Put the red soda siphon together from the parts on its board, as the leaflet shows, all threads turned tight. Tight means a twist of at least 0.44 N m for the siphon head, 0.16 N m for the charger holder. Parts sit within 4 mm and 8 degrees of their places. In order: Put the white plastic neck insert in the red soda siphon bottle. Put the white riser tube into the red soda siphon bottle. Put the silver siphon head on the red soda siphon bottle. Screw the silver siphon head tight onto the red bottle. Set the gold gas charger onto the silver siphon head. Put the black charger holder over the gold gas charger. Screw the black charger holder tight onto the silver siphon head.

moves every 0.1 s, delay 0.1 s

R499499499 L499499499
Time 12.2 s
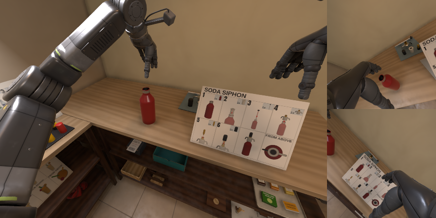C536 R576534325500600500519500598096t515488623i521606624m504606625r487607622l472604602e621525253 L485543377500600500481500402096t515512623i521394624m504394625r487393622l472396602e422536319 E511534

R499496499 L499496498
R499489498e499500507 L499488498e507501503
R499479497e498496511 L499479498e512499504
R499472498e497490513 L499471498e516494504
R499471499e497485510 L500472499e514488502
R499472499e497482507 L499472499e512485501
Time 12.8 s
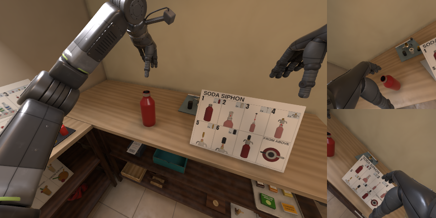C535 R576533326500600500519500598096t515488623i521606624m504606625r487607622l472604602e620528258 L485541378500600500481500402096t515512623i521394624m504394625r487393622l472396602e427540321 E511534

R499474499e497482506 L499475500e510485501
R499476500e498483505 L499476500e510486501
R499479500e498484506 L500479499e510489502
R499484500e500487504 L500485499e509494502
Re500495504 L500493499e508501502
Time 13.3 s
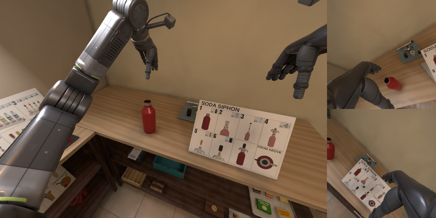C534 R577533329500600500519500598096t515488623i521606624m504606625r487607622l472604602e620532263 L485542381500600500481500402096t515512623i521394624m504394625r487393622l472396602e432546324 E511534

Le504503501
hold
hold
hold
hold
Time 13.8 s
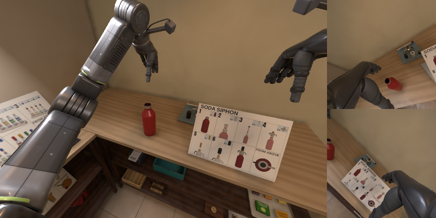C534 R577535329500600500519500598096t515488623i521606624m504606625r487607622l472604602e620534264 L486544381500600500481500402096t515512623i521394624m504394625r487393622l472396602e434550325 E511534

B501499503
B503498511
B507496523
L499499500 B511494534
B514492544
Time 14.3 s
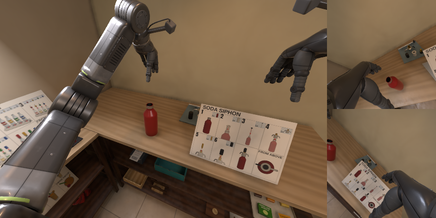C534 R577535330500600500519500598096t515488623i521606624m504606625r487607622l472604602e620534265 L486544381500600500481500402096t515512623i521394624m504394625r487393622l472396602e435549326 E511534

B517491554
B519490562
B522489570
B524488576
B526487581
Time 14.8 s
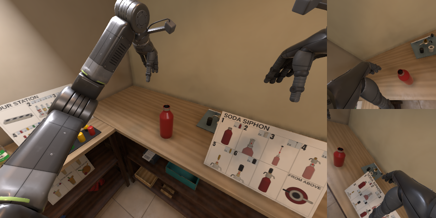C534 R577535330500600500519500598096t515488623i521606624m504606625r487607622l472604602e620534265 L485544381500600500481500402096t515512623i521394624m504394625r487393622l472396602e434549325 E511534

B526487582
B527486585
B526486585
B526487583
B525487580
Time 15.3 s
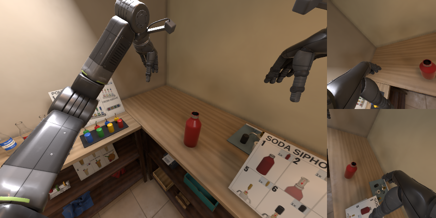C534 R577535329500600500519501598096t515488623i521606624m504606625r487607622l472604602e620534265 L485544381500600500481500402096t515512623i521394624m504394625r487393622l472396602e434549325 E511534

B524488576
B522489570
B520490562
B517491553
B514492545
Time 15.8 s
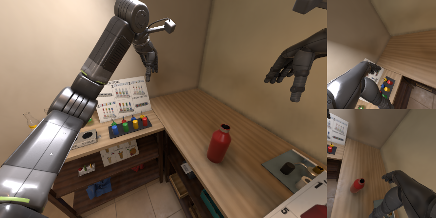C534 R577535329500600499519501598096t515488623i521606624m504606625r487607622l472604602e620534264 L485544381500600500481499402096t515512623i521394624m504394625r487393622l472396602e434549325 E511534

B510494535
B507495524
B504498512
hold
R499499499
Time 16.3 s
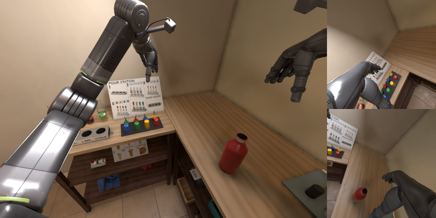C534 R577535329500600500519500598096t515488623i521606624m504606625r487607622l472604602e620534264 L485544381500600500481500402096t515512623i521394624m504394625r487393622l472396602e434549325 E511534

hold
hold
hold
E497500
E481503
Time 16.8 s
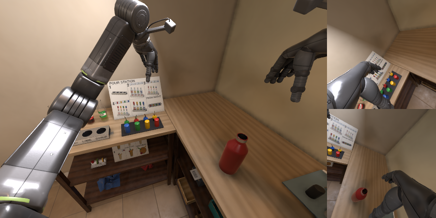C534 R577535329500600500519500598096t515488623i521606624m504606625r487607622l472604602e620534265 L485544381500600500481500402096t515512623i521394624m504394625r487393622l472396602e434549325 E511534

E453507
E418513
E386517
E364521
E356522
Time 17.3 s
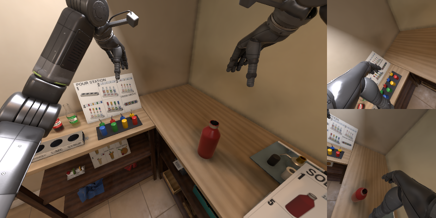C536 R548534347500600500493500600096t515488623i521606624m504606625r487607622l472604602e606534296 L446543373500600500507500400096t515512623i521394624m504394625r487393622l472396602e411549305 E496536

E364521
E385518
E418512
hold
hold
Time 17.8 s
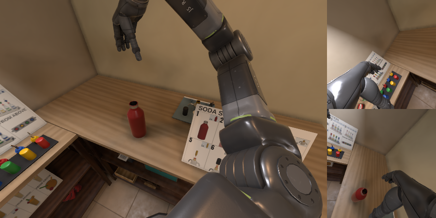C542 R465532354500600500433500574096t515488623i521606624m504606625r487607622l472604602e543532349 L369541312500600500567500426096t515512623i521394624m504394625r487393622l472396602e383547237 E458542

hold
hold
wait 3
Rm500499500
Ri498500500m500488501r500494501l500499500
Ri496500500m500457488r500467498l502482507
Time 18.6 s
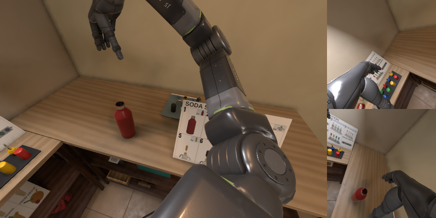C543 R457532351500600500428500569096t515488623i521606624m504606625r487607622l472604602e534531352 L363541302500600500572500431096t515512623i521394624m504394625r487393622l472396602e383546229 E454542

Ri495500500m502442464r502438474l505451500
Rm502456455r502445453l507438474
Ri498500500m502480465r503469452l505456455
Rl503484459
Rm500498493l500499479
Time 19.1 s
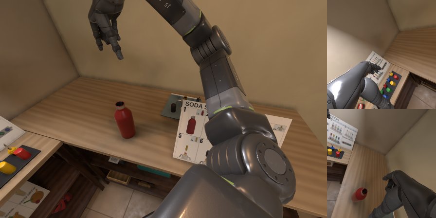C543 R457532351500600500428500569072t515488623i516604624m506545582r490541579l478539581e534531352 L363541302500600500572500431096t515512623i521394624m504394625r487393622l472396602e383546229 E454542

Rm500500495l500500494
R502499499500502500500t500505501i500495501m500500497r500501496l501500498 L502500499501500499500
R505500501500505500500t500510501i500490501 L505501502503501496500
R511503505500511500500t500512501i500489501e513495498 L511504507506502492500e498504496
R519509511500518500500t500513500i500487500e523491496 L518509513510502488500e497511496
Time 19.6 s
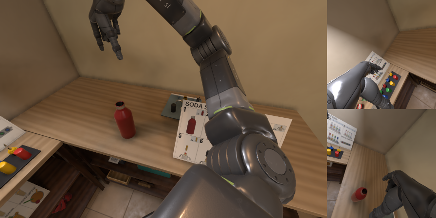C543 R457532351500600500429500571064t515493624i516600625m506544574r490540567l479539560e535531352 L364541302502600501572499431096t515512623i521394624m504394625r487393622l472396602e383547229 E454542

R528515517500526500500t500512500i500487500e532490494 L526516518513503484500
R535523521501531500500t500505500i500498500e537493493 L532524522516503481500
R540531525501533500500t500511500i500490500m500500499r500500498l500500499e538497492 L535531526516504480500
R541536526500531500500t500502500i500497500m501500500r500500499e536505494 L535535527515503481500
R540540525500529500500t500504500i500495500e530512496 L534538526514503483500
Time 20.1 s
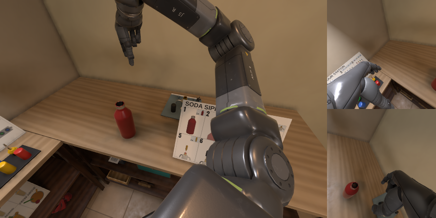C543 R470541360500600500464500593042t515508624i516586625m506544574r490540566l479539560e549528350 L377550313527594521568496427096t515512623i521394624m504394625r487393622l472396602e382559229 E454542

R539543525500528499500t500510499i500491499m500500499r500500499 L534541525513503484500
R538544523500526499500t499500500i499500500m499500500r500500501l500500501 L533541524512503485500
R538545523500525499500t500499500 L533542524512503485500
R537546522500524500500m500500501r500500501 L532543524512503485500
R536546522500524500500 L531544523512503486500
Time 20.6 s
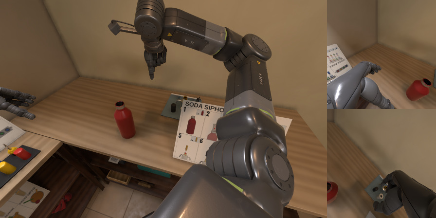C543 R488562372500600500508500600033t515514624i515580625m506544574r490540566l478539560e562537348 L394568326552577537563495423096t515512623i521394624m504394625r487393622l472396602e388583230 E454542

R535547522500524500500 L531545523512503486500
R535547522501523499500 L531545523512502486500e521537493
R535547521501523499500 L530546523511502486500e517530490
R535547521500523499500 L529547522511502486500e514525490
R534548521500524500500 L529547521512503485500e516523493
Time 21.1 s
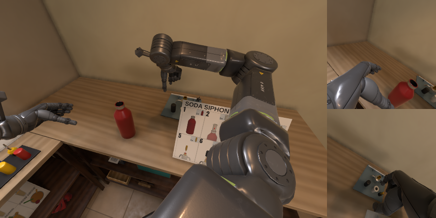C543 R505585384500600500545500589035t515512624i515581625m506544575r490540567l478539560e571547346 L409589338569556547558496419096t515512623i521394624m504394625r487393622l472396602e398602228 E454542

R533549521500525500500 L527547520512503485500e521523497
R532547520501525500500 L524543518512502486500e528524503
R532546520501525500500 L522540517511502487500
R530543518501524500500 L519535514510502488500
R527540516500523500500 L515528511508501490500
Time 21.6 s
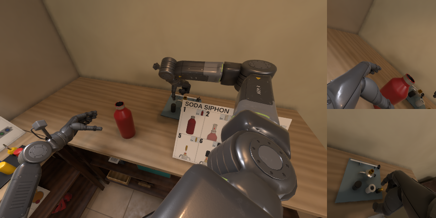C543 R521608394500600500576500564035t515512624i515581625m506544575r490540567l478539560e573552345 L422610348581529551554498416096t515512623i521394624m504394625r487393622l472396602e409613227 E454542

R522533513500521500500 L510520507506501492500
R518527510500518499500 L506512504504500495500
R512519507501514499500 L504506501502500497500
R508511504501510500500 L502502499501500499500
R504505501
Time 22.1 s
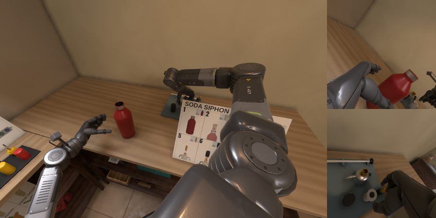C543 R531624401500600499593500536035t515512624i515581625m506544575r490540567l478539560e569555347 L427619352584514552552500415096t515512623i521394624m504394625r487393622l472396602e419618231 E454542

R502501500500502500500
L500499499
hold
hold
hold
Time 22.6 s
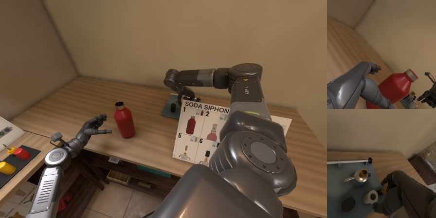C543 R532626402500600500595500532035t515512624i515581625m506544575r490540567l478539560e568555348 L427619352585514552552500415096t515512623i521394624m504394625r487393622l472396602e420618231 E454542

hold
R500498497 L500498498
R500497497 L499497497
hold
R500497498
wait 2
R499502498 L505499501
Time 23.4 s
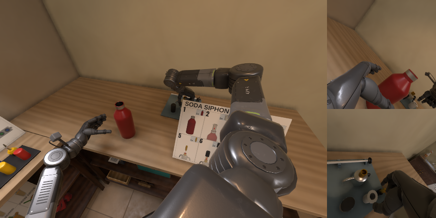C543 R532625401500600500595500532035t515512624i515581625m506544575r490540567l478539560e568555347 L427618352585514552552500415096t515512623i521394624m504394625r487393622l472396602e419618231 E454542

R499505498 L510500505
R498511498500501500500 L518502510e504497509
R498514498e494500503 L522503513e503495511
R498515498 L526503514e502493512
R498514498 L526503514e503493512
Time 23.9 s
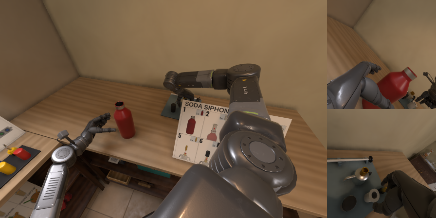C543 R531629401500600500595500531035t515512624i515581625m506544575r490540567l478539560e566556348 L432619356585514552552500415096t515512623i521394624m504394625r487393622l472396602e421617234 E454542

R499513498501500501500 L525503513e503493513
R500512498t500504500i501497500 L521502512e503493513
R501508499t500510500i501491500 L517501509e503494511
R500505499t499513500i500488500 L512500506t500498501i500502501m500503500r500503500l500502501e501495508
Rt500504500i500495500 Lt500492501i500508501m500508500r500509500l500506503e499496504
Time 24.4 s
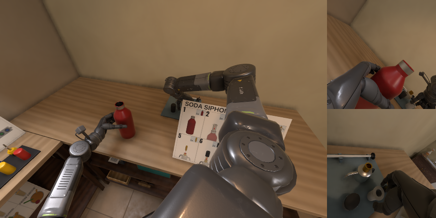C543 R531636401500600500595500531030t515516624i515578625m506544575r490540567l478539560e565557349 L443621362585514551552500415096t515512623i521394624m504394625r487393622l472396602e422614239 E454542

Rt500503499i500496499m500500499r500500499l501500499 L502499500t500489501i500511501m500512500r500512500l500508504
Rt501507498i501492498m500500497r500500497l501500497 Lt500493500i500499500m500511500r500510500
Rt501510498i501490498 Lt500495500i500496500m500499500r500505500l500505502
Rm500500497r500500497l501500497 Lt500496501i500503500m500501500r500501500
Rt501511498i501490498m500500497r500500497l501501497 L501499497t500491502i500510501m500502500r500501500
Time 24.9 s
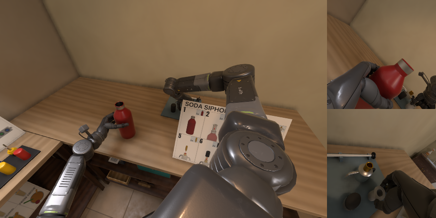C543 R531637401499600500595500531022t515521624i515572625m506544572r490540564l479539558e564557349 L445621363584514552552500415089t515504624i521397625m504402625r488404621l472404607e422613239 E454542

Rm500500497r500500497 Lt500487502i500510501m500505500r500503501
Rm500500497r500500497l500500498 Li500505500
Rm500500497r500500497l500500498 Li500505501m500505500
R500496498 Lr500503500
R498492498500498500500m500500497r500501497l500501498
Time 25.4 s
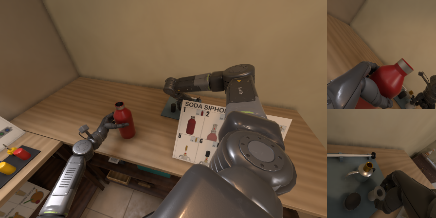C543 R531637401499600500595500531022t515521624i515572625m506544568r490540560l479539554e564557349 L445621363585514552552500415085t516502625i521402625m504402625r487403622l472406607e422614239 E454542

R494483496500494500500
R487473493500489500500m500500497
R479464489500484500500
R470458486500478500500m500501498r500501499l500501499
R463454483500475499500
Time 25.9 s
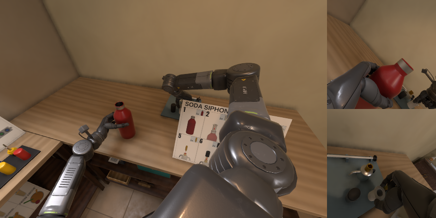C543 R527628399499600500591501543022t515521624i515572625m506544564r490541557l479540552e567555348 L445621363585514552552500415085t516502625i521402625m504402625r487403621l472406607e422614239 E454542

R460454481500476499500
R457456480500478500500r499501499
R456457479500479500500
R454458479500480500500e483484506
R454459479500482500500
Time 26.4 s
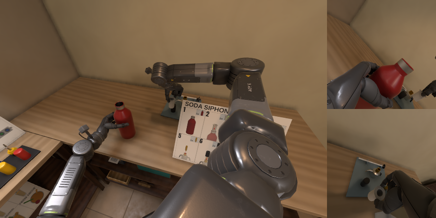C543 R508608391500600500568500573022t515521624i515572625m506545563r490542556l478541551e565551349 L445621363585514552552500415085t516502625i521402625m504402625r487403621l472406607e422614239 E454542

R453460478500484500500 Lt499489501r500504501
R452462477500485500500
R452464477500485500500
R451466477500486500500
R449468477500487500500e461474502
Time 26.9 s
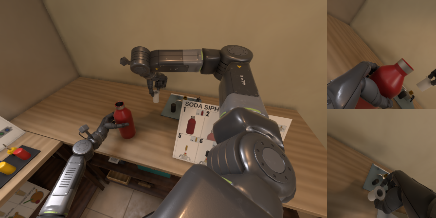C543 R486590381500600500546499589022t515521624i515572625m506545563r489542556l478541551e552542352 L445621363585514552552500415085t516502625i521402625m504402625r487403622l472406607e422614239 E454542

R448471476499488500500e460467498
R448474476500489500500e458464494
R449479476500491500500e458472493
R453486478500492500500
R457493480500494501500
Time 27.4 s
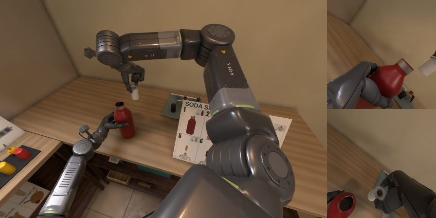C543 R461577371501600500528500596022t515521624i515572625m506545563r489542556l478541551e533528351 L445621363584514552552500415085t516502625i521402625m504402625r487403622l472406607e422614239 E454542

R466500483500495501500
R475505487
R485508492
R492507495500499500500
R497505498
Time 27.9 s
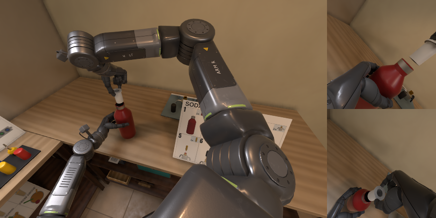C543 R446578364500600500521500598022t515521624i515572625m506545563r489542556l478541551e519527349 L445621363584514552552500415085t516502625i521402625m504402625r487403622l472406607e422614240 E454542

hold
hold
hold
Lt498489501m500505501r501503500
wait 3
R501500498
R501502499
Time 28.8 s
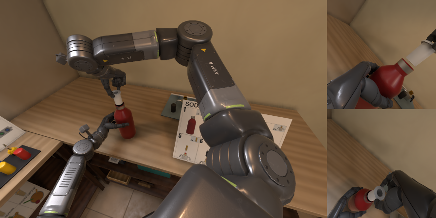C543 R446579364500600500521500598022t515521624i515572625m506545563r489542556l478541551e518527349 L445621363584514552552500415085t515502625i521402625m504402626r488403621l472406607e422614240 E454542

R501503499
R500503499
R500503498
R500503498
R500502498
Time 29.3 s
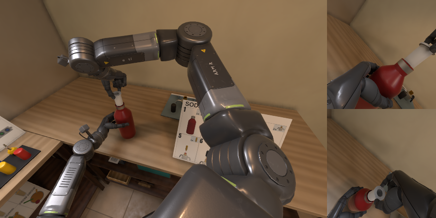C543 R446581364500600500521500598022t515521624i515572625m506545563r489542556l478541551e519528350 L445621363584514552552500415085t515502625i521402625m504402626r488403621l472406607e422614240 E454542

hold
hold
hold
R500503498
R500508498
R500516499
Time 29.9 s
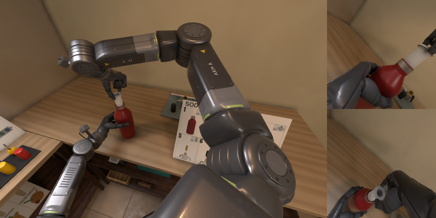C543 R446582364500600500521500598022t515521624i515572625m506545563r489542556l478541551e518529350 L445621363584514552552500415085t515502625i521402625m504402626r488403621l472406607e422614240 E454542

R500520499
R500523499
R500521498
R500516498
R500509498t500508499i501492499r500501500
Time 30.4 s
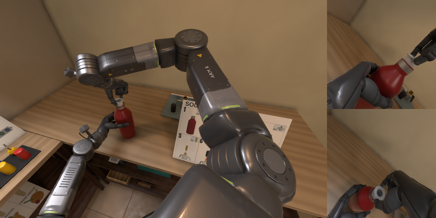C543 R446592364500600500521500598022t515521624i515572625m506545563r489542556l478541551e518533351 L445621363584514552552500415085t515502625i521402625m504402626r488403621l472406607e422614240 E454542

R500504499t500503500i500497500 Lr499504501
Rt500499500i500501500r500499500
Ri500501500r500499500
Rt500498500i500502500
Rt500498500i500502500
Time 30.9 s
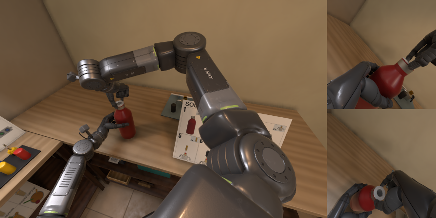C543 R446595364500600500521500598025t515520624i515574625m506545563r490542556l478541551e517534351 L445621363584514552552500415085t515502625i521402625m504402626r487403622l472406607e422614240 E454542

Rt500494500i500505500m500500502r500500501l500499501
Rm500499506r500500502l501498503
Rm500498507r500499506l501498505
Ri500502500m500499507r500499504
R500496498m500500506
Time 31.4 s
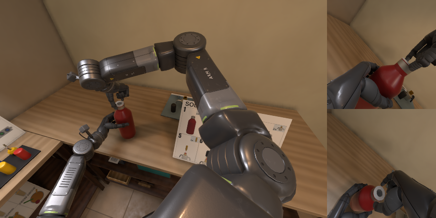C543 R446595364500600500521500598032t515514624i515579625m506543569r490541560l479539555e517534351 L445621363584514552552500415085t515502625i521402625m504402626r487403622l472406607e422614240 E454542

R501492498r500500502l500500502
R505487501t500507500i500494500r500500505l500500504
R513483506t500512500i500488500m500500501
R525483513501500501500t500512500i500488500
R536487519t500510500i500489500
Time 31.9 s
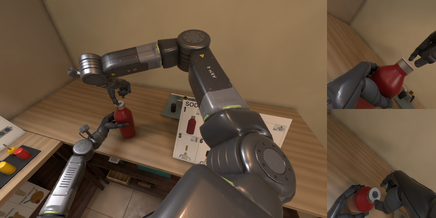C543 R449590366500600500521500598021t515522624i515572625m506543574r490540566l478539560e520533351 L445621363584514552552500415085t515502625i521402625m504402626r487403622l472406607e422614240 E454542

R546494525t501500500i500498500
R552501528500500501500t501504499i501494499m500500498r500500498l501500498
R555507530500501501500t500501500i500497500m500500501r500499500l501500500e557513499 Li499505501r501503500
R554511529t500503500m500500501e556513495
R553514529501501501500t499502501r500500501l500500501
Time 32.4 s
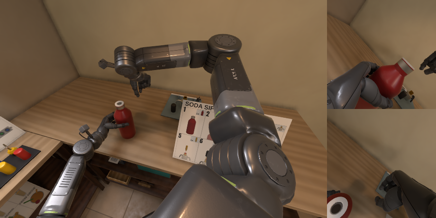C543 R471590379498600500521500598010t515528624i516563625m506543574r490540566l479539559e543536353 L445621363584514552552500415085t515502625i521402625m504402626r488403622l472406607e422613239 E454542

R553516529t500502500i500497499m500501500
R553518529501501502500t500501500i499500500
R553519528i500501500
R553521528501501502500
R553522528501502502500
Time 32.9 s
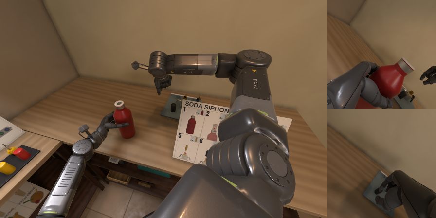C543 R495598393496600501522500598009t515530624i515563625m506544574r490540566l479539560e567545347 L445621363584514552552500415085t515502625i521402625m504402626r488403621l472406607e421613239 E454542

R553523529501502502500
R551522528501501502500
R552523528501501502500
R552523528501502502500
R552523528501502503500
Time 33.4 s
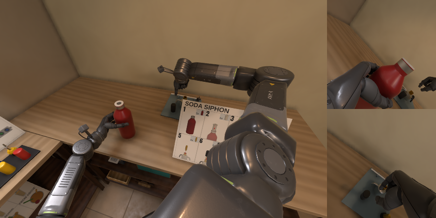C543 R520610407492600502524500597009t515530624i516563625m506544574r490540566l479539560e583554338 L445621363584514552552500415085t515502625i521402625m504402626r488403621l472406607e421613239 E454542

R551523528502502503500
R551524527502502503500
R551525527502502503500
R550524527501502503500
R549522526501502504500 Li500505501r500504501
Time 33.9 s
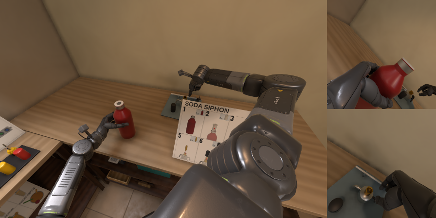C543 R544622421488599504527500596009t515530624i516563625m506544574r490540566l479539560e589558333 L445621363584514552552500415085t515502625i521402625m504402626r488403621l472406607e421613239 E454542

R545520525502502504500
R542519522502502504500
R534515519502502503500
R528511515502502503500
R520507511502502502500
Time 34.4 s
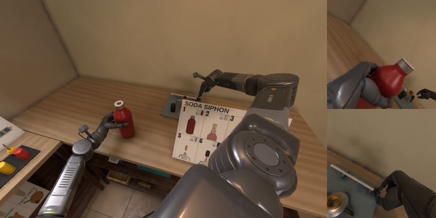C543 R564632432482598506530500595009t515530624i516563625m506544574r490540566l479539560e587557334 L444621363584514552552500415085t515502625i521402625m504402626r488403622l472406607e421613239 E454542

R513503506
R507501502500501501500
R502499500
hold
hold
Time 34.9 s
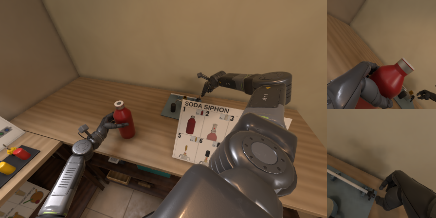C543 R569634435480598507531500595009t515530624i516563625m506544574r490540566l479539560e585557336 L444621363584514552552500415085t515502625i521402625m504402626r488403622l472406607e421613239 E454542

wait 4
R498499497
hold
hold
hold
R500504498 Lt499488501
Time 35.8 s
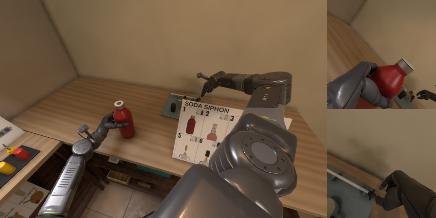C543 R568634435480598507531500595009t515530624i516563625m506544574r490540566l479539560e585557336 L444621363584514552552500415085t515502625i521402625m504402626r488403622l472406607e421613239 E454542

R499510498 Lt499487501i500506501m500506500
R499517498500501499500 Lt499486501
R499520498
R498519498
R498516498501500500500
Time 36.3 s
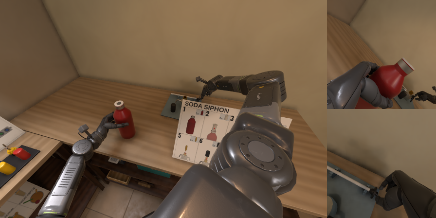C543 R568641435480598507532500595009t515530624i516563625m506544574r490540566l479539560e582558338 L444621363584514552552500415085t515502625i521402625m504402625r488403622l472406607e421613239 E454542

R496510499
R495505500
R493500500
R495499499t500502500i500498500
R498498498t500504500i500496500
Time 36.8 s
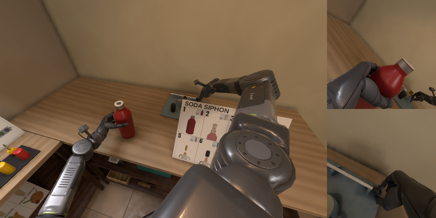C543 R566645436480598507532499595009t515530624i516563625m506544574r490540566l479539560e579559341 L444621363584514552552500415085t515502625i521402625m504402625r488403622l472406607e421613239 E454542

hold
R501498497t500504500i500496500
Rt500503500i501496500
Rt500501500i500501500
R499498498t500504499i501495499r500500499l500500499
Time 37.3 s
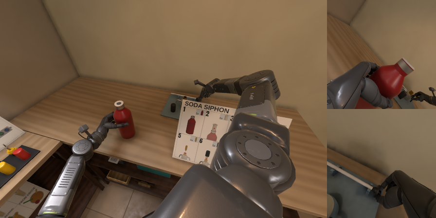C543 R566645436480598507532499595003t515534624i516559626m506544574r490540566l479539560e579559341 L444621363584514552552500415085t515502625i521402625m504402625r488403622l472406607e421613239 E454542

Rt500509497i501490496m500500497r500500497l500500497
Rt501513496i502486495l501500497
Rm500500497r500500497
Rt501513496i502487496m500500497r500500497l501501497
Rm500500497
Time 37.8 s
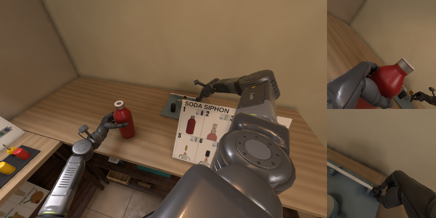C543 R566645436480598507532499595001t515535624i516558625m506544571r490540563l479539557e579559341 L444621363584514552552500415085t515502625i521402625m504402625r488403622l472406607e421613239 E454542

R499496498500499500500m500500497r500500497
R499492498i502487495m500500497r500500497l500500498
R498483497500499499500
R496473495501499498500m500500497r500501497l500500498
R491463492502497496500
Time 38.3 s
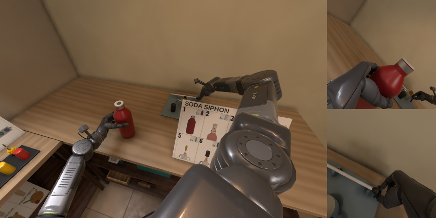C543 R566642436481598507531499595001t515535624i516558625m507544567r490540559l479540553e580559340 L444621363584514552552500415085t515502625i521402625m504402625r488403622l472406607e421613239 E454542

R486454489503495494500m500500497l500501498
R479448487504493491500
R474446484505491489500t502514495m500501498r500501499l500501499
R470446482506490488500
R469447480506490487500
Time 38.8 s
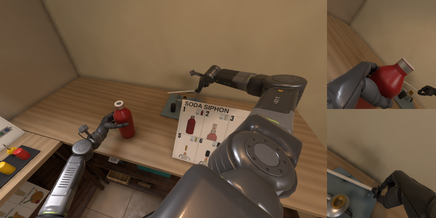C543 R558620431493599512521490597001t515535624i516557625m507545563r490541557l478541551e590557332 L444621363585514552552500415085t515502625i521402625m504402625r488403622l472406607e421613239 E454542

R466448479506490487500r499502499l500501500
R465450478506489487500
R463452478506489488500
R463452477506489488500
R462454476506490488500
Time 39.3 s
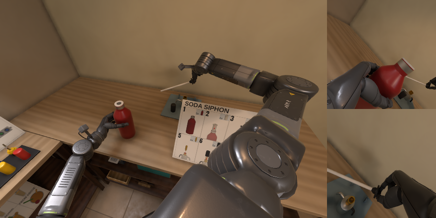C543 R543596422511597523501477597001t515535624i516558625m507546563r490543556l478542551e593557329 L445621363585514552552500415085t515502625i521402625m504402625r488403622l472406607e421613239 E454542

R461455476506490487500
R460457475505490487500
R459457475505490488500
R458458474506490488500
R458459473506490487500
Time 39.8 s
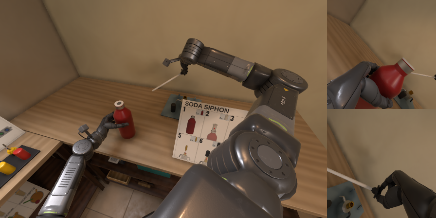C543 R525575411525590535480469593001t515535624i516558625m507546563r490543556l478542551e588555334 L445621363585514552552500415085t515502625i521402625m504402625r488403622l472406607e421613239 E454542

R457461472506490487500
R456461472506490487500
R456463472507490487500e468482519
R456464472507490487500
R455465470507490487500 Lt500486501r499504501
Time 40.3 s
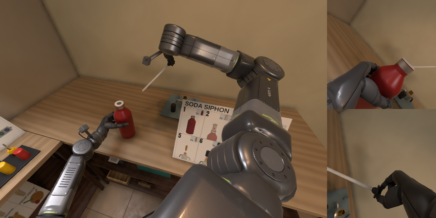C543 R506558399536579549458466584001t515535624i516558625m507546563r490543556l478542551e575550343 L445621363585514552552500415085t515502625i521402625m504402625r488403622l472406607e421613239 E454542

R454468470506489486500
R453469469506489486500
R452471469507488485500e458469508 Lr500503500
R452472468508488485500e460460502
R452474468508488484500e462452495
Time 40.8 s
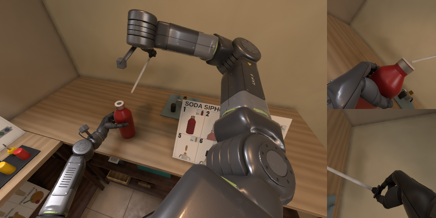C543 R484543386542564565436470571001t515535624i516558625m507546563r490543556l478542551e556538350 L445621363584514552552500415085t515502625i521402625m504402625r487403622l472406607e422614239 E454542

R451476467508487484500e462450489
R450480467508486483500e463449483
R452484467508486483500e465450478
R454488468509486482500e466452475
R458493470509486483500e468465478
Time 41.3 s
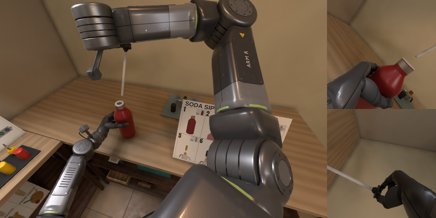C543 R461533372541542581416482552001t515535624i516558625m507546563r490543556l478542551e538515345 L445621363585514552552500415085t516502625i521402625m504402625r487403622l472406607e422614240 E454542

R462498474508486483500e471479485
R470503479507488486500
R478506484505490489500
R486508489504493493500
R492507493502496496500
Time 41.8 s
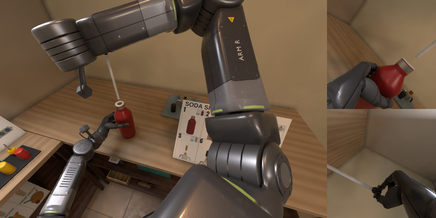C543 R446533363532523592406498534001t515535624i516558625m507546563r490543556l478542551e525505338 L445621363585514552552500415085t515502625i521402625m504402625r487403622l472406607e423614240 E454542

hold
hold
R500499498
hold
Rt503514496i502488496
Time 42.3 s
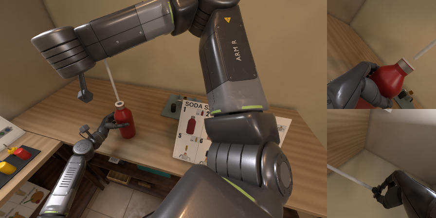C543 R444535362531521593405500531001t515535624i516558625m507546563r490543556l478542551e523505338 L445621363585514552552500415085t516502625i521402625m504402625r487403622l472406607e422614240 E454542

Lt499486501r501504501
hold
hold
hold
hold
R501499498
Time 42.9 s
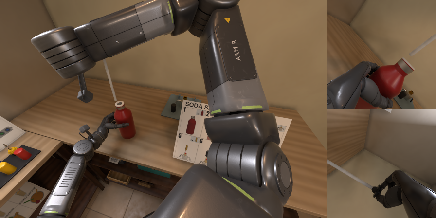C543 R444535362531521593405500531001t516536624i516558625m507546563r490543556l478542551e523505338 L445621363584514552552500415085t515502625i521402625m504402625r488403622l472406607e422614240 E454542

hold
R501499499
hold
hold
hold
R502502499499500497500 Lr500503500
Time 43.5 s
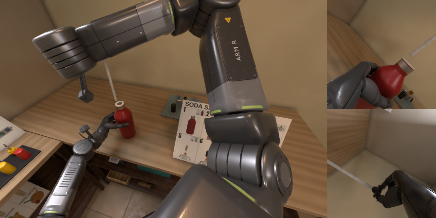C543 R445535363531521593405500531001t516536624i516558625m507546563r490543556l478542551e523505338 L445621363584514552552500415085t515502625i521402625m504402625r488403622l472406607e422614240 E454542

R503505500499500495500
R502507500
R501507499500500498500
R500507498t501513495i502487495
R500506498
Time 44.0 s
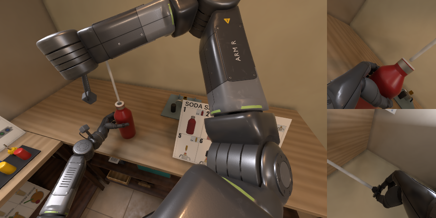C543 R445537363532521593405505531001t516536624i516558625m507546563r490543556l478542551e523505338 L445621363584514552552500415085t515502625i521402625m504402625r488403622l472406607e422614240 E454542

R500504498
hold
hold
hold
R500508498
R500519498
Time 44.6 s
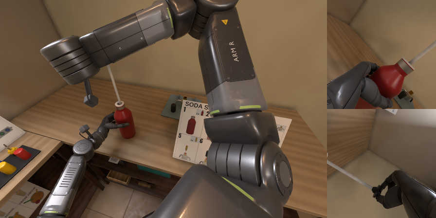C543 R446540363532521593405505531001t516535624i516557625m507546563r490543556l478542551e523506339 L445621363585514552552500415085t515502625i521402625m504402625r488403622l472406607e422614240 E454542

R499533498
R499542499
R500548498
R500549498499500500500
R500548498
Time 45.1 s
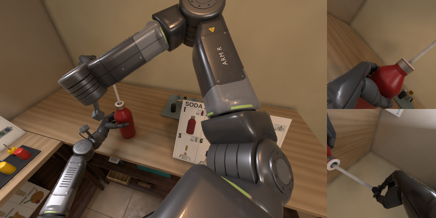C543 R445555363532521593405505532001t516535624i516557625m507546563r490543556l478542551e518512342 L445621363585514552552500415085t515502625i521402625m504402625r488403622l472406607e422614240 E454542

R500549498
R500549498
R500547498
R499543498
R500536499
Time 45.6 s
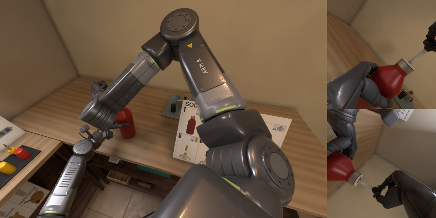C543 R445579363532522592405505531001t516535624i516557625m507546563r490543556l478542551e509523345 L445621363584514552552500415085t515502625i521402625m504402625r488403622l472406607e422614240 E454542

R500527499
R500517499
R500510498
R500506498t500510497i501491497
Rt500504499i500497499
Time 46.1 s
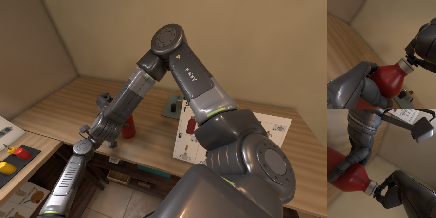C543 R445591363532522592405505531001t516535624i516557625m507546563r490543556l478542551e504530346 L445621363584514552552500415085t515502625i521402625m504402625r488403622l472406607e422614240 E454542

Rt500499500i500501500
Ri500501500
Rt501498500i500501500
Rt501498500i500502500
Rt500494500i499506500m500500502r500499501l500499501
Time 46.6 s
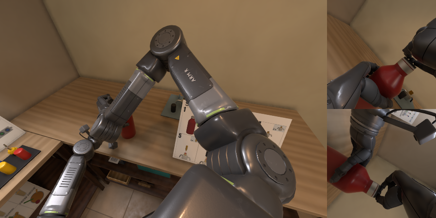C543 R445592363532522592405505531005t516533624i516560625m507546563r490543556l478542551e503530346 L445621363585514552552500415085t515502625i521402625m504402625r488403622l472406607e422614240 E454542

Rt499495500m500501504r500499502l500500503
Rm500499505r500498506l500499504
Ri500502500m500498507r500499504l501498506
R501494498r500499507
R501486498r500499505l501499502
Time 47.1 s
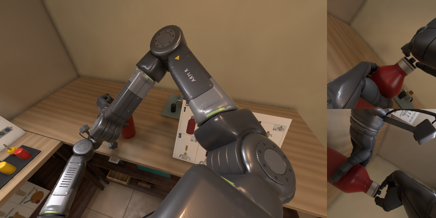C543 R445592363532522592405505531013t516528624i515566625m507544568r490541561l478541555e503530346 L445621363585514552552500415085t515502625i521402625m504402625r488403622l472406607e422614240 E454542

R500479498m499500502l500500502
R500476499m499500502e511489500
R500480499
R500488499m500500502l501500501
hold
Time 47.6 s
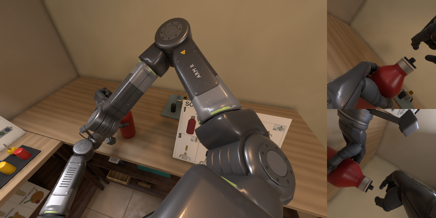C543 R445584363532522592405505531013t516527624i515566625m506543573r490540566l478540559e507526346 L445621363585514552552500415085t515502625i521402625m504402625r488403622l472406607e422614240 E454542

hold
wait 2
Rt499499501i500502501m500500501
Rt499491502i500512502m500501509
Rt499477502i501524502m498514535
Rt500469500i504528500m498537547
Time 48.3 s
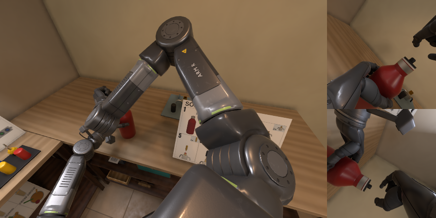C543 R445583363532522592405505531021t515522626i515574627m506543580r490540566l479540559e507526346 L445621363585514552552500415085t515502625i521402625m504402625r488403622l472406607e422613240 E454542

Rt501470497i507526497m498553538
Rt501481496i506516496m502548517
Ri505508498m502529503
Rm502514500
hold
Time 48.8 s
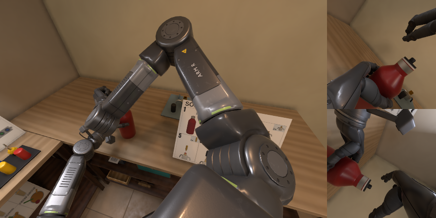C543 R445583363532522592405505531096t515489623i523603625m506603626r490540566l479540559e507526346 L445621363585514552552500415085t515502625i521402625m504402625r488403622l472406607e422613240 E454542

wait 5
Lt498486501i499505501r501504501
hold
hold
hold
Lr500503500
hold
hold
hold
R504497501499502503500t500509502i500497501m500497500
R508495505498505506500t500514502i500491501m500491500
R517493511496511511500t500516501i500488500m500488499
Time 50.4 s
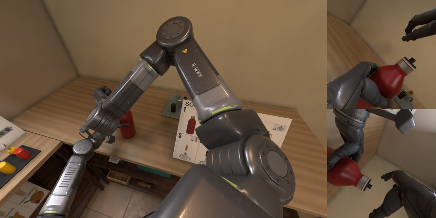C543 R446583363533523592406504533096t515492624i524603625m506605626r490540566l479540559e508526346 L445621363585514552552500415085t515502625i521402625m504402625r488403622l472406607e422613240 E454542

R526492518494516515500t500512500i500490500m500489500
R537493525493520520500t499510500i500491500m500489500
R544496530492522522500t499512500i500488500m500488500
R548500533492523523500t500509500i500489500m500488500
R550503535491523522500t500510500i500490500m500488500
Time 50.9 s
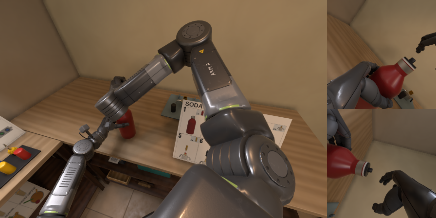C543 R462582374547544576421484559057t515513625i524584626m506586625r490540566l479540559e521528350 L445621363584514552552500415085t515502625i521402625m504402625r488403622l472406607e422613240 E454542

R551508535492522521500t500503500i500495500m500489500
R551510535492521520500t500502500i500495500m500495500
R551514534493520519500t500503500i500495500m500496500
R551515534493520519500t500503499i500497499m500498499
R551518534493520519500t500501500i500498500m500498500
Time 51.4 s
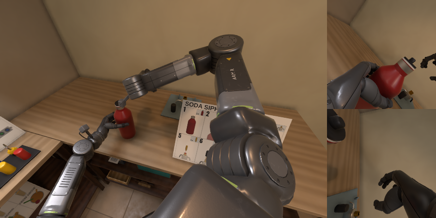C543 R486588390550570551454472584040t515519625i524574626m506574626r490540566l479540559e546536352 L445621363584514552552500415085t515502625i521402625m504402625r488403622l472406607e422613240 E454542

R550520533493519519500t500502500i500498500m500498500
R549522532493519518500t501506499i500496499m500497499r500500499l500500499
R550524532493519518500t500501500i500499500m500501500r500500501l500499500
R548525531493519519500t500499500i500501500
R548527530493519519500m500502501r500500501
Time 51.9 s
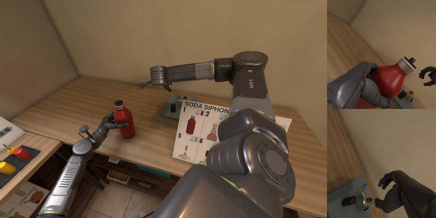C543 R509599405538589526492475596033t515523624i524571625m506572625r490540566l478539559e566546348 L445621363584514552552500415085t515502625i521402625m504402625r488403622l472406607e422614239 E454542

R545528529493519519500
R543529527493519518500t500499500
R538528524494518518500
R534527520495517517500
R527523516496514514500
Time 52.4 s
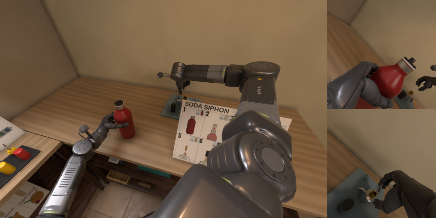C543 R528614418515599507527489596037t515521624i524573625m506573626r490540566l478539560e575552343 L445621363584514552552500415085t515502625i521402625m504402625r488403622l472406607e421614239 E454542

R520518512496511511500
R512511507497507507500
R507506503499505504500
R503503500500502502500
R502500499500501501500
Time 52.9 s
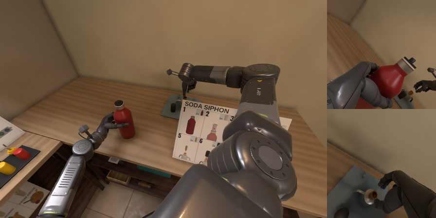C543 R535622423501600500542499591037t515521624i524573625m506573626r490540566l478539560e576554343 L445621363584514552552500415085t515502625i521402625m504402625r488403622l472406607e421614239 E454542

hold
R500498499
hold
R499501499
R500504498
R500510498
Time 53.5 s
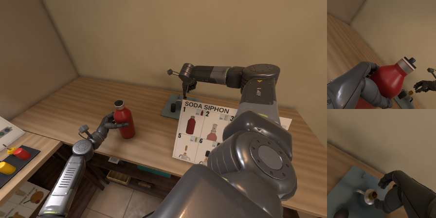C543 R535622423500600500542500591037t515521624i524573625m506573626r490540566l478539560e576554343 L445621363584514552552500415085t515502625i521402625m504402625r488403622l472406607e421614239 E454542

R500516498
R500520499
R500519499
R500515499t500505500i500495500m500494500
R500510498t500511500i500489500m500488500
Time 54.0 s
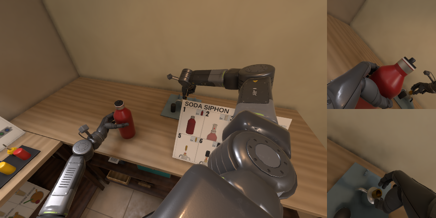C543 R535630423500600500542500591037t515521624i524573625m506573626r490540566l478539560e575555344 L445621363584514552552500415085t515502625i521402625m504402625r488403622l472406607e421614239 E454542

R500505498t500511500i500489500m500488500
Rt500504500i500498500m500498499r500500499
Rt501509498i499497499m500497498r500500497l501501498
Rt501515495i499494497m500494496
R500499499t501515495m500492497r500500497l501501497
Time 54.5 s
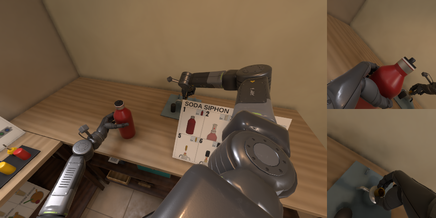C543 R535633423500600500542500591021t515529624i524565625m506565625r490540565l479539559e574555344 L445621363584514552552500415085t515502625i521402625m504402625r488403622l472406607e421614239 E454542

Rt501516495i499491498m500491497r500500497
Rr500500497l501500498
Rr500500497l500500498
Rr500500497l500500498
hold
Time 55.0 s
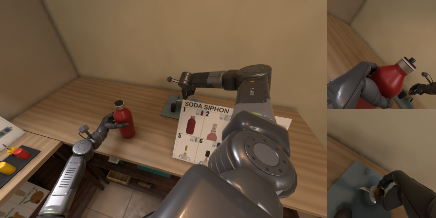C543 R535633423500600500542500591018t515530624i524563625m506563625r490540561l479540555e574555344 L445621363584514552552500415085t515502625i521402625m504402625r488403622l472406607e421614239 E454542

R499494498r500501497l500501498
R497488497
R493476494500502500500
R487466491500504500500r500501499l500501498
R480456486500506500500
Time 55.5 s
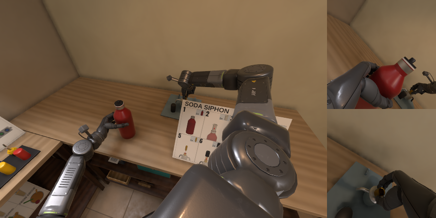C543 R534630422500600500543500590018t515530624i524563625m506563625r490541558l478541552e574555344 L445621363584514552552500415085t515502625i521402625m504402625r488403622l472406607e421614239 E454542

R474450482500508500500 Lt499487501i501505500r500504501
R469449479500508500500r500501499
R466450477500508500500
R463452475500508500500e481484509
R460453473500508500500e477481510
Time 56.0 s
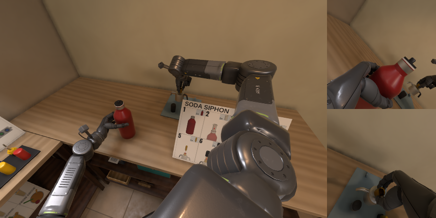C543 R522608414500600501553499585018t515530624i524563625m506563625r490542556l478542551e572551345 L445621363585514552552500415085t515502625i522402625m504402625r488403622l472406607e421614239 E454542

R459457472499507500500
R458459471499507500500
R456461470499506500500
R455461470500506500500
R454465469500506500500e461474506
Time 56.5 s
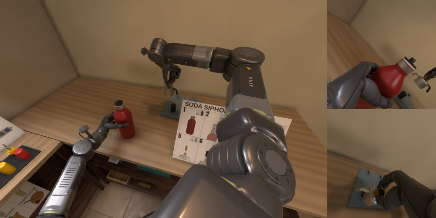C543 R504589402500600500563500578018t515530624i524563625m506563625r490542556l478542551e560543350 L445621363585514552552500415085t515502625i522402625m504402625r488403622l472406607e422614239 E454542

R454467468500505500500e458466502
R453469468499505500500e456457496 Lt499486501i499505501r500503500
R452471467499505500500e454455491
R451474467500505500500e451461489
R450477466500504500500e450467486
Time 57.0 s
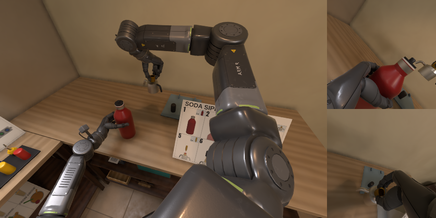C543 R482574388500600500570500572018t515530624i524563625m506563625r490542556l478542551e540526350 L445621363585514552552500415085t515502625i521402625m504402625r487403622l472406607e422614239 E454542

R450481466500504500500e450474485
R450485466500503500500e450480484
R453491467500503500500t503516495i498492497m499492497r499501499e451482481
R456497469e454489482
R463503474500502500500e462496486
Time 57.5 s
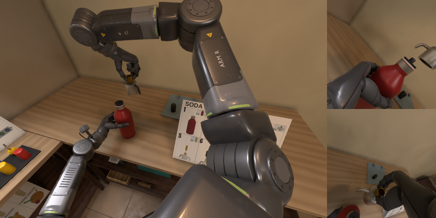C543 R459567373500600500574500567018t515530624i524563625m506563625r490542556l478542551e517514342 L445621363585514552552500415085t515502625i521402625m504402625r487403622l472406607e422614239 E454542

R471509480e471504492
R483513488
R491515492
R497511496
R499508497500500501500
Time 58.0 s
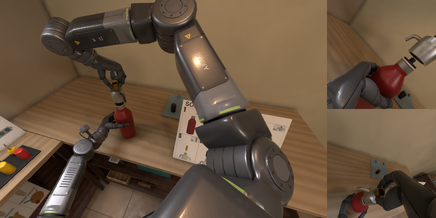C543 R446572365500600500575499566018t516530624i523564625m506563625r489543556l478542551e504514339 L445621363585514552552500415085t515502625i521402625m504402625r487403622l472406607e423614240 E454542

hold
hold
Rt501516495m500494497
hold
hold
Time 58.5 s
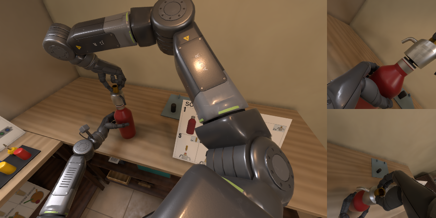C543 R446574364500600500575500566018t516530624i523564625m506563625r489543556l478542551e504515339 L445621363585514552552500415085t515502625i521402625m504402625r487403622l472406607e422614240 E454542

R500498498500483500500
R500498497500464500500
R500498497500445500500
R500498497500438500500
R500498497500434500500e558506514
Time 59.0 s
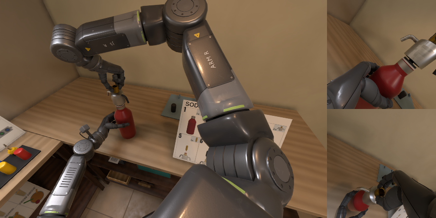C543 R446574364500600499535501594018t515530624i523564625m506563625r489543556l478542551e518514343 L445621363585514552552500415085t515502625i521402625m504402625r487403622l472406607e422614240 E454542

R499498497500433500500
R499498497500434501500
R499498498500436501500
R500498499500442501500e541525508
R500498499500450501500
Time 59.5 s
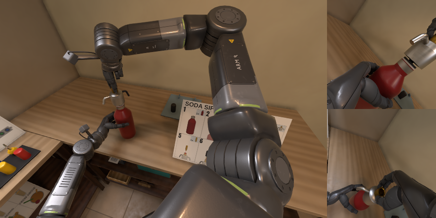C543 R445574363501600499443501582018t515530624i523564625m506563625r489543556l478542551e538521348 L445621363585514552552500415085t515502625i521402625m504402625r487403622l472406607e422613240 E454542

R499497499500465502500
R499498499500479501500
R500498499500491501500
hold
hold
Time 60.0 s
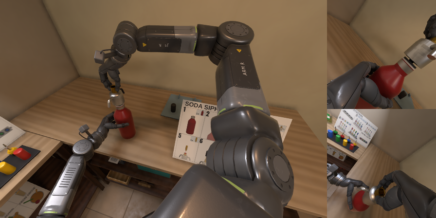C543 R445574363500600500409500542018t515530624i523564625m506563625r489543556l478542551e546528350 L445621363585514552552500415085t515502625i521402625m504402625r487403622l472406607e422614239 E454542

hold
R500499498
R501501498
R501503498t501516495m500494498
R501504498
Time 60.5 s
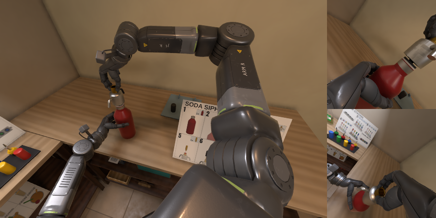C543 R445574363499600500409500541018t515530624i523564625m506563625r489543556l478542551e546528350 L445621363585514552552500415085t515502625i521402625m504402625r487403622l472406607e422614239 E454542

R501504498
R500504498
R500505498
R500504498
R500504498
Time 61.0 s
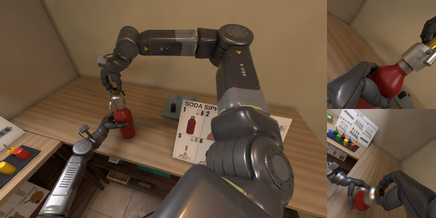C543 R446577363500600500409500541018t514531624i523563625m506564625r489543556l478542551e547530350 L445621363585514552552500415085t515502625i521402625m504402625r487403622l472406607e422614239 E454542

R500504499500500500500
R500505499
hold
R500500498
hold
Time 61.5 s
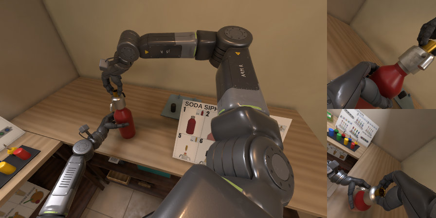C543 R446579364499600500409500541018t514531624i523563625m506564625r489543556l478542551e547531350 L445621363584514552552500415085t515502625i521402625m504402625r487403622l472406607e422614239 E454542

hold
R499499498500518500500
R499499498500536499500
R499499498500550500500
R499499498500558500500
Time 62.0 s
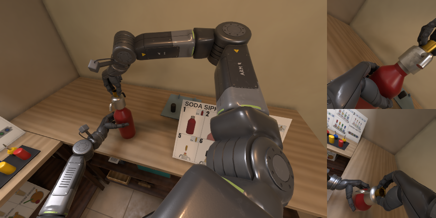C543 R445579363500600499424500565018t512531624i523563625m506564625r489543556l478542551e544528350 L445621363585514552552500415085t515502625i521402625m504402625r487403622l472406607e422614239 E454542

R499500499500564500500t506515496m500492498
R499499499500567499500
R499499499500568499500e437484486
R499500499500568499500t507516495
R499500499500568499500
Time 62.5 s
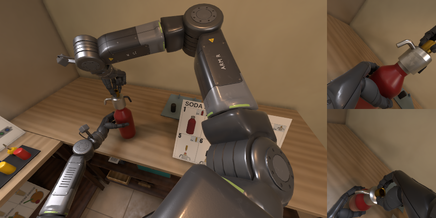C543 R445579364499600500518501598018t512530624i523562625m506564626r489543556l478542551e522519346 L445621363585514552552500415085t515502625i521402625m504402625r487403622l472406607e422613240 E454542

R500500499500568499500e445506485
R500500498500560499500t504511497i499495498m500495498
R500500498500539500500t501502500i500499500m500499500
R500498498500516500500t499499500i500501500m500501500e488502495
R500490498t500498500i500501500m500501500
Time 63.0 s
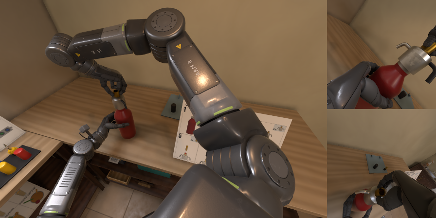C543 R446580364500600501587500549019t512530624i524564625m506565626r489543556l478542551e500521340 L446621363585514552552500415085t515502625i521402625m504402625r487403622l472406607e423614240 E454542

R498484498501498500500t500498500i500502500m500502500
R494478499503489499500t500498500i500502500m500502500
R490480500507478498500t501494500i500507500m500507499r500499502l500499501
R486485500511466497500t502488500i500512500m500513499r501497503l501497503
R484491501514458496500t502484500i500517500m500516499r500498506l501498505
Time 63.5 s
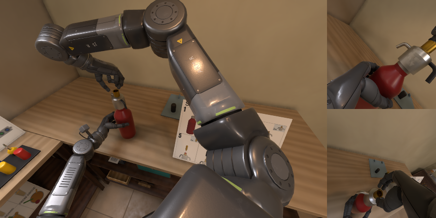C543 R443573365501600506577495563030t512525624i524569625m506570625r490542557l478541551e500517338 L445621363585514552552500415085t515502625i521402625m504402625r487403622l472406607e422613240 E454542

R483493501515454495500t502482500i500518500m500516500r500499504
R483493502515454495500t501483500i500517500m500514500l500500502
R484494502515454496500i500510500r500500502l500501503e526489503
R484494502515454496500r500500502
R484494502515453496500r500500502
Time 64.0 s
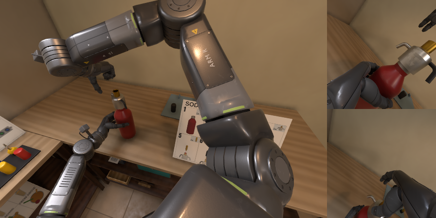C543 R435570367495595529514472595076t515502624i524593625m506592625r490540562l478540557e508511338 L445621363585514552552500415085t515502625i521402625m504402625r487403622l472406607e422613240 E454542

R485494502514456496500r500500502l500500501e537512518
R488496502511465497500r500500502e533517518
R491496501508474498500r500500502l500499501e524514513
R495498500505486500500r500500502
Rl501500501
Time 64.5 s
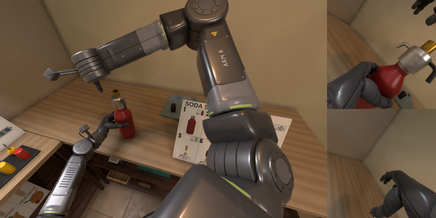C543 R428568369480590539459456580078t514500624i524593625m506593625r490540565l478539559e522514344 L445621363585514552552500415085t515502625i521402625m504402625r487403622l472406607e422614240 E454542

R500499498500499501500l501500501
R500499499
hold
hold
R500504498
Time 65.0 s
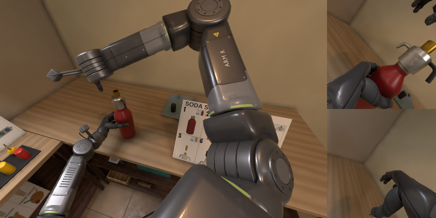C543 R428568369478589539457455578078t514500624i524593625m506593625r490540566l479539560e524515344 L445621363585514552552500415085t515502625i521402625m504402625r487403622l472406607e422614240 E454542

R500511498
R501521498
R501529499
R501531505
R500527514
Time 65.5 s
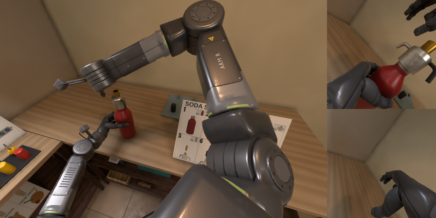C543 R428576369478589539458455579078t514500624i524593625m506593625r490540566l479539560e523518346 L445621363585514552552500415085t515502625i521402625m504402625r487403622l472406607e422613240 E454542

R505517527501500500500e508520510
R514507539e522521511
R529501538e538521511
R543499528e551523509
R550499507e555518504
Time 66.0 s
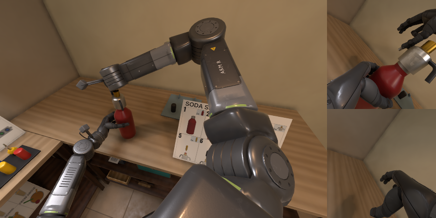C543 R435583384478589540457455578079t516499624i524593625m506593625r490540566l479539560e529526350 L445621363585514552552500415085t515502625i521402625m504402625r487403622l472406607e422614240 E454542

R550499487e552514499
R538499466
R522500452t497499500
R499500447t498497500
R479500450
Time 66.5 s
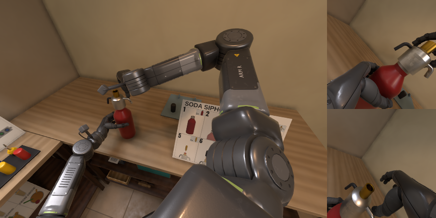C543 R452583373478589540458454578075t514503625i524593625m506593625r490540566l479539560e549532350 L445621363585514551552500415085t515502625i521402625m504402625r487403622l472406607e421613239 E454542

R461500464t500496500
R450500482t502496500e442487498
R449499505 Lt499487501i500506501r501504501
R455498524t504498500
R473498541t505501500
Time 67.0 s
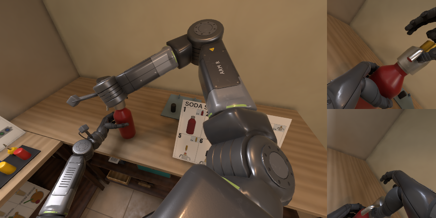C543 R434584364479589540457455578081t512497624i524593625m506593625r490540566l479539560e528527351 L445621363585514551552500415085t515502625i521402625m504402625r488403622l472406607e422614240 E454542

R492498550 Lr500503500
R515499548t503505500
R534499539t502507501
R547498520t500507501
R552499500t498505501e553506498
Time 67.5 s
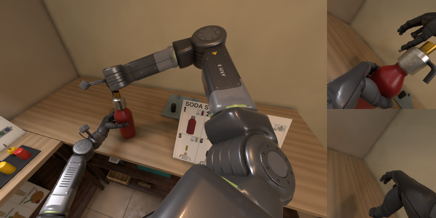C543 R436584384478589540457455578079t519499624i524593625m506593625r490540566l479539560e532531352 L445621363585514551552500414085t515502625i521402625m504402625r488403622l472406607e422613240 E454542

R546500477500500500500t496503500
R534500460t495500500
R514500450t495498499
R493500447t496495499
R471500455t498494499
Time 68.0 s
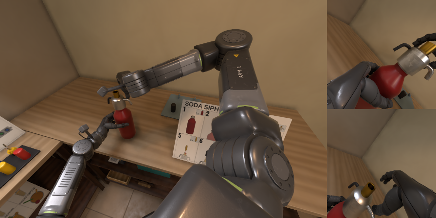C543 R452583372478589540458454578072t514506625i524593625m506593625r490540566l479539560e548533351 L445621363585514551552500415085t515502624i521403625m504402625r488403622l472406607e421613239 E454542

R456500469t500493499e443485500
R449500491t502494500e445489498
R450499511t504496500
R463499531t505499500
R479498545t506502501
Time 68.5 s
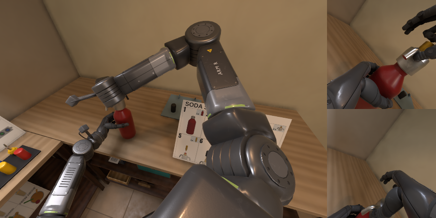C543 R432585365479589540457455578082t512496623i524593625m506593625r490540566l479539560e526528351 L445621363585514551552500415085t515502625i521402625m504402625r488403622l472406607e422614240 E454542

R502498549
R521498547t503504501
R539499532t501506501
R550499515t499507501
R550499491t497505500e550505497
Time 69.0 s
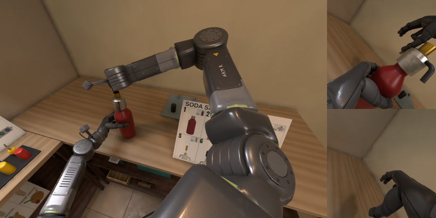C543 R438584385479589540458455579079t519499624i524593625m506593625r490540566l479539560e533532352 L445621363585514551552500414085t515502625i521402625m504402625r488403622l472406607e423613240 E454542

R544499471t496503500
R526500455t495500500
R508500447t495497500
R484500450t497495499
R466500458t499494499
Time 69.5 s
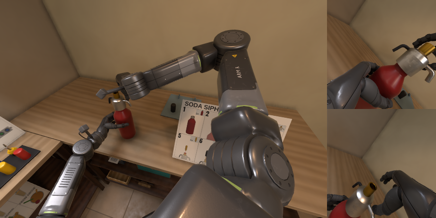C543 R451584370478589540458454578072t513506625i524593625m506593625r490540566l479539560e547533351 L445621363585514551552500415085t515502624i521402625m504402625r488403622l472406607e421614239 E454542

R460492472t501494499e450483498
R464481485t502494500
R479468496498499499500t504496500
R494463501495498497500
R508472506487494491500t503501500
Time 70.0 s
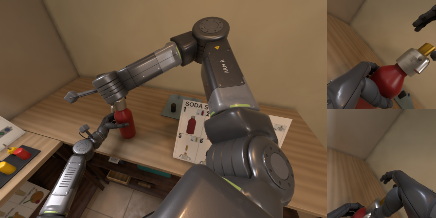C543 R438577361479590538456456579081t514498624i524593625m506593625r490540566l479539560e530526350 L445621363585514551552500415085t515502624i521403625m504402625r488403622l472406607e423613240 E454542

R517489510477489484500t501502500
R519502511473486482500t500503500
R515505509476487485500
R509504504484491490500
hold
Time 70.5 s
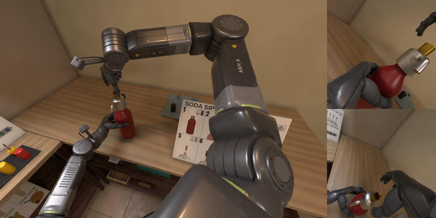C543 R445575364498600504437496578078t515500624i524593625m506593625r490540566l479539560e540524349 L445621363585514552552500415085t515502624i521403625m504402625r488403622l472406607e422613240 E454542

hold
Lt500486501m499505500
hold
R501500498 Lt500481501i499509501m500507500r501504501
R500504498500498500500 Lt501469500i499515502m500510500r501505501
R500509498500496500500 Lt501466499i499517502m500511500r500506501
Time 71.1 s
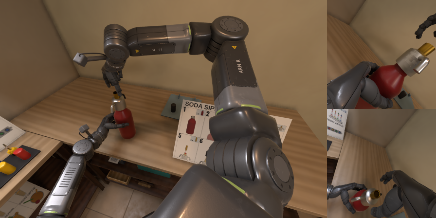C543 R446575364500600500436500577078t515501624i524593625m506593625r490540566l479539560e541525349 L445621363585514552552500415084t515502625i521403625m504402625r488403622l472406607e422613240 E454542

R500515499500495500500 Lt501465498i500517501m500512500r500505500l501501501
R501519499501494500500
R501521498501494500500
R500521497500494500500 Lr500506501
R500521498e502506502
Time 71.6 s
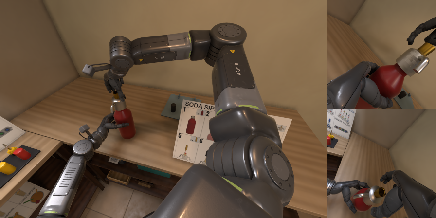C543 R446583364500600500429500571078t515501624i524593625m506593625r490540566l479539560e542529351 L445621363585514552552500415083t515501625i521403625m504403625r488403622l473407608e422614240 E454542

R500520499t500505500i500495500m500496500
R500516499t500511500i500490500m500490500
R500511498t500513500i500487500m500488500
R500505498t500513500i500488500m500488500
Rt500502500i500497500m500495500
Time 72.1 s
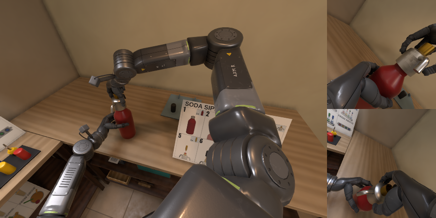C543 R446592364500600500428500569056t515511624i524582625m506583625r490540566l479539560e542532352 L445621363585514552552500415083t515501624i521403625m504403625r488403622l473407608e422614240 E454542

Rt500508500i499498500m500498499r500500499l500500499
Rt501521497i499492499m500493498r500500497l500500497
Rt502533493i499485498m500487497
Rt503531493i499485498m500487497r500500497l501500497
Rt503533492i498481497m500483496r500500497l501501498
Rl501501498
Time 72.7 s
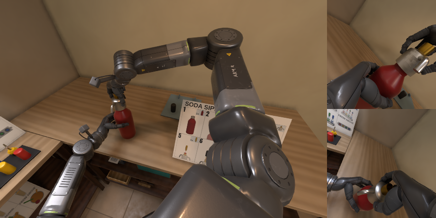C543 R446592364500600500428500569050t515515624i524580625m506580625r490540563l479539557e542532352 L445621363585514552552500415083t515501625i521403625m504403625r488403622l473407608e422614240 E454542

Rr500500497l500500498
R500499499501504500500t504534491m500485496l500500498
R500499499501509501500i498483497r500501497l500500498
R500499499501513501500t504533491r500501497l500501498
R499499499500515500500
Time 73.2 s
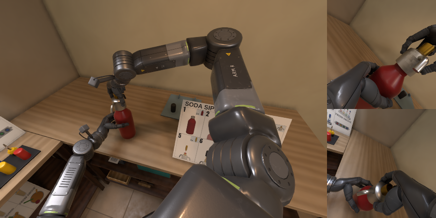C543 R446592364500600500431500572050t514514624i524579625m506579625r490540559l479540553e541532352 L445621363585514552552500415083t515501625i521403625m504403625r488403622l473407608e422614240 E454542

R499499499500516500500t504532492i498484497m499486496r500501498l500501498
R499499499500517500500
R500499498501517500500t504531493m500487497r500501499l500501499
R500499498501516500500t504530493i498485498m500487497r499501499
R500499499501516500500
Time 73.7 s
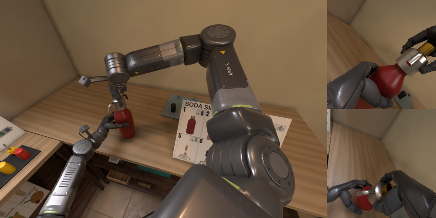C543 R446592364500600500451500587050t514514624i524579625m506579625r490542556l478542551e536530352 L445621363585514551552500415083t515501625i521403625m504403625r488403622l473407608e422614240 E454542

R500499499500516500500t506529494r500501499
R500499499500517500500e484493497
R500499499500517500500 Li499518502r501505500l499501500
R500499499500517499500t508529494i498486498m499487497
R501499499500517499500t509529494
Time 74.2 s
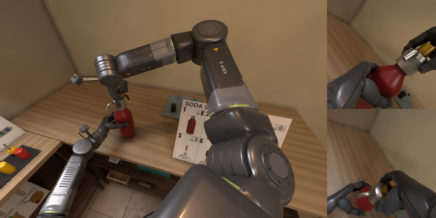C543 R445592364499600500475500597050t511514624i524578626m507579625r490543556l478542551e529527351 L445621363585514551552500414083t515501625i521403625m504403625r488403622l473407608e422613240 E454542

R501499498500514500500t511529494i498487498
R501499498501511500500
R501499498500508500500
R501499498500507499500t512528495i497488498
R500499499500506500500
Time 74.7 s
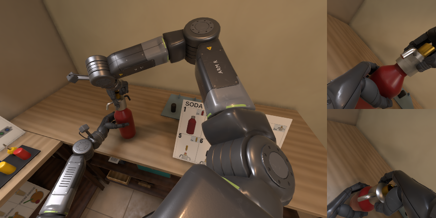C543 R446592364500600501494499600049t511514624i525577626m507579625r490543556l478542551e524526350 L446621363585514551551500414083t515501624i521403625m504402626r488403622l472407607e422613240 E454542

R500499499500507500500t513527495m499487497 L499499499500498500500r500506501l501501501
R501499499500507500500
R501499498500507500500
R501499498500507500500
R501499498500507500500t513527494i497489498
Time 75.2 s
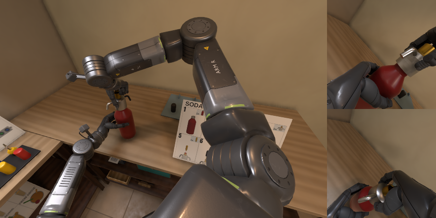C543 R446592364500600500502500600049t512515624i525577625m507580625r490543556l478542551e522526349 L446621363585514551551500414083t515501624i521403626m504403626r488403622l472407608e422613240 E454542

R501499498500507499500
R500499498500507500500
R500499499500507500500
R500499498500500500500t513528494i497489498m498486497 L500498498500500500500
hold
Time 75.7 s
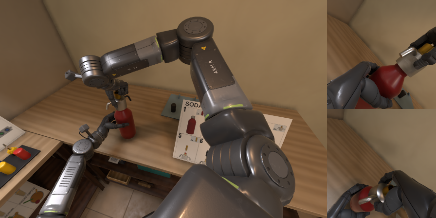C543 R445592364500600501510499600049t513515624i525577625m507580625r490543556l478542551e520526349 L446621363585514550551500414083t515501624i521403626m504403626r488403622l473407608e422613240 E454542

hold
hold
Lt503466498i499518501r500505500l500502501
Rt510524495i498490498m499488497
R501499499500501500500t504510499i499496499m500495499
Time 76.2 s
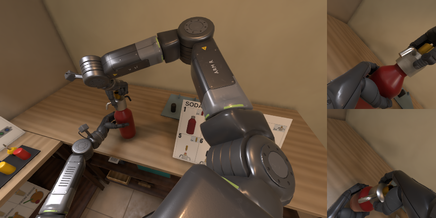C543 R445592363500600501507499600049t515515624i524577625m506580625r490543556l478542551e520526349 L446621363586514549550500413083t514501624i521403626m504403626r488403622l472407608e422613240 E454542

Rt500499500i500501500m500501500
Rt500499500i500501500
Rt500499500i500502500m500502500
R500498498t500499500i500502500m500502500 L501498499
Rt500496500i499504500m500504500r500500501
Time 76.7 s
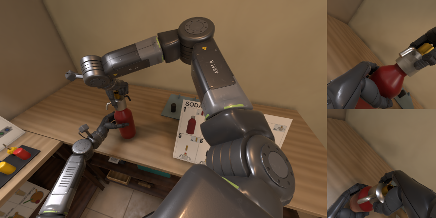C543 R446592364500600500507500600054t515512624i525579625m506582625r490543556l478542551e521526349 L446621363585514550551500414083t515501624i520403625m503403626r487403622l472408608e422613240 E454542

R500495498t500491500i499510500m500508500r500499502l500499501
R500490498t500493500m500506500r500498506l501498505
R500481498t500496500i500505500m500503500r500499504l500498504
R501472499t500502500i500498500m500498500r500499508l501498507
R506465500500503500500t500509500i500491500m500492500r500499506 Lt503465498r500506501l501500500
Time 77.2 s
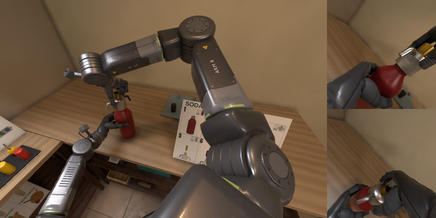C543 R446589364500600500507500600070t515504625i524589625m506589625r490541560l478540555e521525349 L446621363585514550551500414083t515501624i520403625m503403626r487404622l472408608e422613240 E454542

R513462502500507500500t500512500i500488500m500488500
R525465506500514500500t500511500i500488500m500488500
R536472510500520500500t500510500i500488500m500488500
R547486513500523500500t500509500i500493500m500495500
R554498514500525500500t500508500i500495500m500495500e531502502
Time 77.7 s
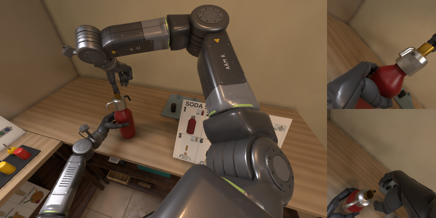C543 R454573366500600500523500597042t515518625i524574625m506574626r490540566l479539559e527519347 L446621363585514550551500414083t515501624i520403625m503403626r487404622l473407608e423613240 E454542

R558510515500525499500t500503500i500497500m500496500
R557518515500523499500i500499500m500498500
R555525515500522499500t501507498i500495499m500495498r500500498l500500499 Lt502465498m502512499r500505500l500502501
R553529514500520500500t500502500i500499500m500499500r499500500l500500501
R552532514500519500500t500506499i500498500m500497499r500500499l500500499
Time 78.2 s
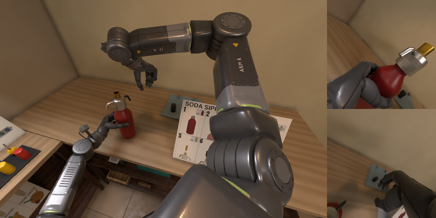C543 R479578374500600500558500582028t515525624i524568625m506568625r490540566l479539559e543524349 L445621363585514551551500414083t515501624i520403625m503403626r487404622l473407608e422613240 E454542

R552533514500519499500t500498501i500501501m500501501r500500501l500500501 Lm501512500r500506501l499500500
R550534514500519499500i500501500
R549536513500518499500e529521497
R549537513501518500500
R549536513501518500500
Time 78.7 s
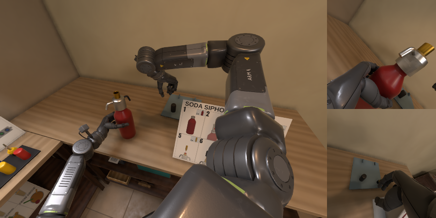C543 R503595381500600500580500560026t515527625i524568625m506567625r490540566l478539560e559536349 L445621363585514551551500414083t515501624i520403625m504403625r487404622l472408608e422613240 E454542

R548537512500518500500
R548538512500519500500
R546536512500519500500e519523494
R546534512501520500500e517523494
R543531512501520500500e513520495
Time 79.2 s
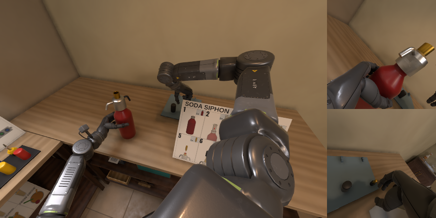C543 R526613388500600500594500533027t515526625i524568625m506567625r490540566l478539560e570546346 L445621363585514551551500414083t515501624i520403625m504403625r487404622l472408608e422613240 E454542

R539527510501519500500
R533522508500517500500
R526516506500514500500
R518510504500510499500
R511505502500507500500
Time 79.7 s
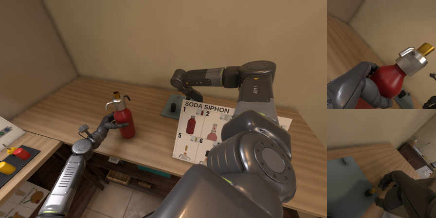C543 R543626393500600500600500504027t515526625i524568625m506567625r490540566l478539560e574552344 L445621363585514551551500414083t515501624i520403625m504403625r487404622l472408608e422613240 E454542

R505502500
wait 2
Li501517501r501505500l500499500
hold
R500500499
R500503499
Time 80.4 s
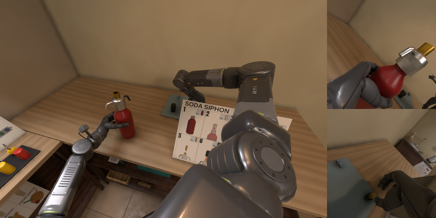C543 R546628394500600500600500498027t515526625i524568625m506567625r490540566l478539560e574553344 L445621363585514551551500414083t515501624i521403625m504403625r487404622l472407608e422613240 E454542

R499509500501500499500
R499515500501499499500
R499519500
R500519499
R500516498t500506500i500496500m500495500
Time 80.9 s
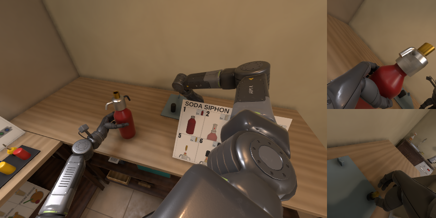C543 R546633395501600500600499499027t515526625i524568625m506567625r490540566l478539560e572553345 L445621363585514550551500414083t515501624i521403625m504403625r488404622l472407608e422613240 E454542

R500511498e497505501
R500506498t500506500i500496500m500495500e500507500 Le499500501
Rt500505500i500495500m500495500
Rt500505500m500495500
Ri500495500m500495500
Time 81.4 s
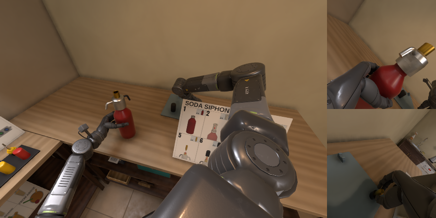C543 R546638394501600500600499499015t516533625i524563625m506562626r490540566l478539560e571555346 L445620363585514550551500414083t515501624i521403625m504403625r488403622l472407608e421613239 E454542

Rt499502499i500499500m500499499
R500499499t500507497i499498499m500498498r500500499l500500499
Rt501511496i499497498m500496497r500500497l501500498
Rt501513496i499495498m500494497l501500497
Rr500500497
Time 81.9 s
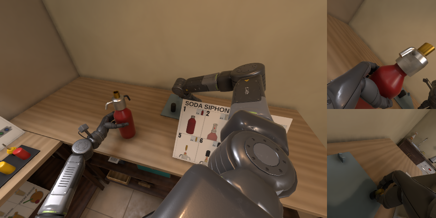C543 R546638395501600500600499499011t515535624i524561625m506560625r490540565l479539559e570555346 L445621363585514550551500414083t515501624i521403625m504403625r488404622l472407608e421613239 E454542

Rr500500497l501501497
R500495499r500500497
R500490499r500500497l501501498
R498482499500498500500r500500497l500500498
R495474499500494500500
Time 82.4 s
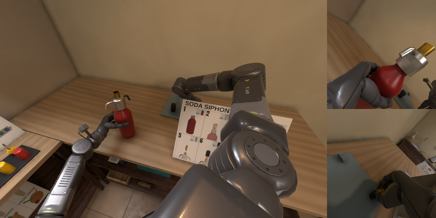C543 R546637395501600500600499499010t515535624i524561625m506560625r490540561l479540555e571555346 L445621363585514550551500414083t515501624i521403625m504403625r488404622l472407608e421613239 E454542

R487467501500488500500r500501497l500500498
R479462502500482500500
R469460502500475500500
R462458502500471500500r499501499l500501499
R458459500500470500500
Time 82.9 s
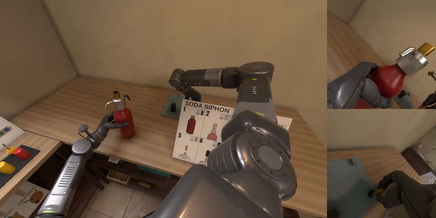C543 R538622396500600500598500521010t515535624i524561625m506560625r491541557l479540552e573553344 L445621363585514550551500414083t515501624i521403625m504403625r488404622l472407608e421613239 E454542

R457458499500472500500
R456459496500474500500r500501499l500501499
R455459494500475500500
R455460492500477500500
R454460491500478501500
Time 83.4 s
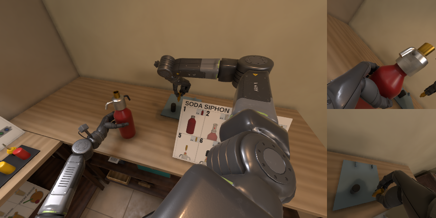C543 R518604395501600500579499562010t515535624i524561625m506560625r490542556l478542551e569548346 L445621363585514550551500414083t515501624i521403625m504403625r488404622l472407608e421613240 E454542

R455461489500480501500
R454461487500481501500
R454462486500483500500e475479506
R454463485500483500500
R454464484500484500500
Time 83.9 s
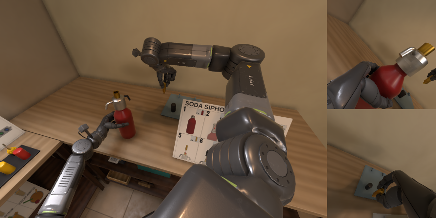C543 R496586391500600500554500584010t515535624i524561625m506560625r490542556l478542551e559541350 L445621363585514550551500414083t515501624i521403625m504403625r488404622l472407608e421613240 E454542

R453466481500485500500
R453467480500486500500
R453469478500486501500
R453472476500487501500
R453474474500488501500
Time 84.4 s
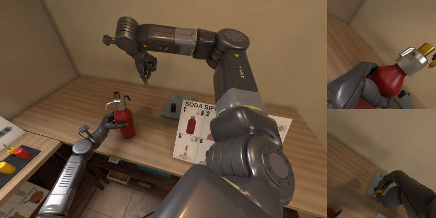C543 R474571383500600500532500595010t515535624i524561625m506560625r490542556l478542551e544532351 L445621363585514550551500414083t515501624i521403625m504403625r488404622l472407608e422613240 E454542

R455478472500490500500e465478494
R458483471500491500500e467474490
R463490472500493500500e471479490
R469496473500494500500
R476502478500496501500
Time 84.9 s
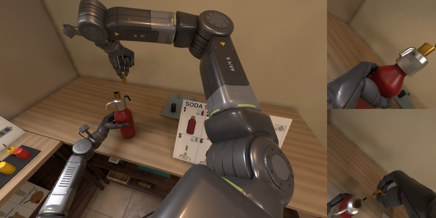C543 R454562371500600500516500599010t515535624i524561625m506560625r490542556l478542551e529521348 L446621363585514550551500414083t515501624i521403625m504403625r488404622l472407608e422613240 E454542

R483505482500497501500
R491506489
R496505493
hold
hold
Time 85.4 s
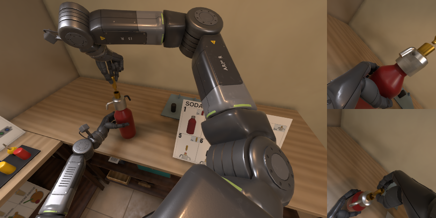C543 R446564364500600500511500599010t515535624i524561625m506560625r490542556l478542551e522521347 L446621363585514550551500414083t515501624i521403625m504403625r488404622l472407608e422613240 E454542

hold
hold
hold
R501501498501500500500
R502504498
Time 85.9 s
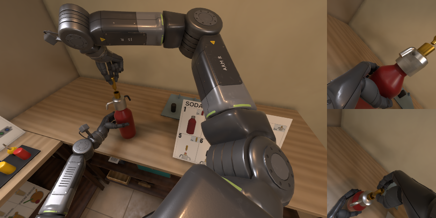C543 R446565364500600499511501599010t515535624i524561625m506560625r490542556l478542551e522521347 L446621363585514550551500414083t515501624i521403625m504403625r488404622l472407608e422613240 E454542

R502508498502500500500
R501510498t502511497i499494498r500501500 Lt503465498i499517501m500512500r500506501
R500513498
R500514498
R500512498
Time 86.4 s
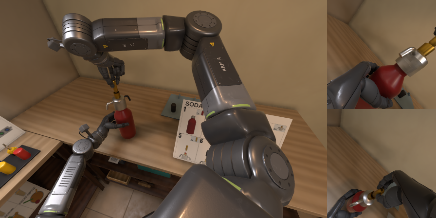C543 R446569364500600501511499599010t516535624i524561625m506560625r490543556l478542551e522523348 L446621363585514550551500414083t515501624i521403625m504403625r487404622l472407608e422613240 E454542

R500508498t501508498i499496499m500496499
R501504499t500503500i500499500m500499500
R501501499500499500500t500499500i500501500m500501500
Ri500501500m500501500
R500499498t500498500i500502500m500502500
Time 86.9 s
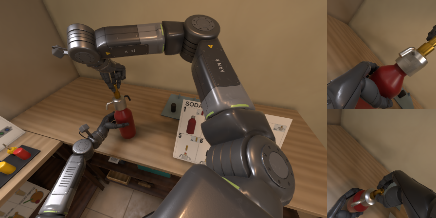C543 R446573364500600501511499599012t516534625i524561625m506560625r490543556l478542551e522524349 L446621363585514550551500414083t515501624i520403625m503403625r487404622l472407608e422613240 E454542

Rt500498500i500503500m500503500
Rt500493500i500506500m500506500r500499501l500499501
Rt500494500i500504500m500504500r500500503
Ri500502500m500503500r500499504l501498505
Rt499499499r500498507l501499504
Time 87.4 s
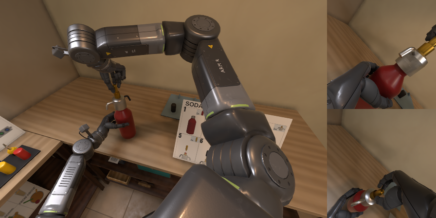C543 R446573364500600501510499599024t516528625i524567625m506566625r490542557l478541552e522525349 L446621363585514550551500414083t515501624i520403625m503403625r487404622l472407608e422613240 E454542

R500496498l501498504
R501493498r500499504l500499504
R504489498t500495500i500504500m500505500r500500502l500500504
R511486499t500490500i500510500m500510500r500500502
R522488500500499500500t500490500m500510500
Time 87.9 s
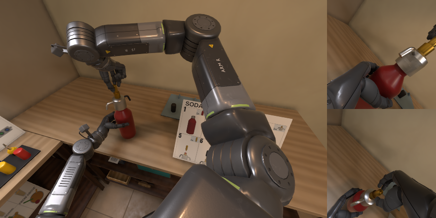C543 R447571364500600501510499599027t515526624i524568625m506568625r490540564l479539558e523524349 L446621363585514550551500414083t515501624i520403625m503403625r487404622l472407608e422613240 E454542

R534495503500498500500m500506500
R545505506500496500500
R551516511500495500500
R551523514500494500500
R550528518500493500500e557525497
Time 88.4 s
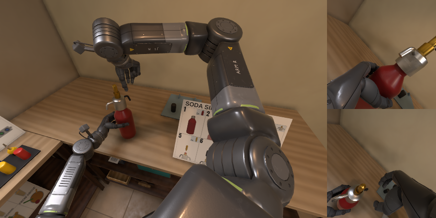C543 R463572366499600501506499600046t515516624i524577625m507577625r490540566l479539560e540527350 L446621363585514550551500414083t515501624i520403625m503403625r487404622l472407608e422613240 E454542

R547531521500493499500e556529494
R546533523500492499500e555531490
R543536524500492499500
R541535525500491500500
R540537527500490500500
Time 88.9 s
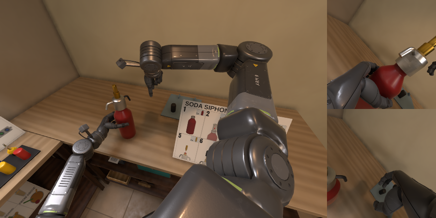C543 R485587377500600501494499600046t515516624i524577625m506577625r490540566l479539560e566541347 L445621363585514550551500414083t515501624i520403625m503403625r487404622l472407608e422613240 E454542

R538537529500489500500 Lt502465498m501512500r500505500
R536539530500489500500
R533540531500488500500
R530540531501487500500
R527539532501486500500 Lr500506501
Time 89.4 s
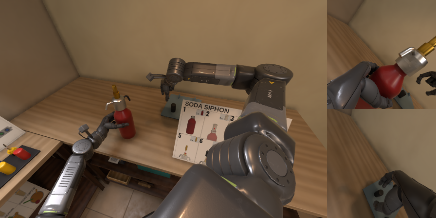C543 R502606391500600500476500597046t515516624i524577625m506577625r490540566l479539560e582553339 L445621363585514550551500414083t515501624i520403625m503403625r487404621l472407608e422613240 E454542

R524537531501486501500
R519534528500487501500
R514529525500488501500
R509523520500490500500
R506517515501492500500
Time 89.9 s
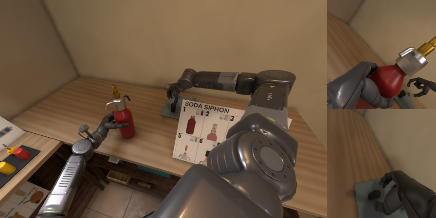C543 R513624406500600500455500589046t515516624i524577625m506577625r490540566l479539560e584556337 L445621363585514551551500414083t515501624i520403625m503403625r487404622l472407608e421613240 E454542

R503510509501495500500
R502504504
R501500501
hold
hold
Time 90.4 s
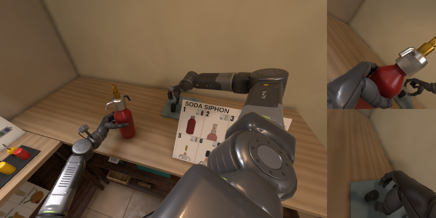C543 R515629411500600500448500586046t515516624i524577625m506577625r490540566l479539560e582556339 L445621363585514550551500414083t515501624i520403625m503403625r487404622l472407608e421613240 E454542

R500503498500499500500
R500508498
R501514498
R501518499
R501519499
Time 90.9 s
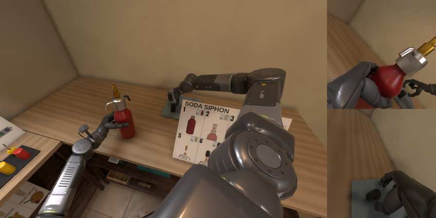C543 R515633411500600500448500585046t515516624i524577625m506577625r490540566l479539560e581556339 L445621363585514550551500414083t515501624i520403625m503403625r487404622l472407608e422613240 E454542

R500518498t500503500i500498500m500497500
R500513498t500509500i500492500m500491500
R500508498t500512500i500488500m500488500
R500503499500499500500t500503500i499499500m500499500
Rt501507499i499498500m500498499r500500498l500500498
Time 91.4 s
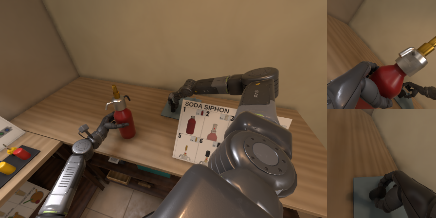C543 R515640411500600500448500585030t515524624i524569625m507569626r490540566l479539560e579556341 L445621363585514550551500414083t515501624i520403625m503403625r487404622l472407608e422613240 E454542

Rt501514497i499495499m500496498r500500497
Rt501516496i499492498m499493497l501500497
Rt501515496i499491498m499491497r500500497
Rt501515496r500500497l501501498 Lt501465498i501517501
Ri499491498l501501498
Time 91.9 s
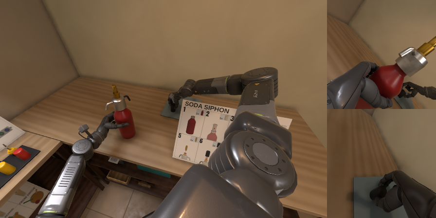C543 R515641411500600500447500585028t515527624i523570625m506569625r490540562l479539556e578556341 L445621363585514550551500414083t515501624i520403625m503403625r487404622l472407608e422613240 E454542

Rr500500497l500500498
Rl500500498
R500496497
R498492497r500501498l500501498
R494484494500498500500
R487476490500496501500
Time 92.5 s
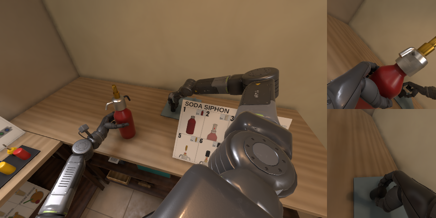C543 R514639410500600500447500585028t515526624i523569625m506568625r491541558l479541553e579556341 L445621363585514550551500414083t515501624i521403625m504403625r487404622l472407608e421613240 E454542

R480467484500493500500r499501499l500501498
R472459479500491500500
R468454476500490500500
R466451475500491500500m500493498r500501499
R466450476500492500500
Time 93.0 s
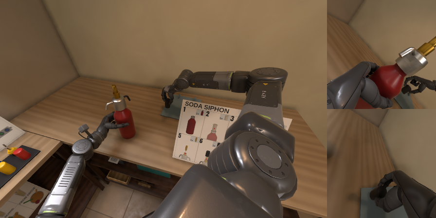C543 R503622403500600500437500577028t515526624i523569625m506568625r490542557l478542551e581555340 L445621363585514550551500414083t515501624i521403625m504403625r487404622l472407608e421613240 E454542

R466449476500492500500
R467450476500492500500
R467450476500492500500
R467450476500492500500
R467449476500492500500e482481509
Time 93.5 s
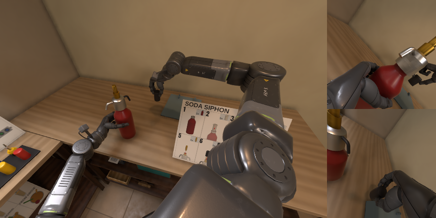C543 R487599392500600500427500569028t515526624i524569625m506568625r490542556l478542551e578552342 L445621363585514550551500414083t515501624i521403625m504403625r487404622l472407608e421613240 E454542

R467450476500493500500e479479510
R466449475500493500500
R465450475500493500500
R465451475500492500500
R464453474500492500500
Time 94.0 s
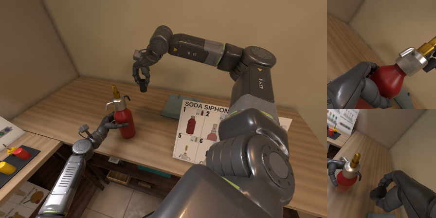C543 R471576381500600500420500559028t515526624i524569625m506568625r490542556l478542551e567543347 L445621363585514550551500414083t515501624i521403625m504403625r487404622l472407608e422613240 E454542

R463455472499491500500
R462460472499490501500e468475504
R461466471500489501500
R464478474500490501500 Lt502465498r501506500
R469491477500491500500
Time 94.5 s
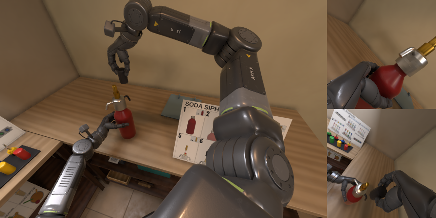C543 R454558369500600500411500546028t515526624i524569625m506568625r490542556l478542551e552531349 L445621363585514550551500414083t515501624i521403625m504403625r487404622l472407608e422613240 E454542

R478504483500493500500
R487515489500495500500
R495520494
R499521498
R500517498
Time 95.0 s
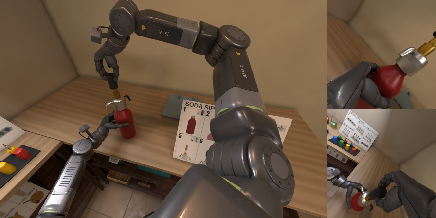C543 R446562363500600500407500538028t515526624i524569625m506568625r490542556l478542551e545530351 L446621363585514550551500414083t515501624i521403625m504403625r487404621l472407608e422613240 E454542

R500511498t500515496i499491498m501493498
R500506498
hold
hold
hold
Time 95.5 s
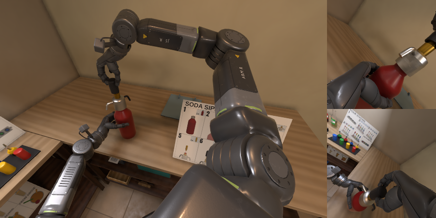C543 R446567363500600499407500538028t514526624i524569625m507569625r490542556l478542551e546533351 L445621363585514550551500414083t515501624i521403625m504403625r487404621l472407608e422613240 E454542

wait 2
R501499498501500500500
R502501499
R502503500
R501505500
R500505499
R500505498t502515496
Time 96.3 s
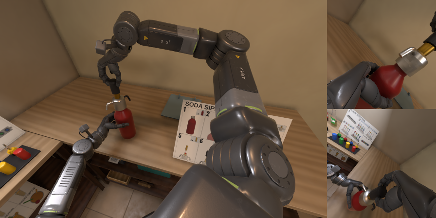C543 R446568364500600500407500538028t514526624i524569625m507569625r490542556l478542551e546533351 L445621363585514550551500414083t515501624i521403625m504403625r487404621l472407608e422613240 E454542

R500504498
Re501498499
hold
hold
hold
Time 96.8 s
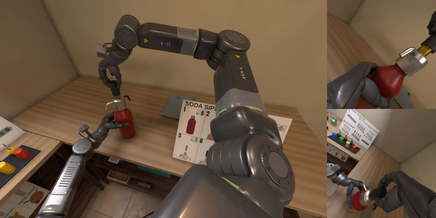C543 R446570364500600500407500538028t514526624i524569625m507569625r490542556l478542551e546533351 L445621363585514550551500414083t515501624i521403625m504403625r487404621l472407608e422613240 E454542

R500499498500519499500
R500499498500539499500
R500500497500554500500t503516496
R500500497501560500500
R500499498501564500500e453473492
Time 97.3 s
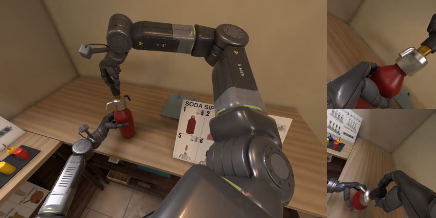C543 R446570363500600499429501571028t514526624i524569625m507569625r490542556l478542551e542529350 L445621363585514550551500414083t515501624i521403625m504403625r487404621l472407608e422613240 E454542

R499499498501566499500 Lt503466499i499517502m501512500r501507501l499500500
R499499498500566499500
R499500497500566499500e440479480 Ll500501500
R500500498500565499500e442477474
R500499498500565499500t504515496e444479471 Lt503464498r500506501
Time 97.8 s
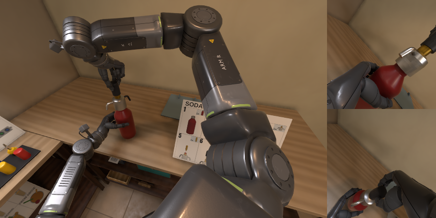C543 R446570363500600499525501597028t514526624i524569625m507569625r490542556l478542551e519519345 L446621363585514550551500414084t515501624i520403625m504403625r488404622l472407608e422613240 E454542

R500499498500550499500t502507498i499496499m500497499
Rt499500500i500501500m500501500e478497489
R501499498500491500500t499499500
R501499498500461500500t500498500i500501500m500501500
R501499499500442500500t500498500i500502500m500502500
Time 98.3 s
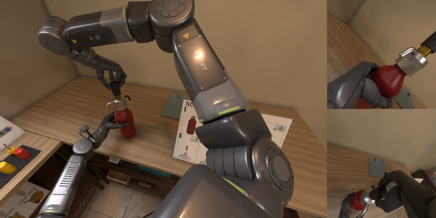C543 R446570363500600499576500565031t514525624i524571625m507570625r490542556l478542551e505513337 L446621363585514550551500414083t515501624i520403625m504403625r487404622l472407608e423613240 E454542

R500498499500434501500t500497500i500503500m500503500
R500498499500433501500i500502500m500503500e560506516
R501498498500433501500t500497500r500499502l500499501 Lt503465498i500518501r501505500
R501498498500434500500r500497503l500498505
R501498498500436501500r500498506l500499504
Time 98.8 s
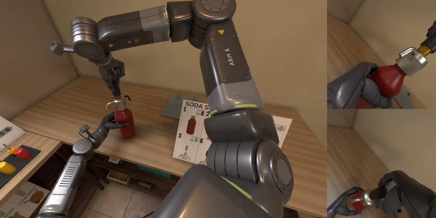C543 R446571364501600499485501599037t514521624i524573625m507574625r490542556l478542551e529514344 L446621363585514550551500414083t515501624i520403625m504403625r487404622l472407608e422613240 E454542

R500498499500440501500t501499500l501498504
R500498499500444501500i500501500m499500500r500500503l501499504e529527508
R500498499500448501500t501501500i500498500m499498500r500500505l501499505
R500498499500463501500t500504500i500495500m500495500
R500498499500480501500m500495500
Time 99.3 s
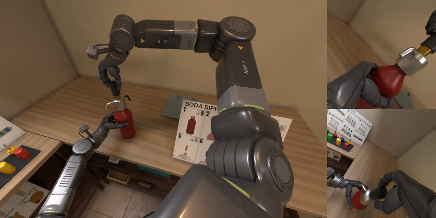C543 R446570363501600500410501544039t515520624i524573625m506574625r490540563l479539558e546526349 L445621363585514550551500414083t515501624i521403625m504403625r488404622l472407608e422613240 E454542

Rt500504500i500495500m500495500
R500499498t500503500i500495500m500495500 Li500517501r500506501l499500501
Rt500501500i500499500m500499500
R501499499500500500500t501508498i499497499m500496498r500501498l500501498 Ll501500500
Rt501515496i499494498m500494497r500500497l501500497
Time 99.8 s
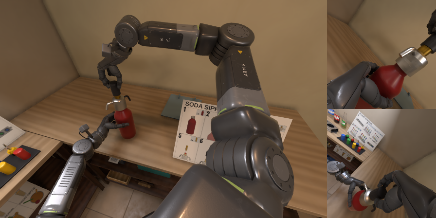C543 R446570363500600500404500528030t515523624i524567626m506568626r490540566l479539560e547529350 L446621363585514550551500414083t515501624i521403625m504403625r487404622l471407608e422613240 E454542

Rt501516496i499493498m500492497r500500497
R500499498500507500500t501516496i499491498m500491497r500500497l501500497
R500499498500524500500r500500497
R500499498500541500500r500500497l500500497e490478493
R500499497500553500500r500500497l500500498
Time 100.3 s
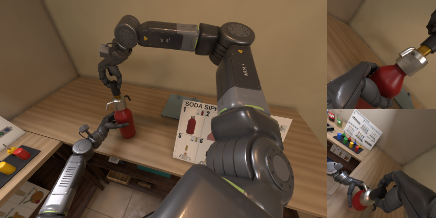C543 R446570364501600500410501544027t514525624i524567625m507568625r490540561l479539556e546526349 L445621363585514550551500414083t515501624i521403625m504403625r487404622l473407608e422613240 E454542

R499499498500558500500
R499499498500563500500r500501497l500501498
R499499499500566499500e445471485
R500499498500568499500
R500498498501568499500t503516496r499501499l500501499
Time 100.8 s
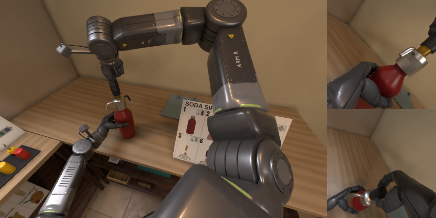C543 R446570364500600499476501597027t514525624i524567625m507568625r490541558l479540553e531515345 L446621363585514550551500414083t515501624i521403625m504403625r487404622l473407608e422613240 E454542

R501499498500569499500
R501499498500568499500
R500498497500554500500t501508499i499496499m500496499
R500498497500530500500t499500500i500499500m500501500r501500500l500499500
R501498498500496500500t500499500i500501500e500496498
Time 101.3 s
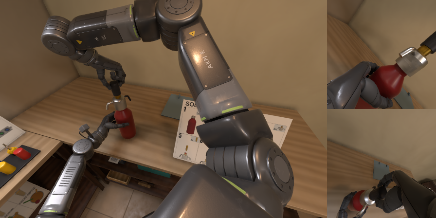C543 R446570364500600500573501568028t515525624i524567625m507568625r490541557l478541552e506513338 L446621363585514550551500414083t515501624i521403625m504403625r487404622l473407608e422613240 E454542

R501499498500464500500t500498500i500502500m500501500
R501499498500443500500t500498500i500502500m500502500
R501499498500435500500t500498500i500503500m500503500
R500498498500433500500t500497500m500503500
R500498497500432501500t500498500i500504500r499499502l501500502e560515516
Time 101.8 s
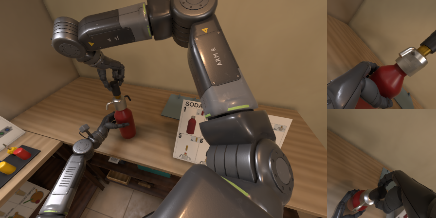C543 R446571364500600499530501595034t514522624i524570626m507571625r491541557l478540552e517511341 L446621363585514550551500414083t515501624i521403625m504403625r487404622l473407608e422613240 E454542

R500498497500433501500m500502500r499500504l501499503
R500498498500436501500i499502500r500499503
R500499499500440501500r500499506l500499505
R500499499500444501500e531528509
R500499499500448501500t501501500i500498500m499499500r500500505l500500504
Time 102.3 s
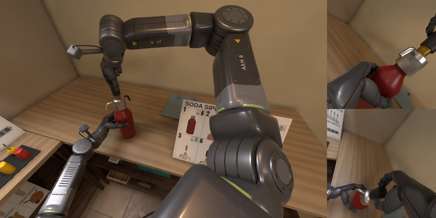C543 R446570363501600499432501573039t514520624i524574626m507574625r490540561l479539555e542521348 L445621363585514550551500414083t515501624i521403625m504403625r487404622l473407608e422613240 E454542

R500498499500461502500t501505500i500494500m499495500
R500499499500478501500m500495500
Ri500494500m500495500
R500498498500498500500t500500501i500499500m500495500
Rt500503499i500497499m500498499
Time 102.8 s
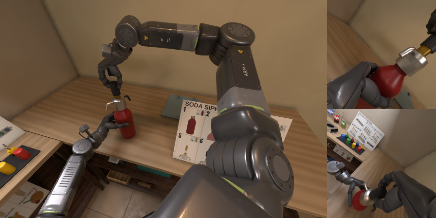C543 R446570363500600500404500528031t515524624i524569626m506570625r490540566l479539559e547529350 L445621363585514550551500414083t515501624i521403625m504403625r487404622l473407608e422613239 E454542

Rt501511497i499494498m500496498r500500497l500501498
Rt501514496i499493498m500495497l501500497
R500498498500506500500t500511498i499494499r500500497l501500497
R500498498500523500500t500511498i499493499r500500497l501501498
R500498498500540500500m500494499r500500497l501500498e492479493
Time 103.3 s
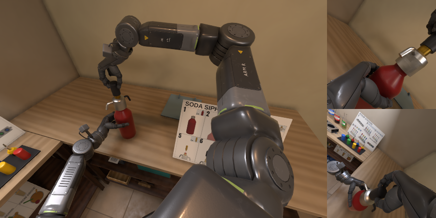C543 R446570364500600500404500529028t515525624i524568625m506568625r490540563l479539557e547529350 L446621363585514550551500414083t515501624i521403625m504403625r487404622l473407608e422613240 E454542

R500499497500552500500t502512497i499493498r500500497l500500498
R500499498500557500500t503514497m500494498r500500497l500500498
R500499498500559500500t503515497i499492498m500493498l500500498
R500499498501560500500t503516496m500492497r500501497l500501498e452473487
R500499498501560499500l500501498
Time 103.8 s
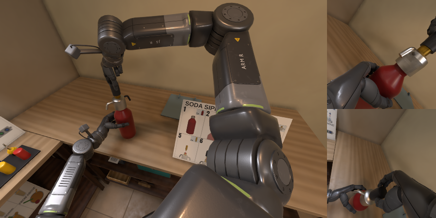C543 R446570364500600499453501588027t514525624i524567625m506568625r491540559l479540554e537518346 L446621363585514550551500414083t515501624i521403625m504403625r487404622l473407608e422613240 E454542

R501498498500560499500
R501499498500560499500r499501499l500501499
R501499498500560499500e446497485
R500499497500559499500
R500498497500557500500t502513497i499493498m499494498r500501499
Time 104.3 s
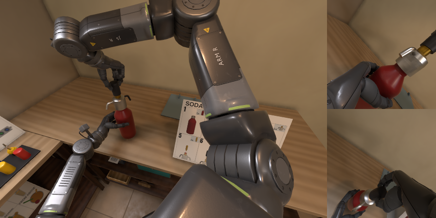C543 R446570364500600500546500589027t515525624i524567626m507568625r490541557l478541551e513511339 L446621363585514550551500414083t515501624i521403625m504403625r487404622l473407608e422613240 E454542

R500499497500539500500t501505499i499497499m500498499r500501500
R500498498500515500500t500499500i500501500m500501500r500499500
R501498498500484500500i500501500r500499500
R501498498500459500500t500498500i500501500m500501500
R501499498500445500500t500498500i500502500m500502500e541490509
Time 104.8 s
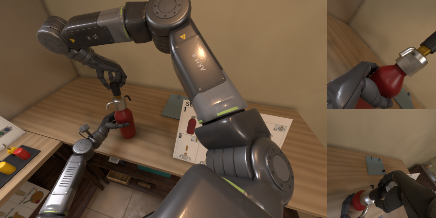C543 R446571364500600500582500558031t515524624i524569626m506570625r490541557l478542551e503513337 L446621363585514550551500414083t515501624i521403625m504403625r487404622l473407608e423613240 E454542

R500499498501441500500t499496500i500504500m500504500 Lt502465498r501505500
R500499498501441501500
R500498498500441501500t500498500i500503500r500500502l500498502
R500498498500442501500r500499506l501497503
R500498498500441501500r500499505l500498505e552520513
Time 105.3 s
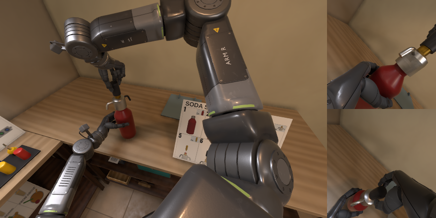C543 R446571364500600500503500600039t515520624i524573626m506573625r490541557l478541552e525512343 L446621363585514550551500414083t515501624i521403625m504403625r488403621l473407608e422613240 E454542

R500499498500441501500i499500500
R500498498500442501500r500500502l500500503
R500499499500445501500r500500502
R500498499500448501500i500498500m500499500r500500504l501500503
R500499499500460501500t500505500i500494500m500495500
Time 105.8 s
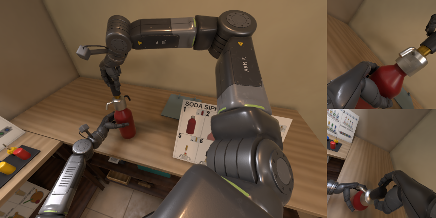C543 R446570363500600500421500561039t515520624i523574626m506574625r490540563l478539557e545523348 L445621363585514550551500414083t515501624i521403625m504403625r488403621l473407608e422613240 E454542

R500499499500477501500
R500499499i500494500m500495500
R500499498499498500500t499500500i500496500m500495500
Rt500505499i500496499m500497499r500500499l500500499
Rt501513497i499494498m500495498r500500497l500500498
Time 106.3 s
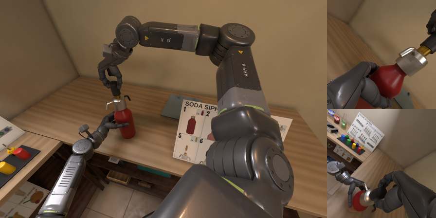C543 R446570363500600499404500527030t515523624i524567626m506568626r490540566l479539560e547529350 L446621363585514550551500414083t515501624i521403625m504403625r488403621l473407608e422613240 E454542

Rt501518495i499493497m500494497l501500497
R500498498500504500500t501517496r500500497
R500498498500521500500i499491498m499492497r500500497l501501497
R500498498501538500500r500500497
R500498498501551500500r500500497l500500498
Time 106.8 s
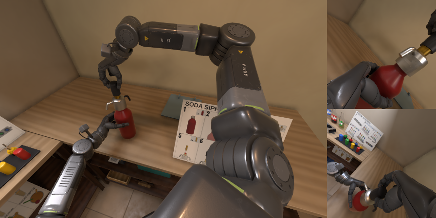C543 R446571363500600499406500535028t515525624i524567625m507568625r490540562l479539556e547528349 L446621363585514550551500414083t515501624i521403625m504403625r488403621l473407608e422613239 E454542

R500499498500557500500t502516496r500500497l500500498
R500499498500559500500e460471490
R500498498500560500500
R500498499500560499500r500501498l500501498
R500499499500560499500
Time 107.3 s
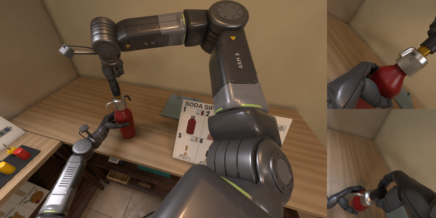C543 R446571363499600499468500595027t515525624i524567625m506568625r490540558l479540553e534516346 L446621363585514550551500414083t515501624i521403625m504403625r488403621l473407608e422613240 E454542

R500499498500560499500e444489484
R501498497500560499500r499501499l500501499
R501498497500559499500
R500498498500558500500t502514497i499493498m500493498
R500498498501541500500t501506499i500497499m500497499 Li501517502r500506501
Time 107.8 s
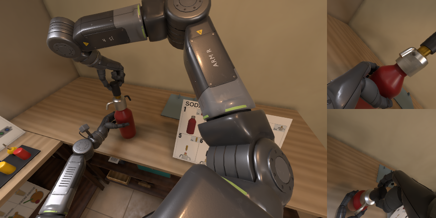C543 R446571364499600500561500579027t515525624i524567625m506568625r490541556l478541551e509512339 L446621363585514550551500414083t515501624i521403625m504403625r488403621l473407607e422613240 E454542

R500498498501518500500t500499500i500501500m500501500r501499500l500499500
R501498497500486500500t500499500i500501500
R501498498500462500500t500498500i500501500m500501500
R501498498500447500500t499498500i500502500m500502500e539490509
R500499498500442500500t499496500i500503500m500504500
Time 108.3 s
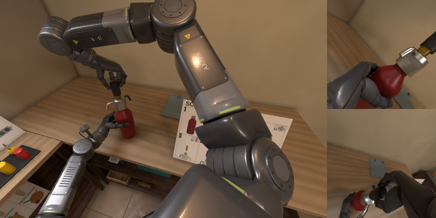C543 R446571364499600500572500569032t515523624i524569626m506570625r491540556l478540551e506513339 L446621363585514550551500414083t515501624i522403625m504403625r488404622l473407608e422613240 E454542

R500499498500441500500m500503500
R500499498500442500500t500498500i500503500r500499502l501499503
R500498498500442500500r499501505
R500498497500441500500r499500505l501499506e551519512
R500499498500441500500
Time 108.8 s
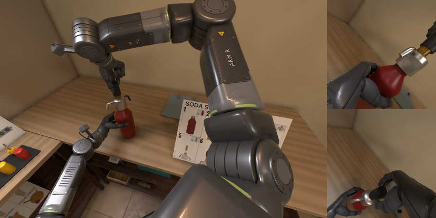C543 R446571364500600500486500599039t515520624i524573626m506573625r491540559l479540553e529515345 L446621363585514550551500414083t515501624i522403625m504403625r488403622l473407608e422613240 E454542

R501499498500442500500r500501504
R501499499500444501500l500500502
R500499499500447501500r500500502l500500502
R500499499500458501500t500505500i500494500m500495500r500499502l500500502e511517505
R499498499500475501500
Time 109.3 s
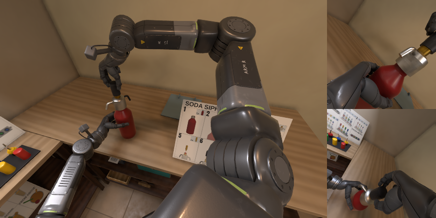C543 R446570363501600501412500548039t515520624i524574626m506573625r490541564l479539558e546527349 L445621363585514550551500414083t515501624i522403625m504403625r488403622l473407608e422613240 E454542

Ri500494500m500495500
R500499498499498500500t500499500i499496500m500495500
Rt501506499i499496499m500498499l500500499
Rt501513497i499494498m500496498r500500497l500500497
Rt502519495i499492497m500494497l501500497
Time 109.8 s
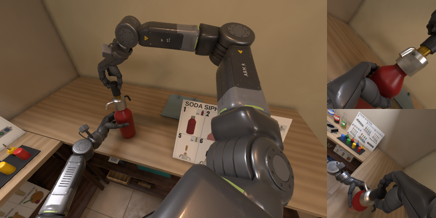C543 R446571363500600500404500527030t515522624i524567626m506567625r490540566l479539559e547529350 L446621363585514550551500414083t515501624i522403625m504403625r488403622l473407608e422613240 E454542

R501499498500503500500t501517496i499492498r500500497
R501499498500519500500i499491498m500492498r500500497l501501498
R500499498500537500500l501501498
R500499497500550500500r500500497l500500498
R500499498501556499500r500500497l500500498 L500498498
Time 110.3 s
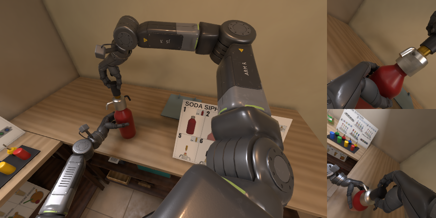C543 R446571363500600499412500548028t514525624i524567625m506568625r490540561l479540555e546526349 L445621363585514550551500414083t515501624i522403625m504403625r488403622l473407608e422613240 E454542

R500499499501561499500e459469489 Lt503465498i499518501m501512500r500505500
R500499499501565499500t503516496r500501498l500501498
R500499498500568500500
R500499498500568499500e438483483
R501499498500569499500r499501499l500501499 Lt504465498r500506501
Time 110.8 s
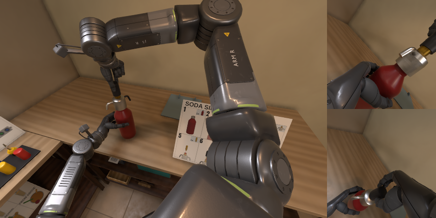C543 R446571364500600499491501600028t515525624i524567625m506567625r490541558l479540552e528514344 L446621363585514550551500414083t515501624i521403625m504403625r487403621l473407608e422613240 E454542

R501499498500569499500
R500499497500561499500t501511498i499494499m500495499r500501499
R500499497500538499500t500503500i500499500m500499500r501500500l500499500
R501499497500507499500t500499500i500501500m500501500r501499501
R502499498500472500500t500498500i500501500m500501500r500499501l500499501
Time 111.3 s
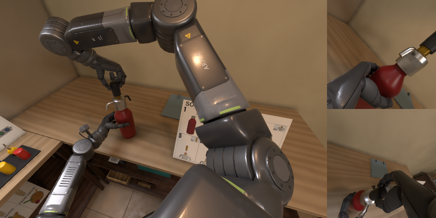C543 R446571364500600499578500563029t515524624i525567626m506568626r490541557l478541552e504514338 L446621363585514550551500414083t516501624i521403625m504403625r487404622l473407608e423613240 E454542

R501499498500448501500t500498500i500502500m500502500e539492509
R500498498500436501500t500497500i500502500m500503500
R500498497500434500500t500497500i500503500m500504500
R500498498501433500500
R500499498501433501500t500499500i499503500r500500502l501500502e560520516
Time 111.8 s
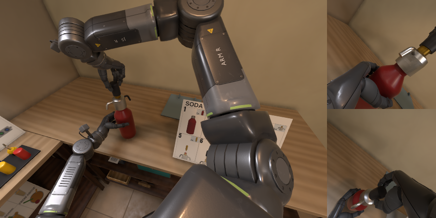C543 R446571364501600499516501599036t515521624i525571626m506572626r490540558l478540553e521512342 L446621363585514550551500414083t516501624i521403625m504403625r487403622l473407608e422613240 E454542

R500499498500435501500m500501500r500500504l501498503
R500498498500438501500l501499505
R500498498500442501500
R500498499500446501500r500500502l500500503
R500498499500456501500t500505500i500493499m500494499r500500504l500500503
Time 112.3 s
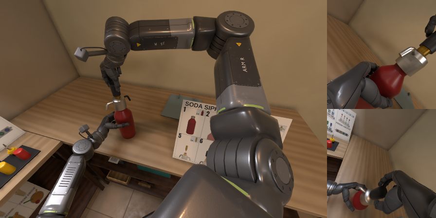C543 R446571363501600500423501564039t515520624i524574626m506574626r490540562l479539557e544524348 L445621363585514550551500414083t516501624i521403625m504403625r487404622l473407608e422613240 E454542

R499498500500473501500l500500502e506511503
R500499499499488501500i500494500m500495500
R500498498t500504500i500501500m500499500 Lt502465498r501505500
Rt500504499i499498499m500499499
Rt500510497i499495498m500495498r500500498l500500498
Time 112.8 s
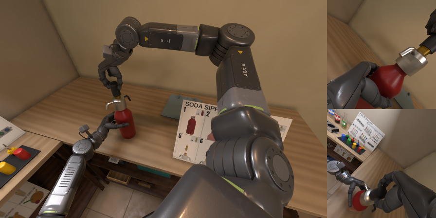C543 R446571363500600500404500527030t515523624i524569626m506569625r490540566l479539560e547529350 L446621363585514550551500414083t516501624i521403625m504403625r487404622l473407608e422613239 E454542

Rt500510497i499493498r500500497l501500497
R500498498501503500500i499494499
R500498498501517500500t501510498r500500497l501501497
R500498498500535500500r500500497
R500499497500549500500m500494498l500500498
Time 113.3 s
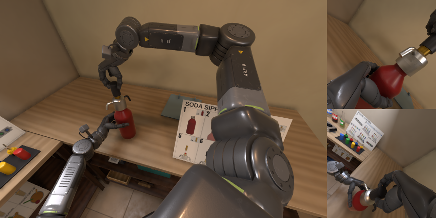C543 R446571363500600500406500533028t515525624i524568625m506569625r491540562l479539557e547528349 L446621363585514550551500414083t515501624i521403625m504403625r488403621l473407608e422613239 E454542

R500499497500556500500i499494499r499500497l500500498e473471491 Lr500506501
R499499498500559500500t502512497i499493498l500500498
R499498498500560499500t502514497i499492498m499493498r500501497l500501498
R499498498500561499500t502515497m499492498r500501498l500501498
R500498498501560499500r500501498e444481484
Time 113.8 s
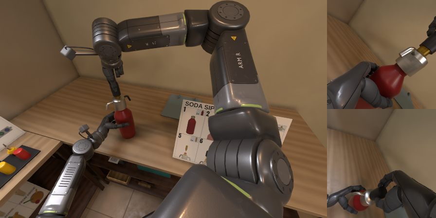C543 R446571363500600499465500594028t515525624i524567625m506568625r490540558l479540553e534516346 L445621363585514550551500414083t515501624i521403625m504403625r488403622l473407608e422613240 E454542

R500499497501561499500r500501499l500501499
R500499497500560499500r500501499l500501499
R500499497500560500500
R500499498500559500500t502514496
R500499498500546499500t501507499i500496500m500496499
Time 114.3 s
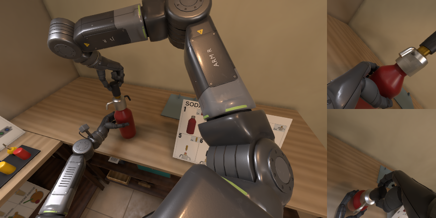C543 R446571364500600500558500582027t515526624i524568625m506568625r490542556l478542551e510512339 L446621363585514550551500414083t515501624i521403625m504403625r488403622l473407608e422613240 E454542

Rt499500500i499500500m500501500
R500498497500493500500t500499500i500501500e503496499
R501499497500466500500t500498500i500501500m500501500
R501499498500448500500t500498500i500502500m500502500
R501499498500442500500t500496500i500503500m500503500
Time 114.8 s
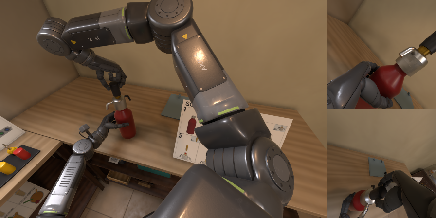C543 R446571363500600500575500566031t515524624i524570626m506570625r490542556l478542551e504513337 L446621363585514550551500414083t515501624i521403625m504403625r488404622l473407608e422613240 E454542

R500498499500441500500m500503500e550498513
R500498498500441500500r500499502l500499501
R500498498500441500500r500497503l501498503
R500498498500441501500r500499506l500499503
R501498499500442501500l501499505e551524512
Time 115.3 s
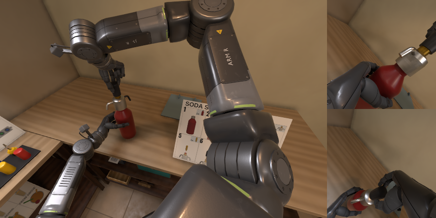C543 R446571363501600500489500599038t515520624i524573626m506573625r490541558l478541552e527514344 L446621363585514550551500414083t515501624i521403625m504403625r487403622l473407608e422613240 E454542

R501499498500442501500i500501500m501500500r500500503
R500499498500444500500r500500502l500500503
R500498499500446501500r500500502l500500502
R500498500499455501500t500504500i500494500m500495500r500500503l500499502
R500499500499472501500t500505500
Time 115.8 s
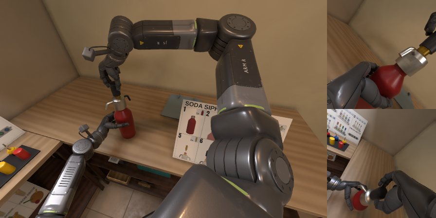C543 R446571363501600501414500551039t515520624i524574626m507573625r490540563l478540558e545525349 L445621363585514550551500414083t515501624i521403625m504403625r487403622l473407608e422613240 E454542

R500499499499488500500i500494500m500495500
R500499498500497500500t500499500
Rt500505499i499497499m500497499
Rt501512497i499495498m500495497r500500497l501501498
Rt501518496i499493498m499492497
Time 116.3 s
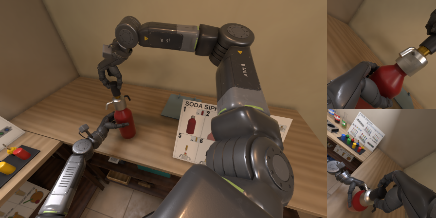C543 R446571363500600501404500527030t515523624i524567626m506569626r490540566l479539559e547529350 L446621363585514550551500414083t515501624i521403625m504403625r487403622l473407608e422613239 E454542

R500498498500502500500t501515497m500494498r500500497l501500497
R500498498500515500500t500511498i499495499r500500497l500500498e499490497
R500499498500533500500l500500498
R500499498500548500500r500500497l500500498
R500499498500556500500r500500497l500501498
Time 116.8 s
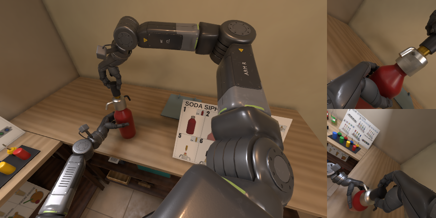C543 R446571363500600500410500544028t515525624i524567625m507568625r491540561l479539556e546526349 L445621363585514550551500414083t515501624i521403625m504403625r487403622l473407608e422613239 E454542

R500499498501559500500l500501498e463471490
R500499498501560500500t502513497i499494499m499493498r500501498l500501498
R500499499501560499500t502515496i499493498m499492497l500501498
R501499499500560499500t502516496i499492498m499491497r499501498e444481485
R501499498500560499500r499501499
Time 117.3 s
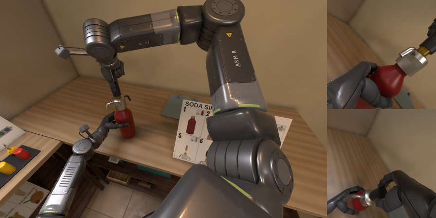C543 R446571364500600500482500598028t514525624i523567625m506568625r491541558l479541552e530514344 L446621363585514550551500414083t515501624i521403625m504403625r487403622l473407608e422613240 E454542

R501498498500560500500l500501499
R501499498500560500500
R501499498500560500500r500502499
R500498497500547499500t501508498i500496499m500496499r500501500
R500498497500525499500t499500500i500499500m500500501r500499500l500499500
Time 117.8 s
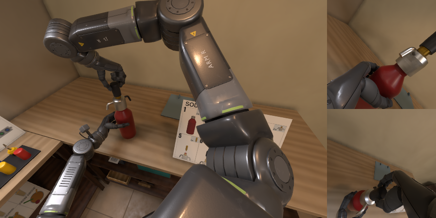C543 R446571364500600500578500563027t515525624i524566625m506568625r490542556l478542551e502514338 L446621363585514550551500414083t515501624i521403625m504403625r488404622l473407608e423613240 E454542

R500498498500496500500t500499500i500501500m500501500e501497498
R501499498500468500500t500498500i499502500m500502500r500499500e521490503
R501499498500449500500t500498500i499502500m500502499
R501499497501442500500t500497500i500502500m500503500
R500498498500442501500i500503500
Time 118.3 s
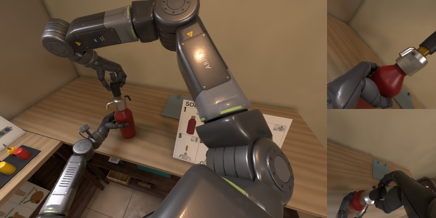C543 R447572364501600499563500578033t515522624i523569625m506570625r490541557l478541551e508512338 L446621363585514550551500414083t515501624i521403625m504403625r488404622l473407608e423613240 E454542

R499498498500441501500i500503500m500502500r500500501l501500501
R500498498500442501500i500503500r500498503e554511514
R500498497500441501500r500499505l501499505
R500498498500442501500l500499504
R500499499500441501500r500499503
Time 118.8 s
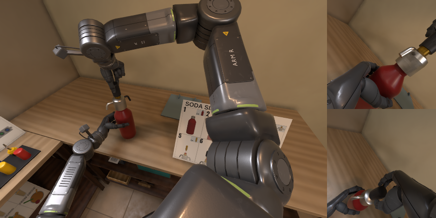C543 R446571363501600500473500596038t515520624i524573625m506573625r490539559l479541553e532515345 L446621363585514550551500414083t515501624i521403625m504403625r487404622l473407608e422613240 E454542

R500499499500443501500r500501504l501498503
R500499499499445501500e526526507
R500498499499454501500t500504500i500496500m500496500r500501503l501500503
R500498499500471501500i500495500m500495500
R500498498500487501500t500504500i500495500r500500501
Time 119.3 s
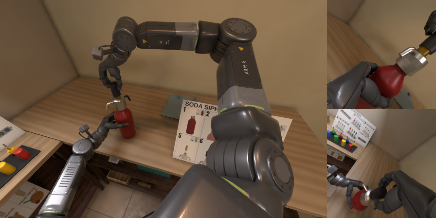C543 R446571363500600500408500539037t515521624i524573625m506573625r490540565l479538558e546527349 L445621363585514550551500414083t515501624i521403625m504403625r487404622l473407608e422613239 E454542

R500499498500496500500t500499500i500495500m500495500l500500501
Rt500503500i500498500m500499500
Rt501510498i499496499m500496499r500500498l500500498 Li501517502m500512500r501505500
Rt501517496i499494498m500494497r500500497
Rt501517496i499493498m500493497l501500497
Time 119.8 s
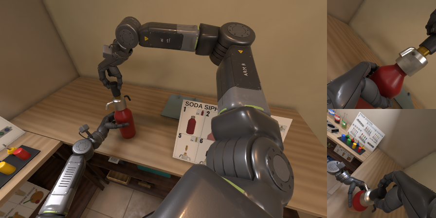C543 R446571363500600500404500527030t515523624i524568626m506568625r490540566l479539559e547529350 L446621363585514550551500414083t515501624i521403625m504403625r488403622l473407608e422613240 E454542

Rt501517496i499491498m500492497r500500497l501500497
R500499498500506500500t500516496i499492498r500500497
R500499498500523500500t500511498i499494499m500494499r500500497l500500498
R500499498500540500500r500500497l500500498
R500499498500552500500t501512497m500493498l500500498e481474492
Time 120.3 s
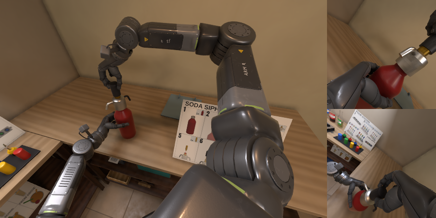C543 R446571363500600500407500537028t515525624i524567625m506568625r490540561l479539555e547527349 L445621363585514550551500414083t515501624i522403625m504403625r488403621l473407608e422613240 E454542

R500499498500557500500r500501497l500501498
R500499498500559500500t502514496i499493498m500492497l500501498
R499499498501559500500t502516496i499492498e451473487
R499499499501560499500t502517496m500491497r499501499l500501499
R500499498500561499500l500501499
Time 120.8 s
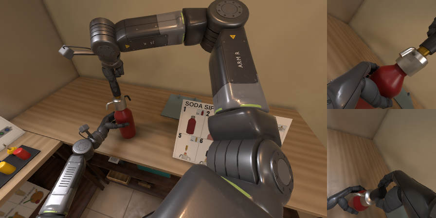C543 R446571364499600500470500595028t514525624i523567625m506568625r491541557l479540552e533515345 L446621363585514550551500414083t515501624i522403625m504403625r488403621l473407607e422613240 E454542

R500499498500560499500t503517496r499501499
R501499498500560500500t503515496i499493498m499492497r500501499e446498485
R500499498500559500500t503517496i499492498m499491497r500502499
R500499497500557500500t502511498i499495499m500494498r500501499
R500499497500538499500t500504499i500498499m500498499r499500500
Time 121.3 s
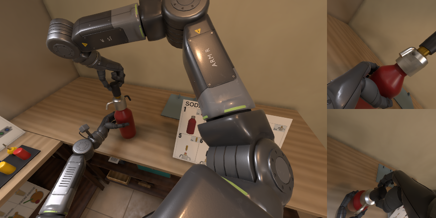C543 R446571364499600500563500577028t515525624i524567625m506568625r490542556l478541551e508511338 L446621363585514550551500414083t515501624i522403626m504403625r488403621l473407607e422613240 E454542

R500499498500515500500t499500500i500501500m501500500r500499501
R500499498500481500500t500499500i500501500m500501500
R501498498500455500500t500498500i500501500m500501500 Li500517501r500506501
R501499498500439500500t500498500i500502500m500502500e546489511
R500498498500436501500t500496500i500503500m500504500
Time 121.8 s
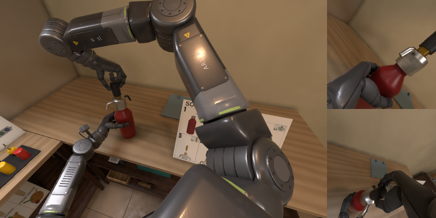C543 R446571364500600500569500572032t515523624i524570626m506570625r490542557l478541551e506512338 L446621363585514550551500414083t515501624i522403625m504403625r488403621l473407607e422613240 E454542

R500498498500435501500
R500498498500435501500t500498500i500503500r500499502l500499501
R501499498500435500500l501497503e559521516
R500498498500436501500r500499506l501498505
R500498498500439501500r500499504
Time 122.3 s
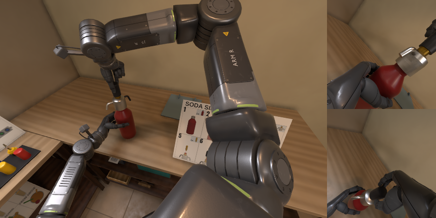C543 R446572364500600499471501596039t515520624i524573626m506574625r490541558l478540552e532515345 L446621363585514550551500414083t515501624i521403625m504403625r488403622l473407608e422613240 E454542

R500499499500444501500
R500499499500455501500t500505500i500494500m500495500r500500504l500500504
R500498499500473501500r500500504e511512503
R500498499500489501500i500494500m500495500
Rt500501500i500495500m500495500
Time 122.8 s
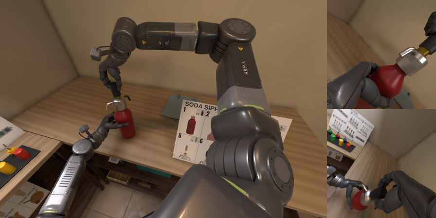C543 R446572363500600500411500545032t515523624i524569626m506570625r490540565l479539559e546526349 L445621363585514550551500414083t515501624i521403625m504403625r488403622l473407608e422613239 E454542

Rt500505499i499497499m500497499
Rt501512497i499495498m500495498r500500497l500500498
Rt501518496i499493498m500494497l501500497
R500498498500502500500t501517496r500500497
R500498498500514500500t501517496i499491498m499492497r500500497l501501497
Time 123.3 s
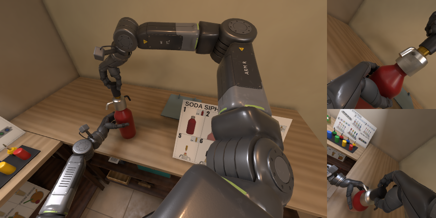C543 R446572364500600500410500544028t516525624i524567625m507568625r490540563l479539557e547526349 L446621363585514550551500414083t515501624i521403625m504403625r488403622l473407608e422613240 E454542

R500498498500528500500r500500497
R500499498501538500500r500500497l500500498
R500499498501541500500r500500497l500500498e478479493
R500498499501536500500
R501498499500528500500r500501497l500501498
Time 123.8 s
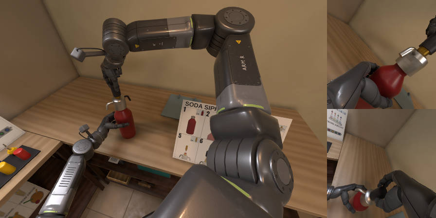C543 R446572363499600500441500581028t514525624i524567625m506568625r490540559l479540554e541520347 L446621363585514550551500414083t515501624i522403625m504403625r488403622l473407607e422613240 E454542

R501498499500522500500
R501498498500520500500
R500498498500519499500r499501499l500501499
R500499498500519499500
R500498498500520500500
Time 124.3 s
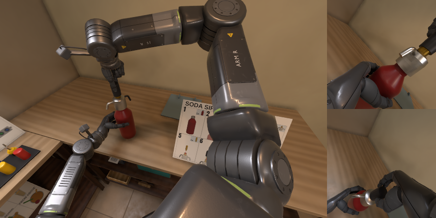C543 R446571364500600500473500596027t513525624i524566625m506568625r490541557l478541552e533515345 L446621363585514550551500414083t515501624i522403625m504403625r488403622l473407607e422613240 E454542

R501498498500520500500t505517496r500502499l500501499e482491494
R501498498500520500500
R501498498500520500500
R500499498501516500500
R500498498500511499500t508517496i498493498m500491497
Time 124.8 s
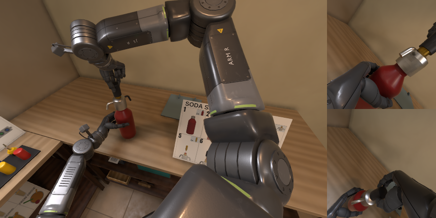C543 R446572364499600500505500600027t511525624i525565625m506569625r490543556l478542551e525512343 L446621363585514550551500414083t515501624i522403625m504403625r488403622l473407607e422613240 E454542

R501498498500508499500
R501498498500507500500
R501498498500507500500
R500498498500507500500t510517496 Lt503465498i499517501
R500498498500507500500
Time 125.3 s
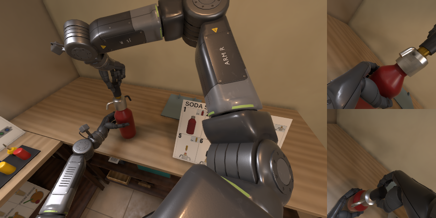C543 R446572364500600500517500599027t511525624i525565625m507569625r490543556l478542551e521511342 L446621363585514550550500414083t515501624i522403625m504403625r488403622l473407607e422613240 E454542

R500498498501507500500
R500499498500498500500t511517496 L500498498500500500500
hold
R501498498
hold
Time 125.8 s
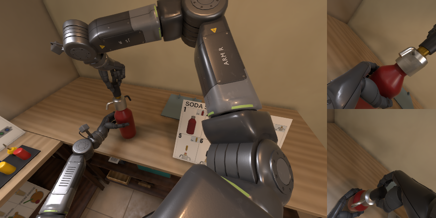C543 R446572364500600500518500598027t513525624i525566625m507569625r490543556l478542551e520511341 L446621363586514550550500413083t515501624i521403625m504403625r488403622l473407607e422613240 E454542

hold
Rt505509498i499496499m500495499 Lt502482501i500509501m501506500r500503500
R500498498500500500500t499500500i500499500m500499500 L500498498500499500500t501500500i500501500m500501500r500501500e497498500
Rt500499500i500501500m500501500 Lt500501500i500499500m500499500r500499500l500499500e495497500
R501498498500501500500t500499500i500502500m500502500 Lt500501500i500498500m500498500r500498500
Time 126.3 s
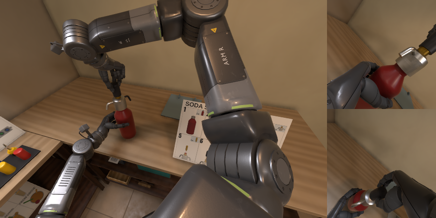C543 R446572364500600500517500599029t512524624i525566625m507569626r490543556l478542551e521511341 L446621363586514550550500414086t515502624i521402625m504402625r488403622l473407607e422613240 E454542

R501496498t501499500i500503500m500502500 Lt500501500i500498500m500498500r500497500l500498499e496497501
R500492498t501497500i500503500m500503500 L500499498t500502500i500498500m500497500r500497500l500497499
R500485499t501492500i499510500m500508500r500498504l500498503 L497499497t500508499i500497500m500494500r500494500l500492496e493496499
R500480501t501487500i499515500m500513500r500499504l500499503 L493498494t500508499i500497500r500494500l500490495e491497497
R501476507t501484500i499517500m500516500r500498507l501497504 L485496490i500496500r500495500l499493496e487497493
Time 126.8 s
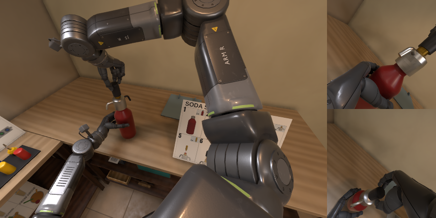C543 R446568364500600500518500598042t513519624i525575626m507576626r490542558l478541552e520511341 L445621363585514550551500414096t515508624i521397625m504396626r487397622l473402606e420612240 E454542

R502477515t501488500m500511500l501499505 L479495486l499495497e486499489
R503481527t501493500r500500503l500500503 L472495482e483500486
R504485537r500500502l500500503 L468494480e482500483
R505489540r500500502 L466493479e482499483
R505491536l501499502 L467493480e484498484
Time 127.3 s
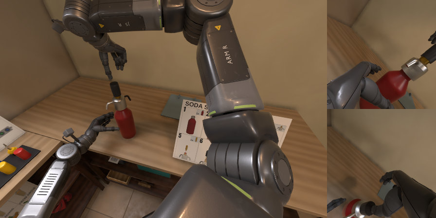C543 R447560376500600499518501598070t515504624i524589626m507589626r490541564l478540558e522510341 L434619356585514550551500414096t515512623i521396625m504394625r487393622l473398604e412611234 E454542

R504494527r500500502 L469494481e486498486
R503495517 L474494483e489498488
R501497507 L481495486e492499492
L487496491e495499495
R500499499 L494498495
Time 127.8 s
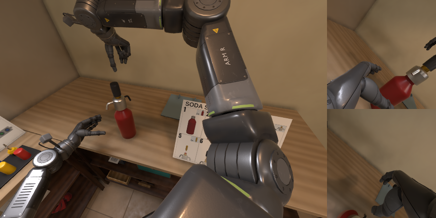C543 R449558386500600499518501598070t515504624i524589626m507589626r490541566l479539559e522512342 L421617349585514550551500414096t515512623i521396625m504394625r487393622l473398604e406610227 E454542

hold
hold
hold
hold
hold
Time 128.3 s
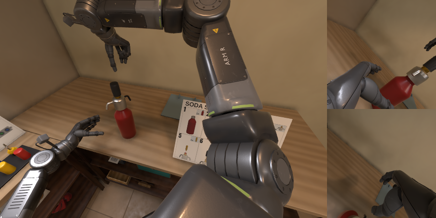C543 R449558386500600500518500598070t515504624i524589626m507589626r490541566l479539559e522512342 L420617348585514550551500414096t515512623i521396625m504394625r487393622l473398604e405610226 E454542

hold
hold
hold
hold
hold
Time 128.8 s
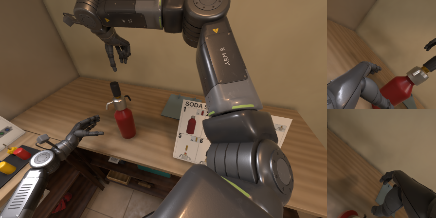C543 R449558386500600500518500598070t515504624i524589626m507589626r490541566l479539559e522512342 L420617348585514550551500414096t515512623i521396625m504394625r487393622l473398604e405610226 E454542

done
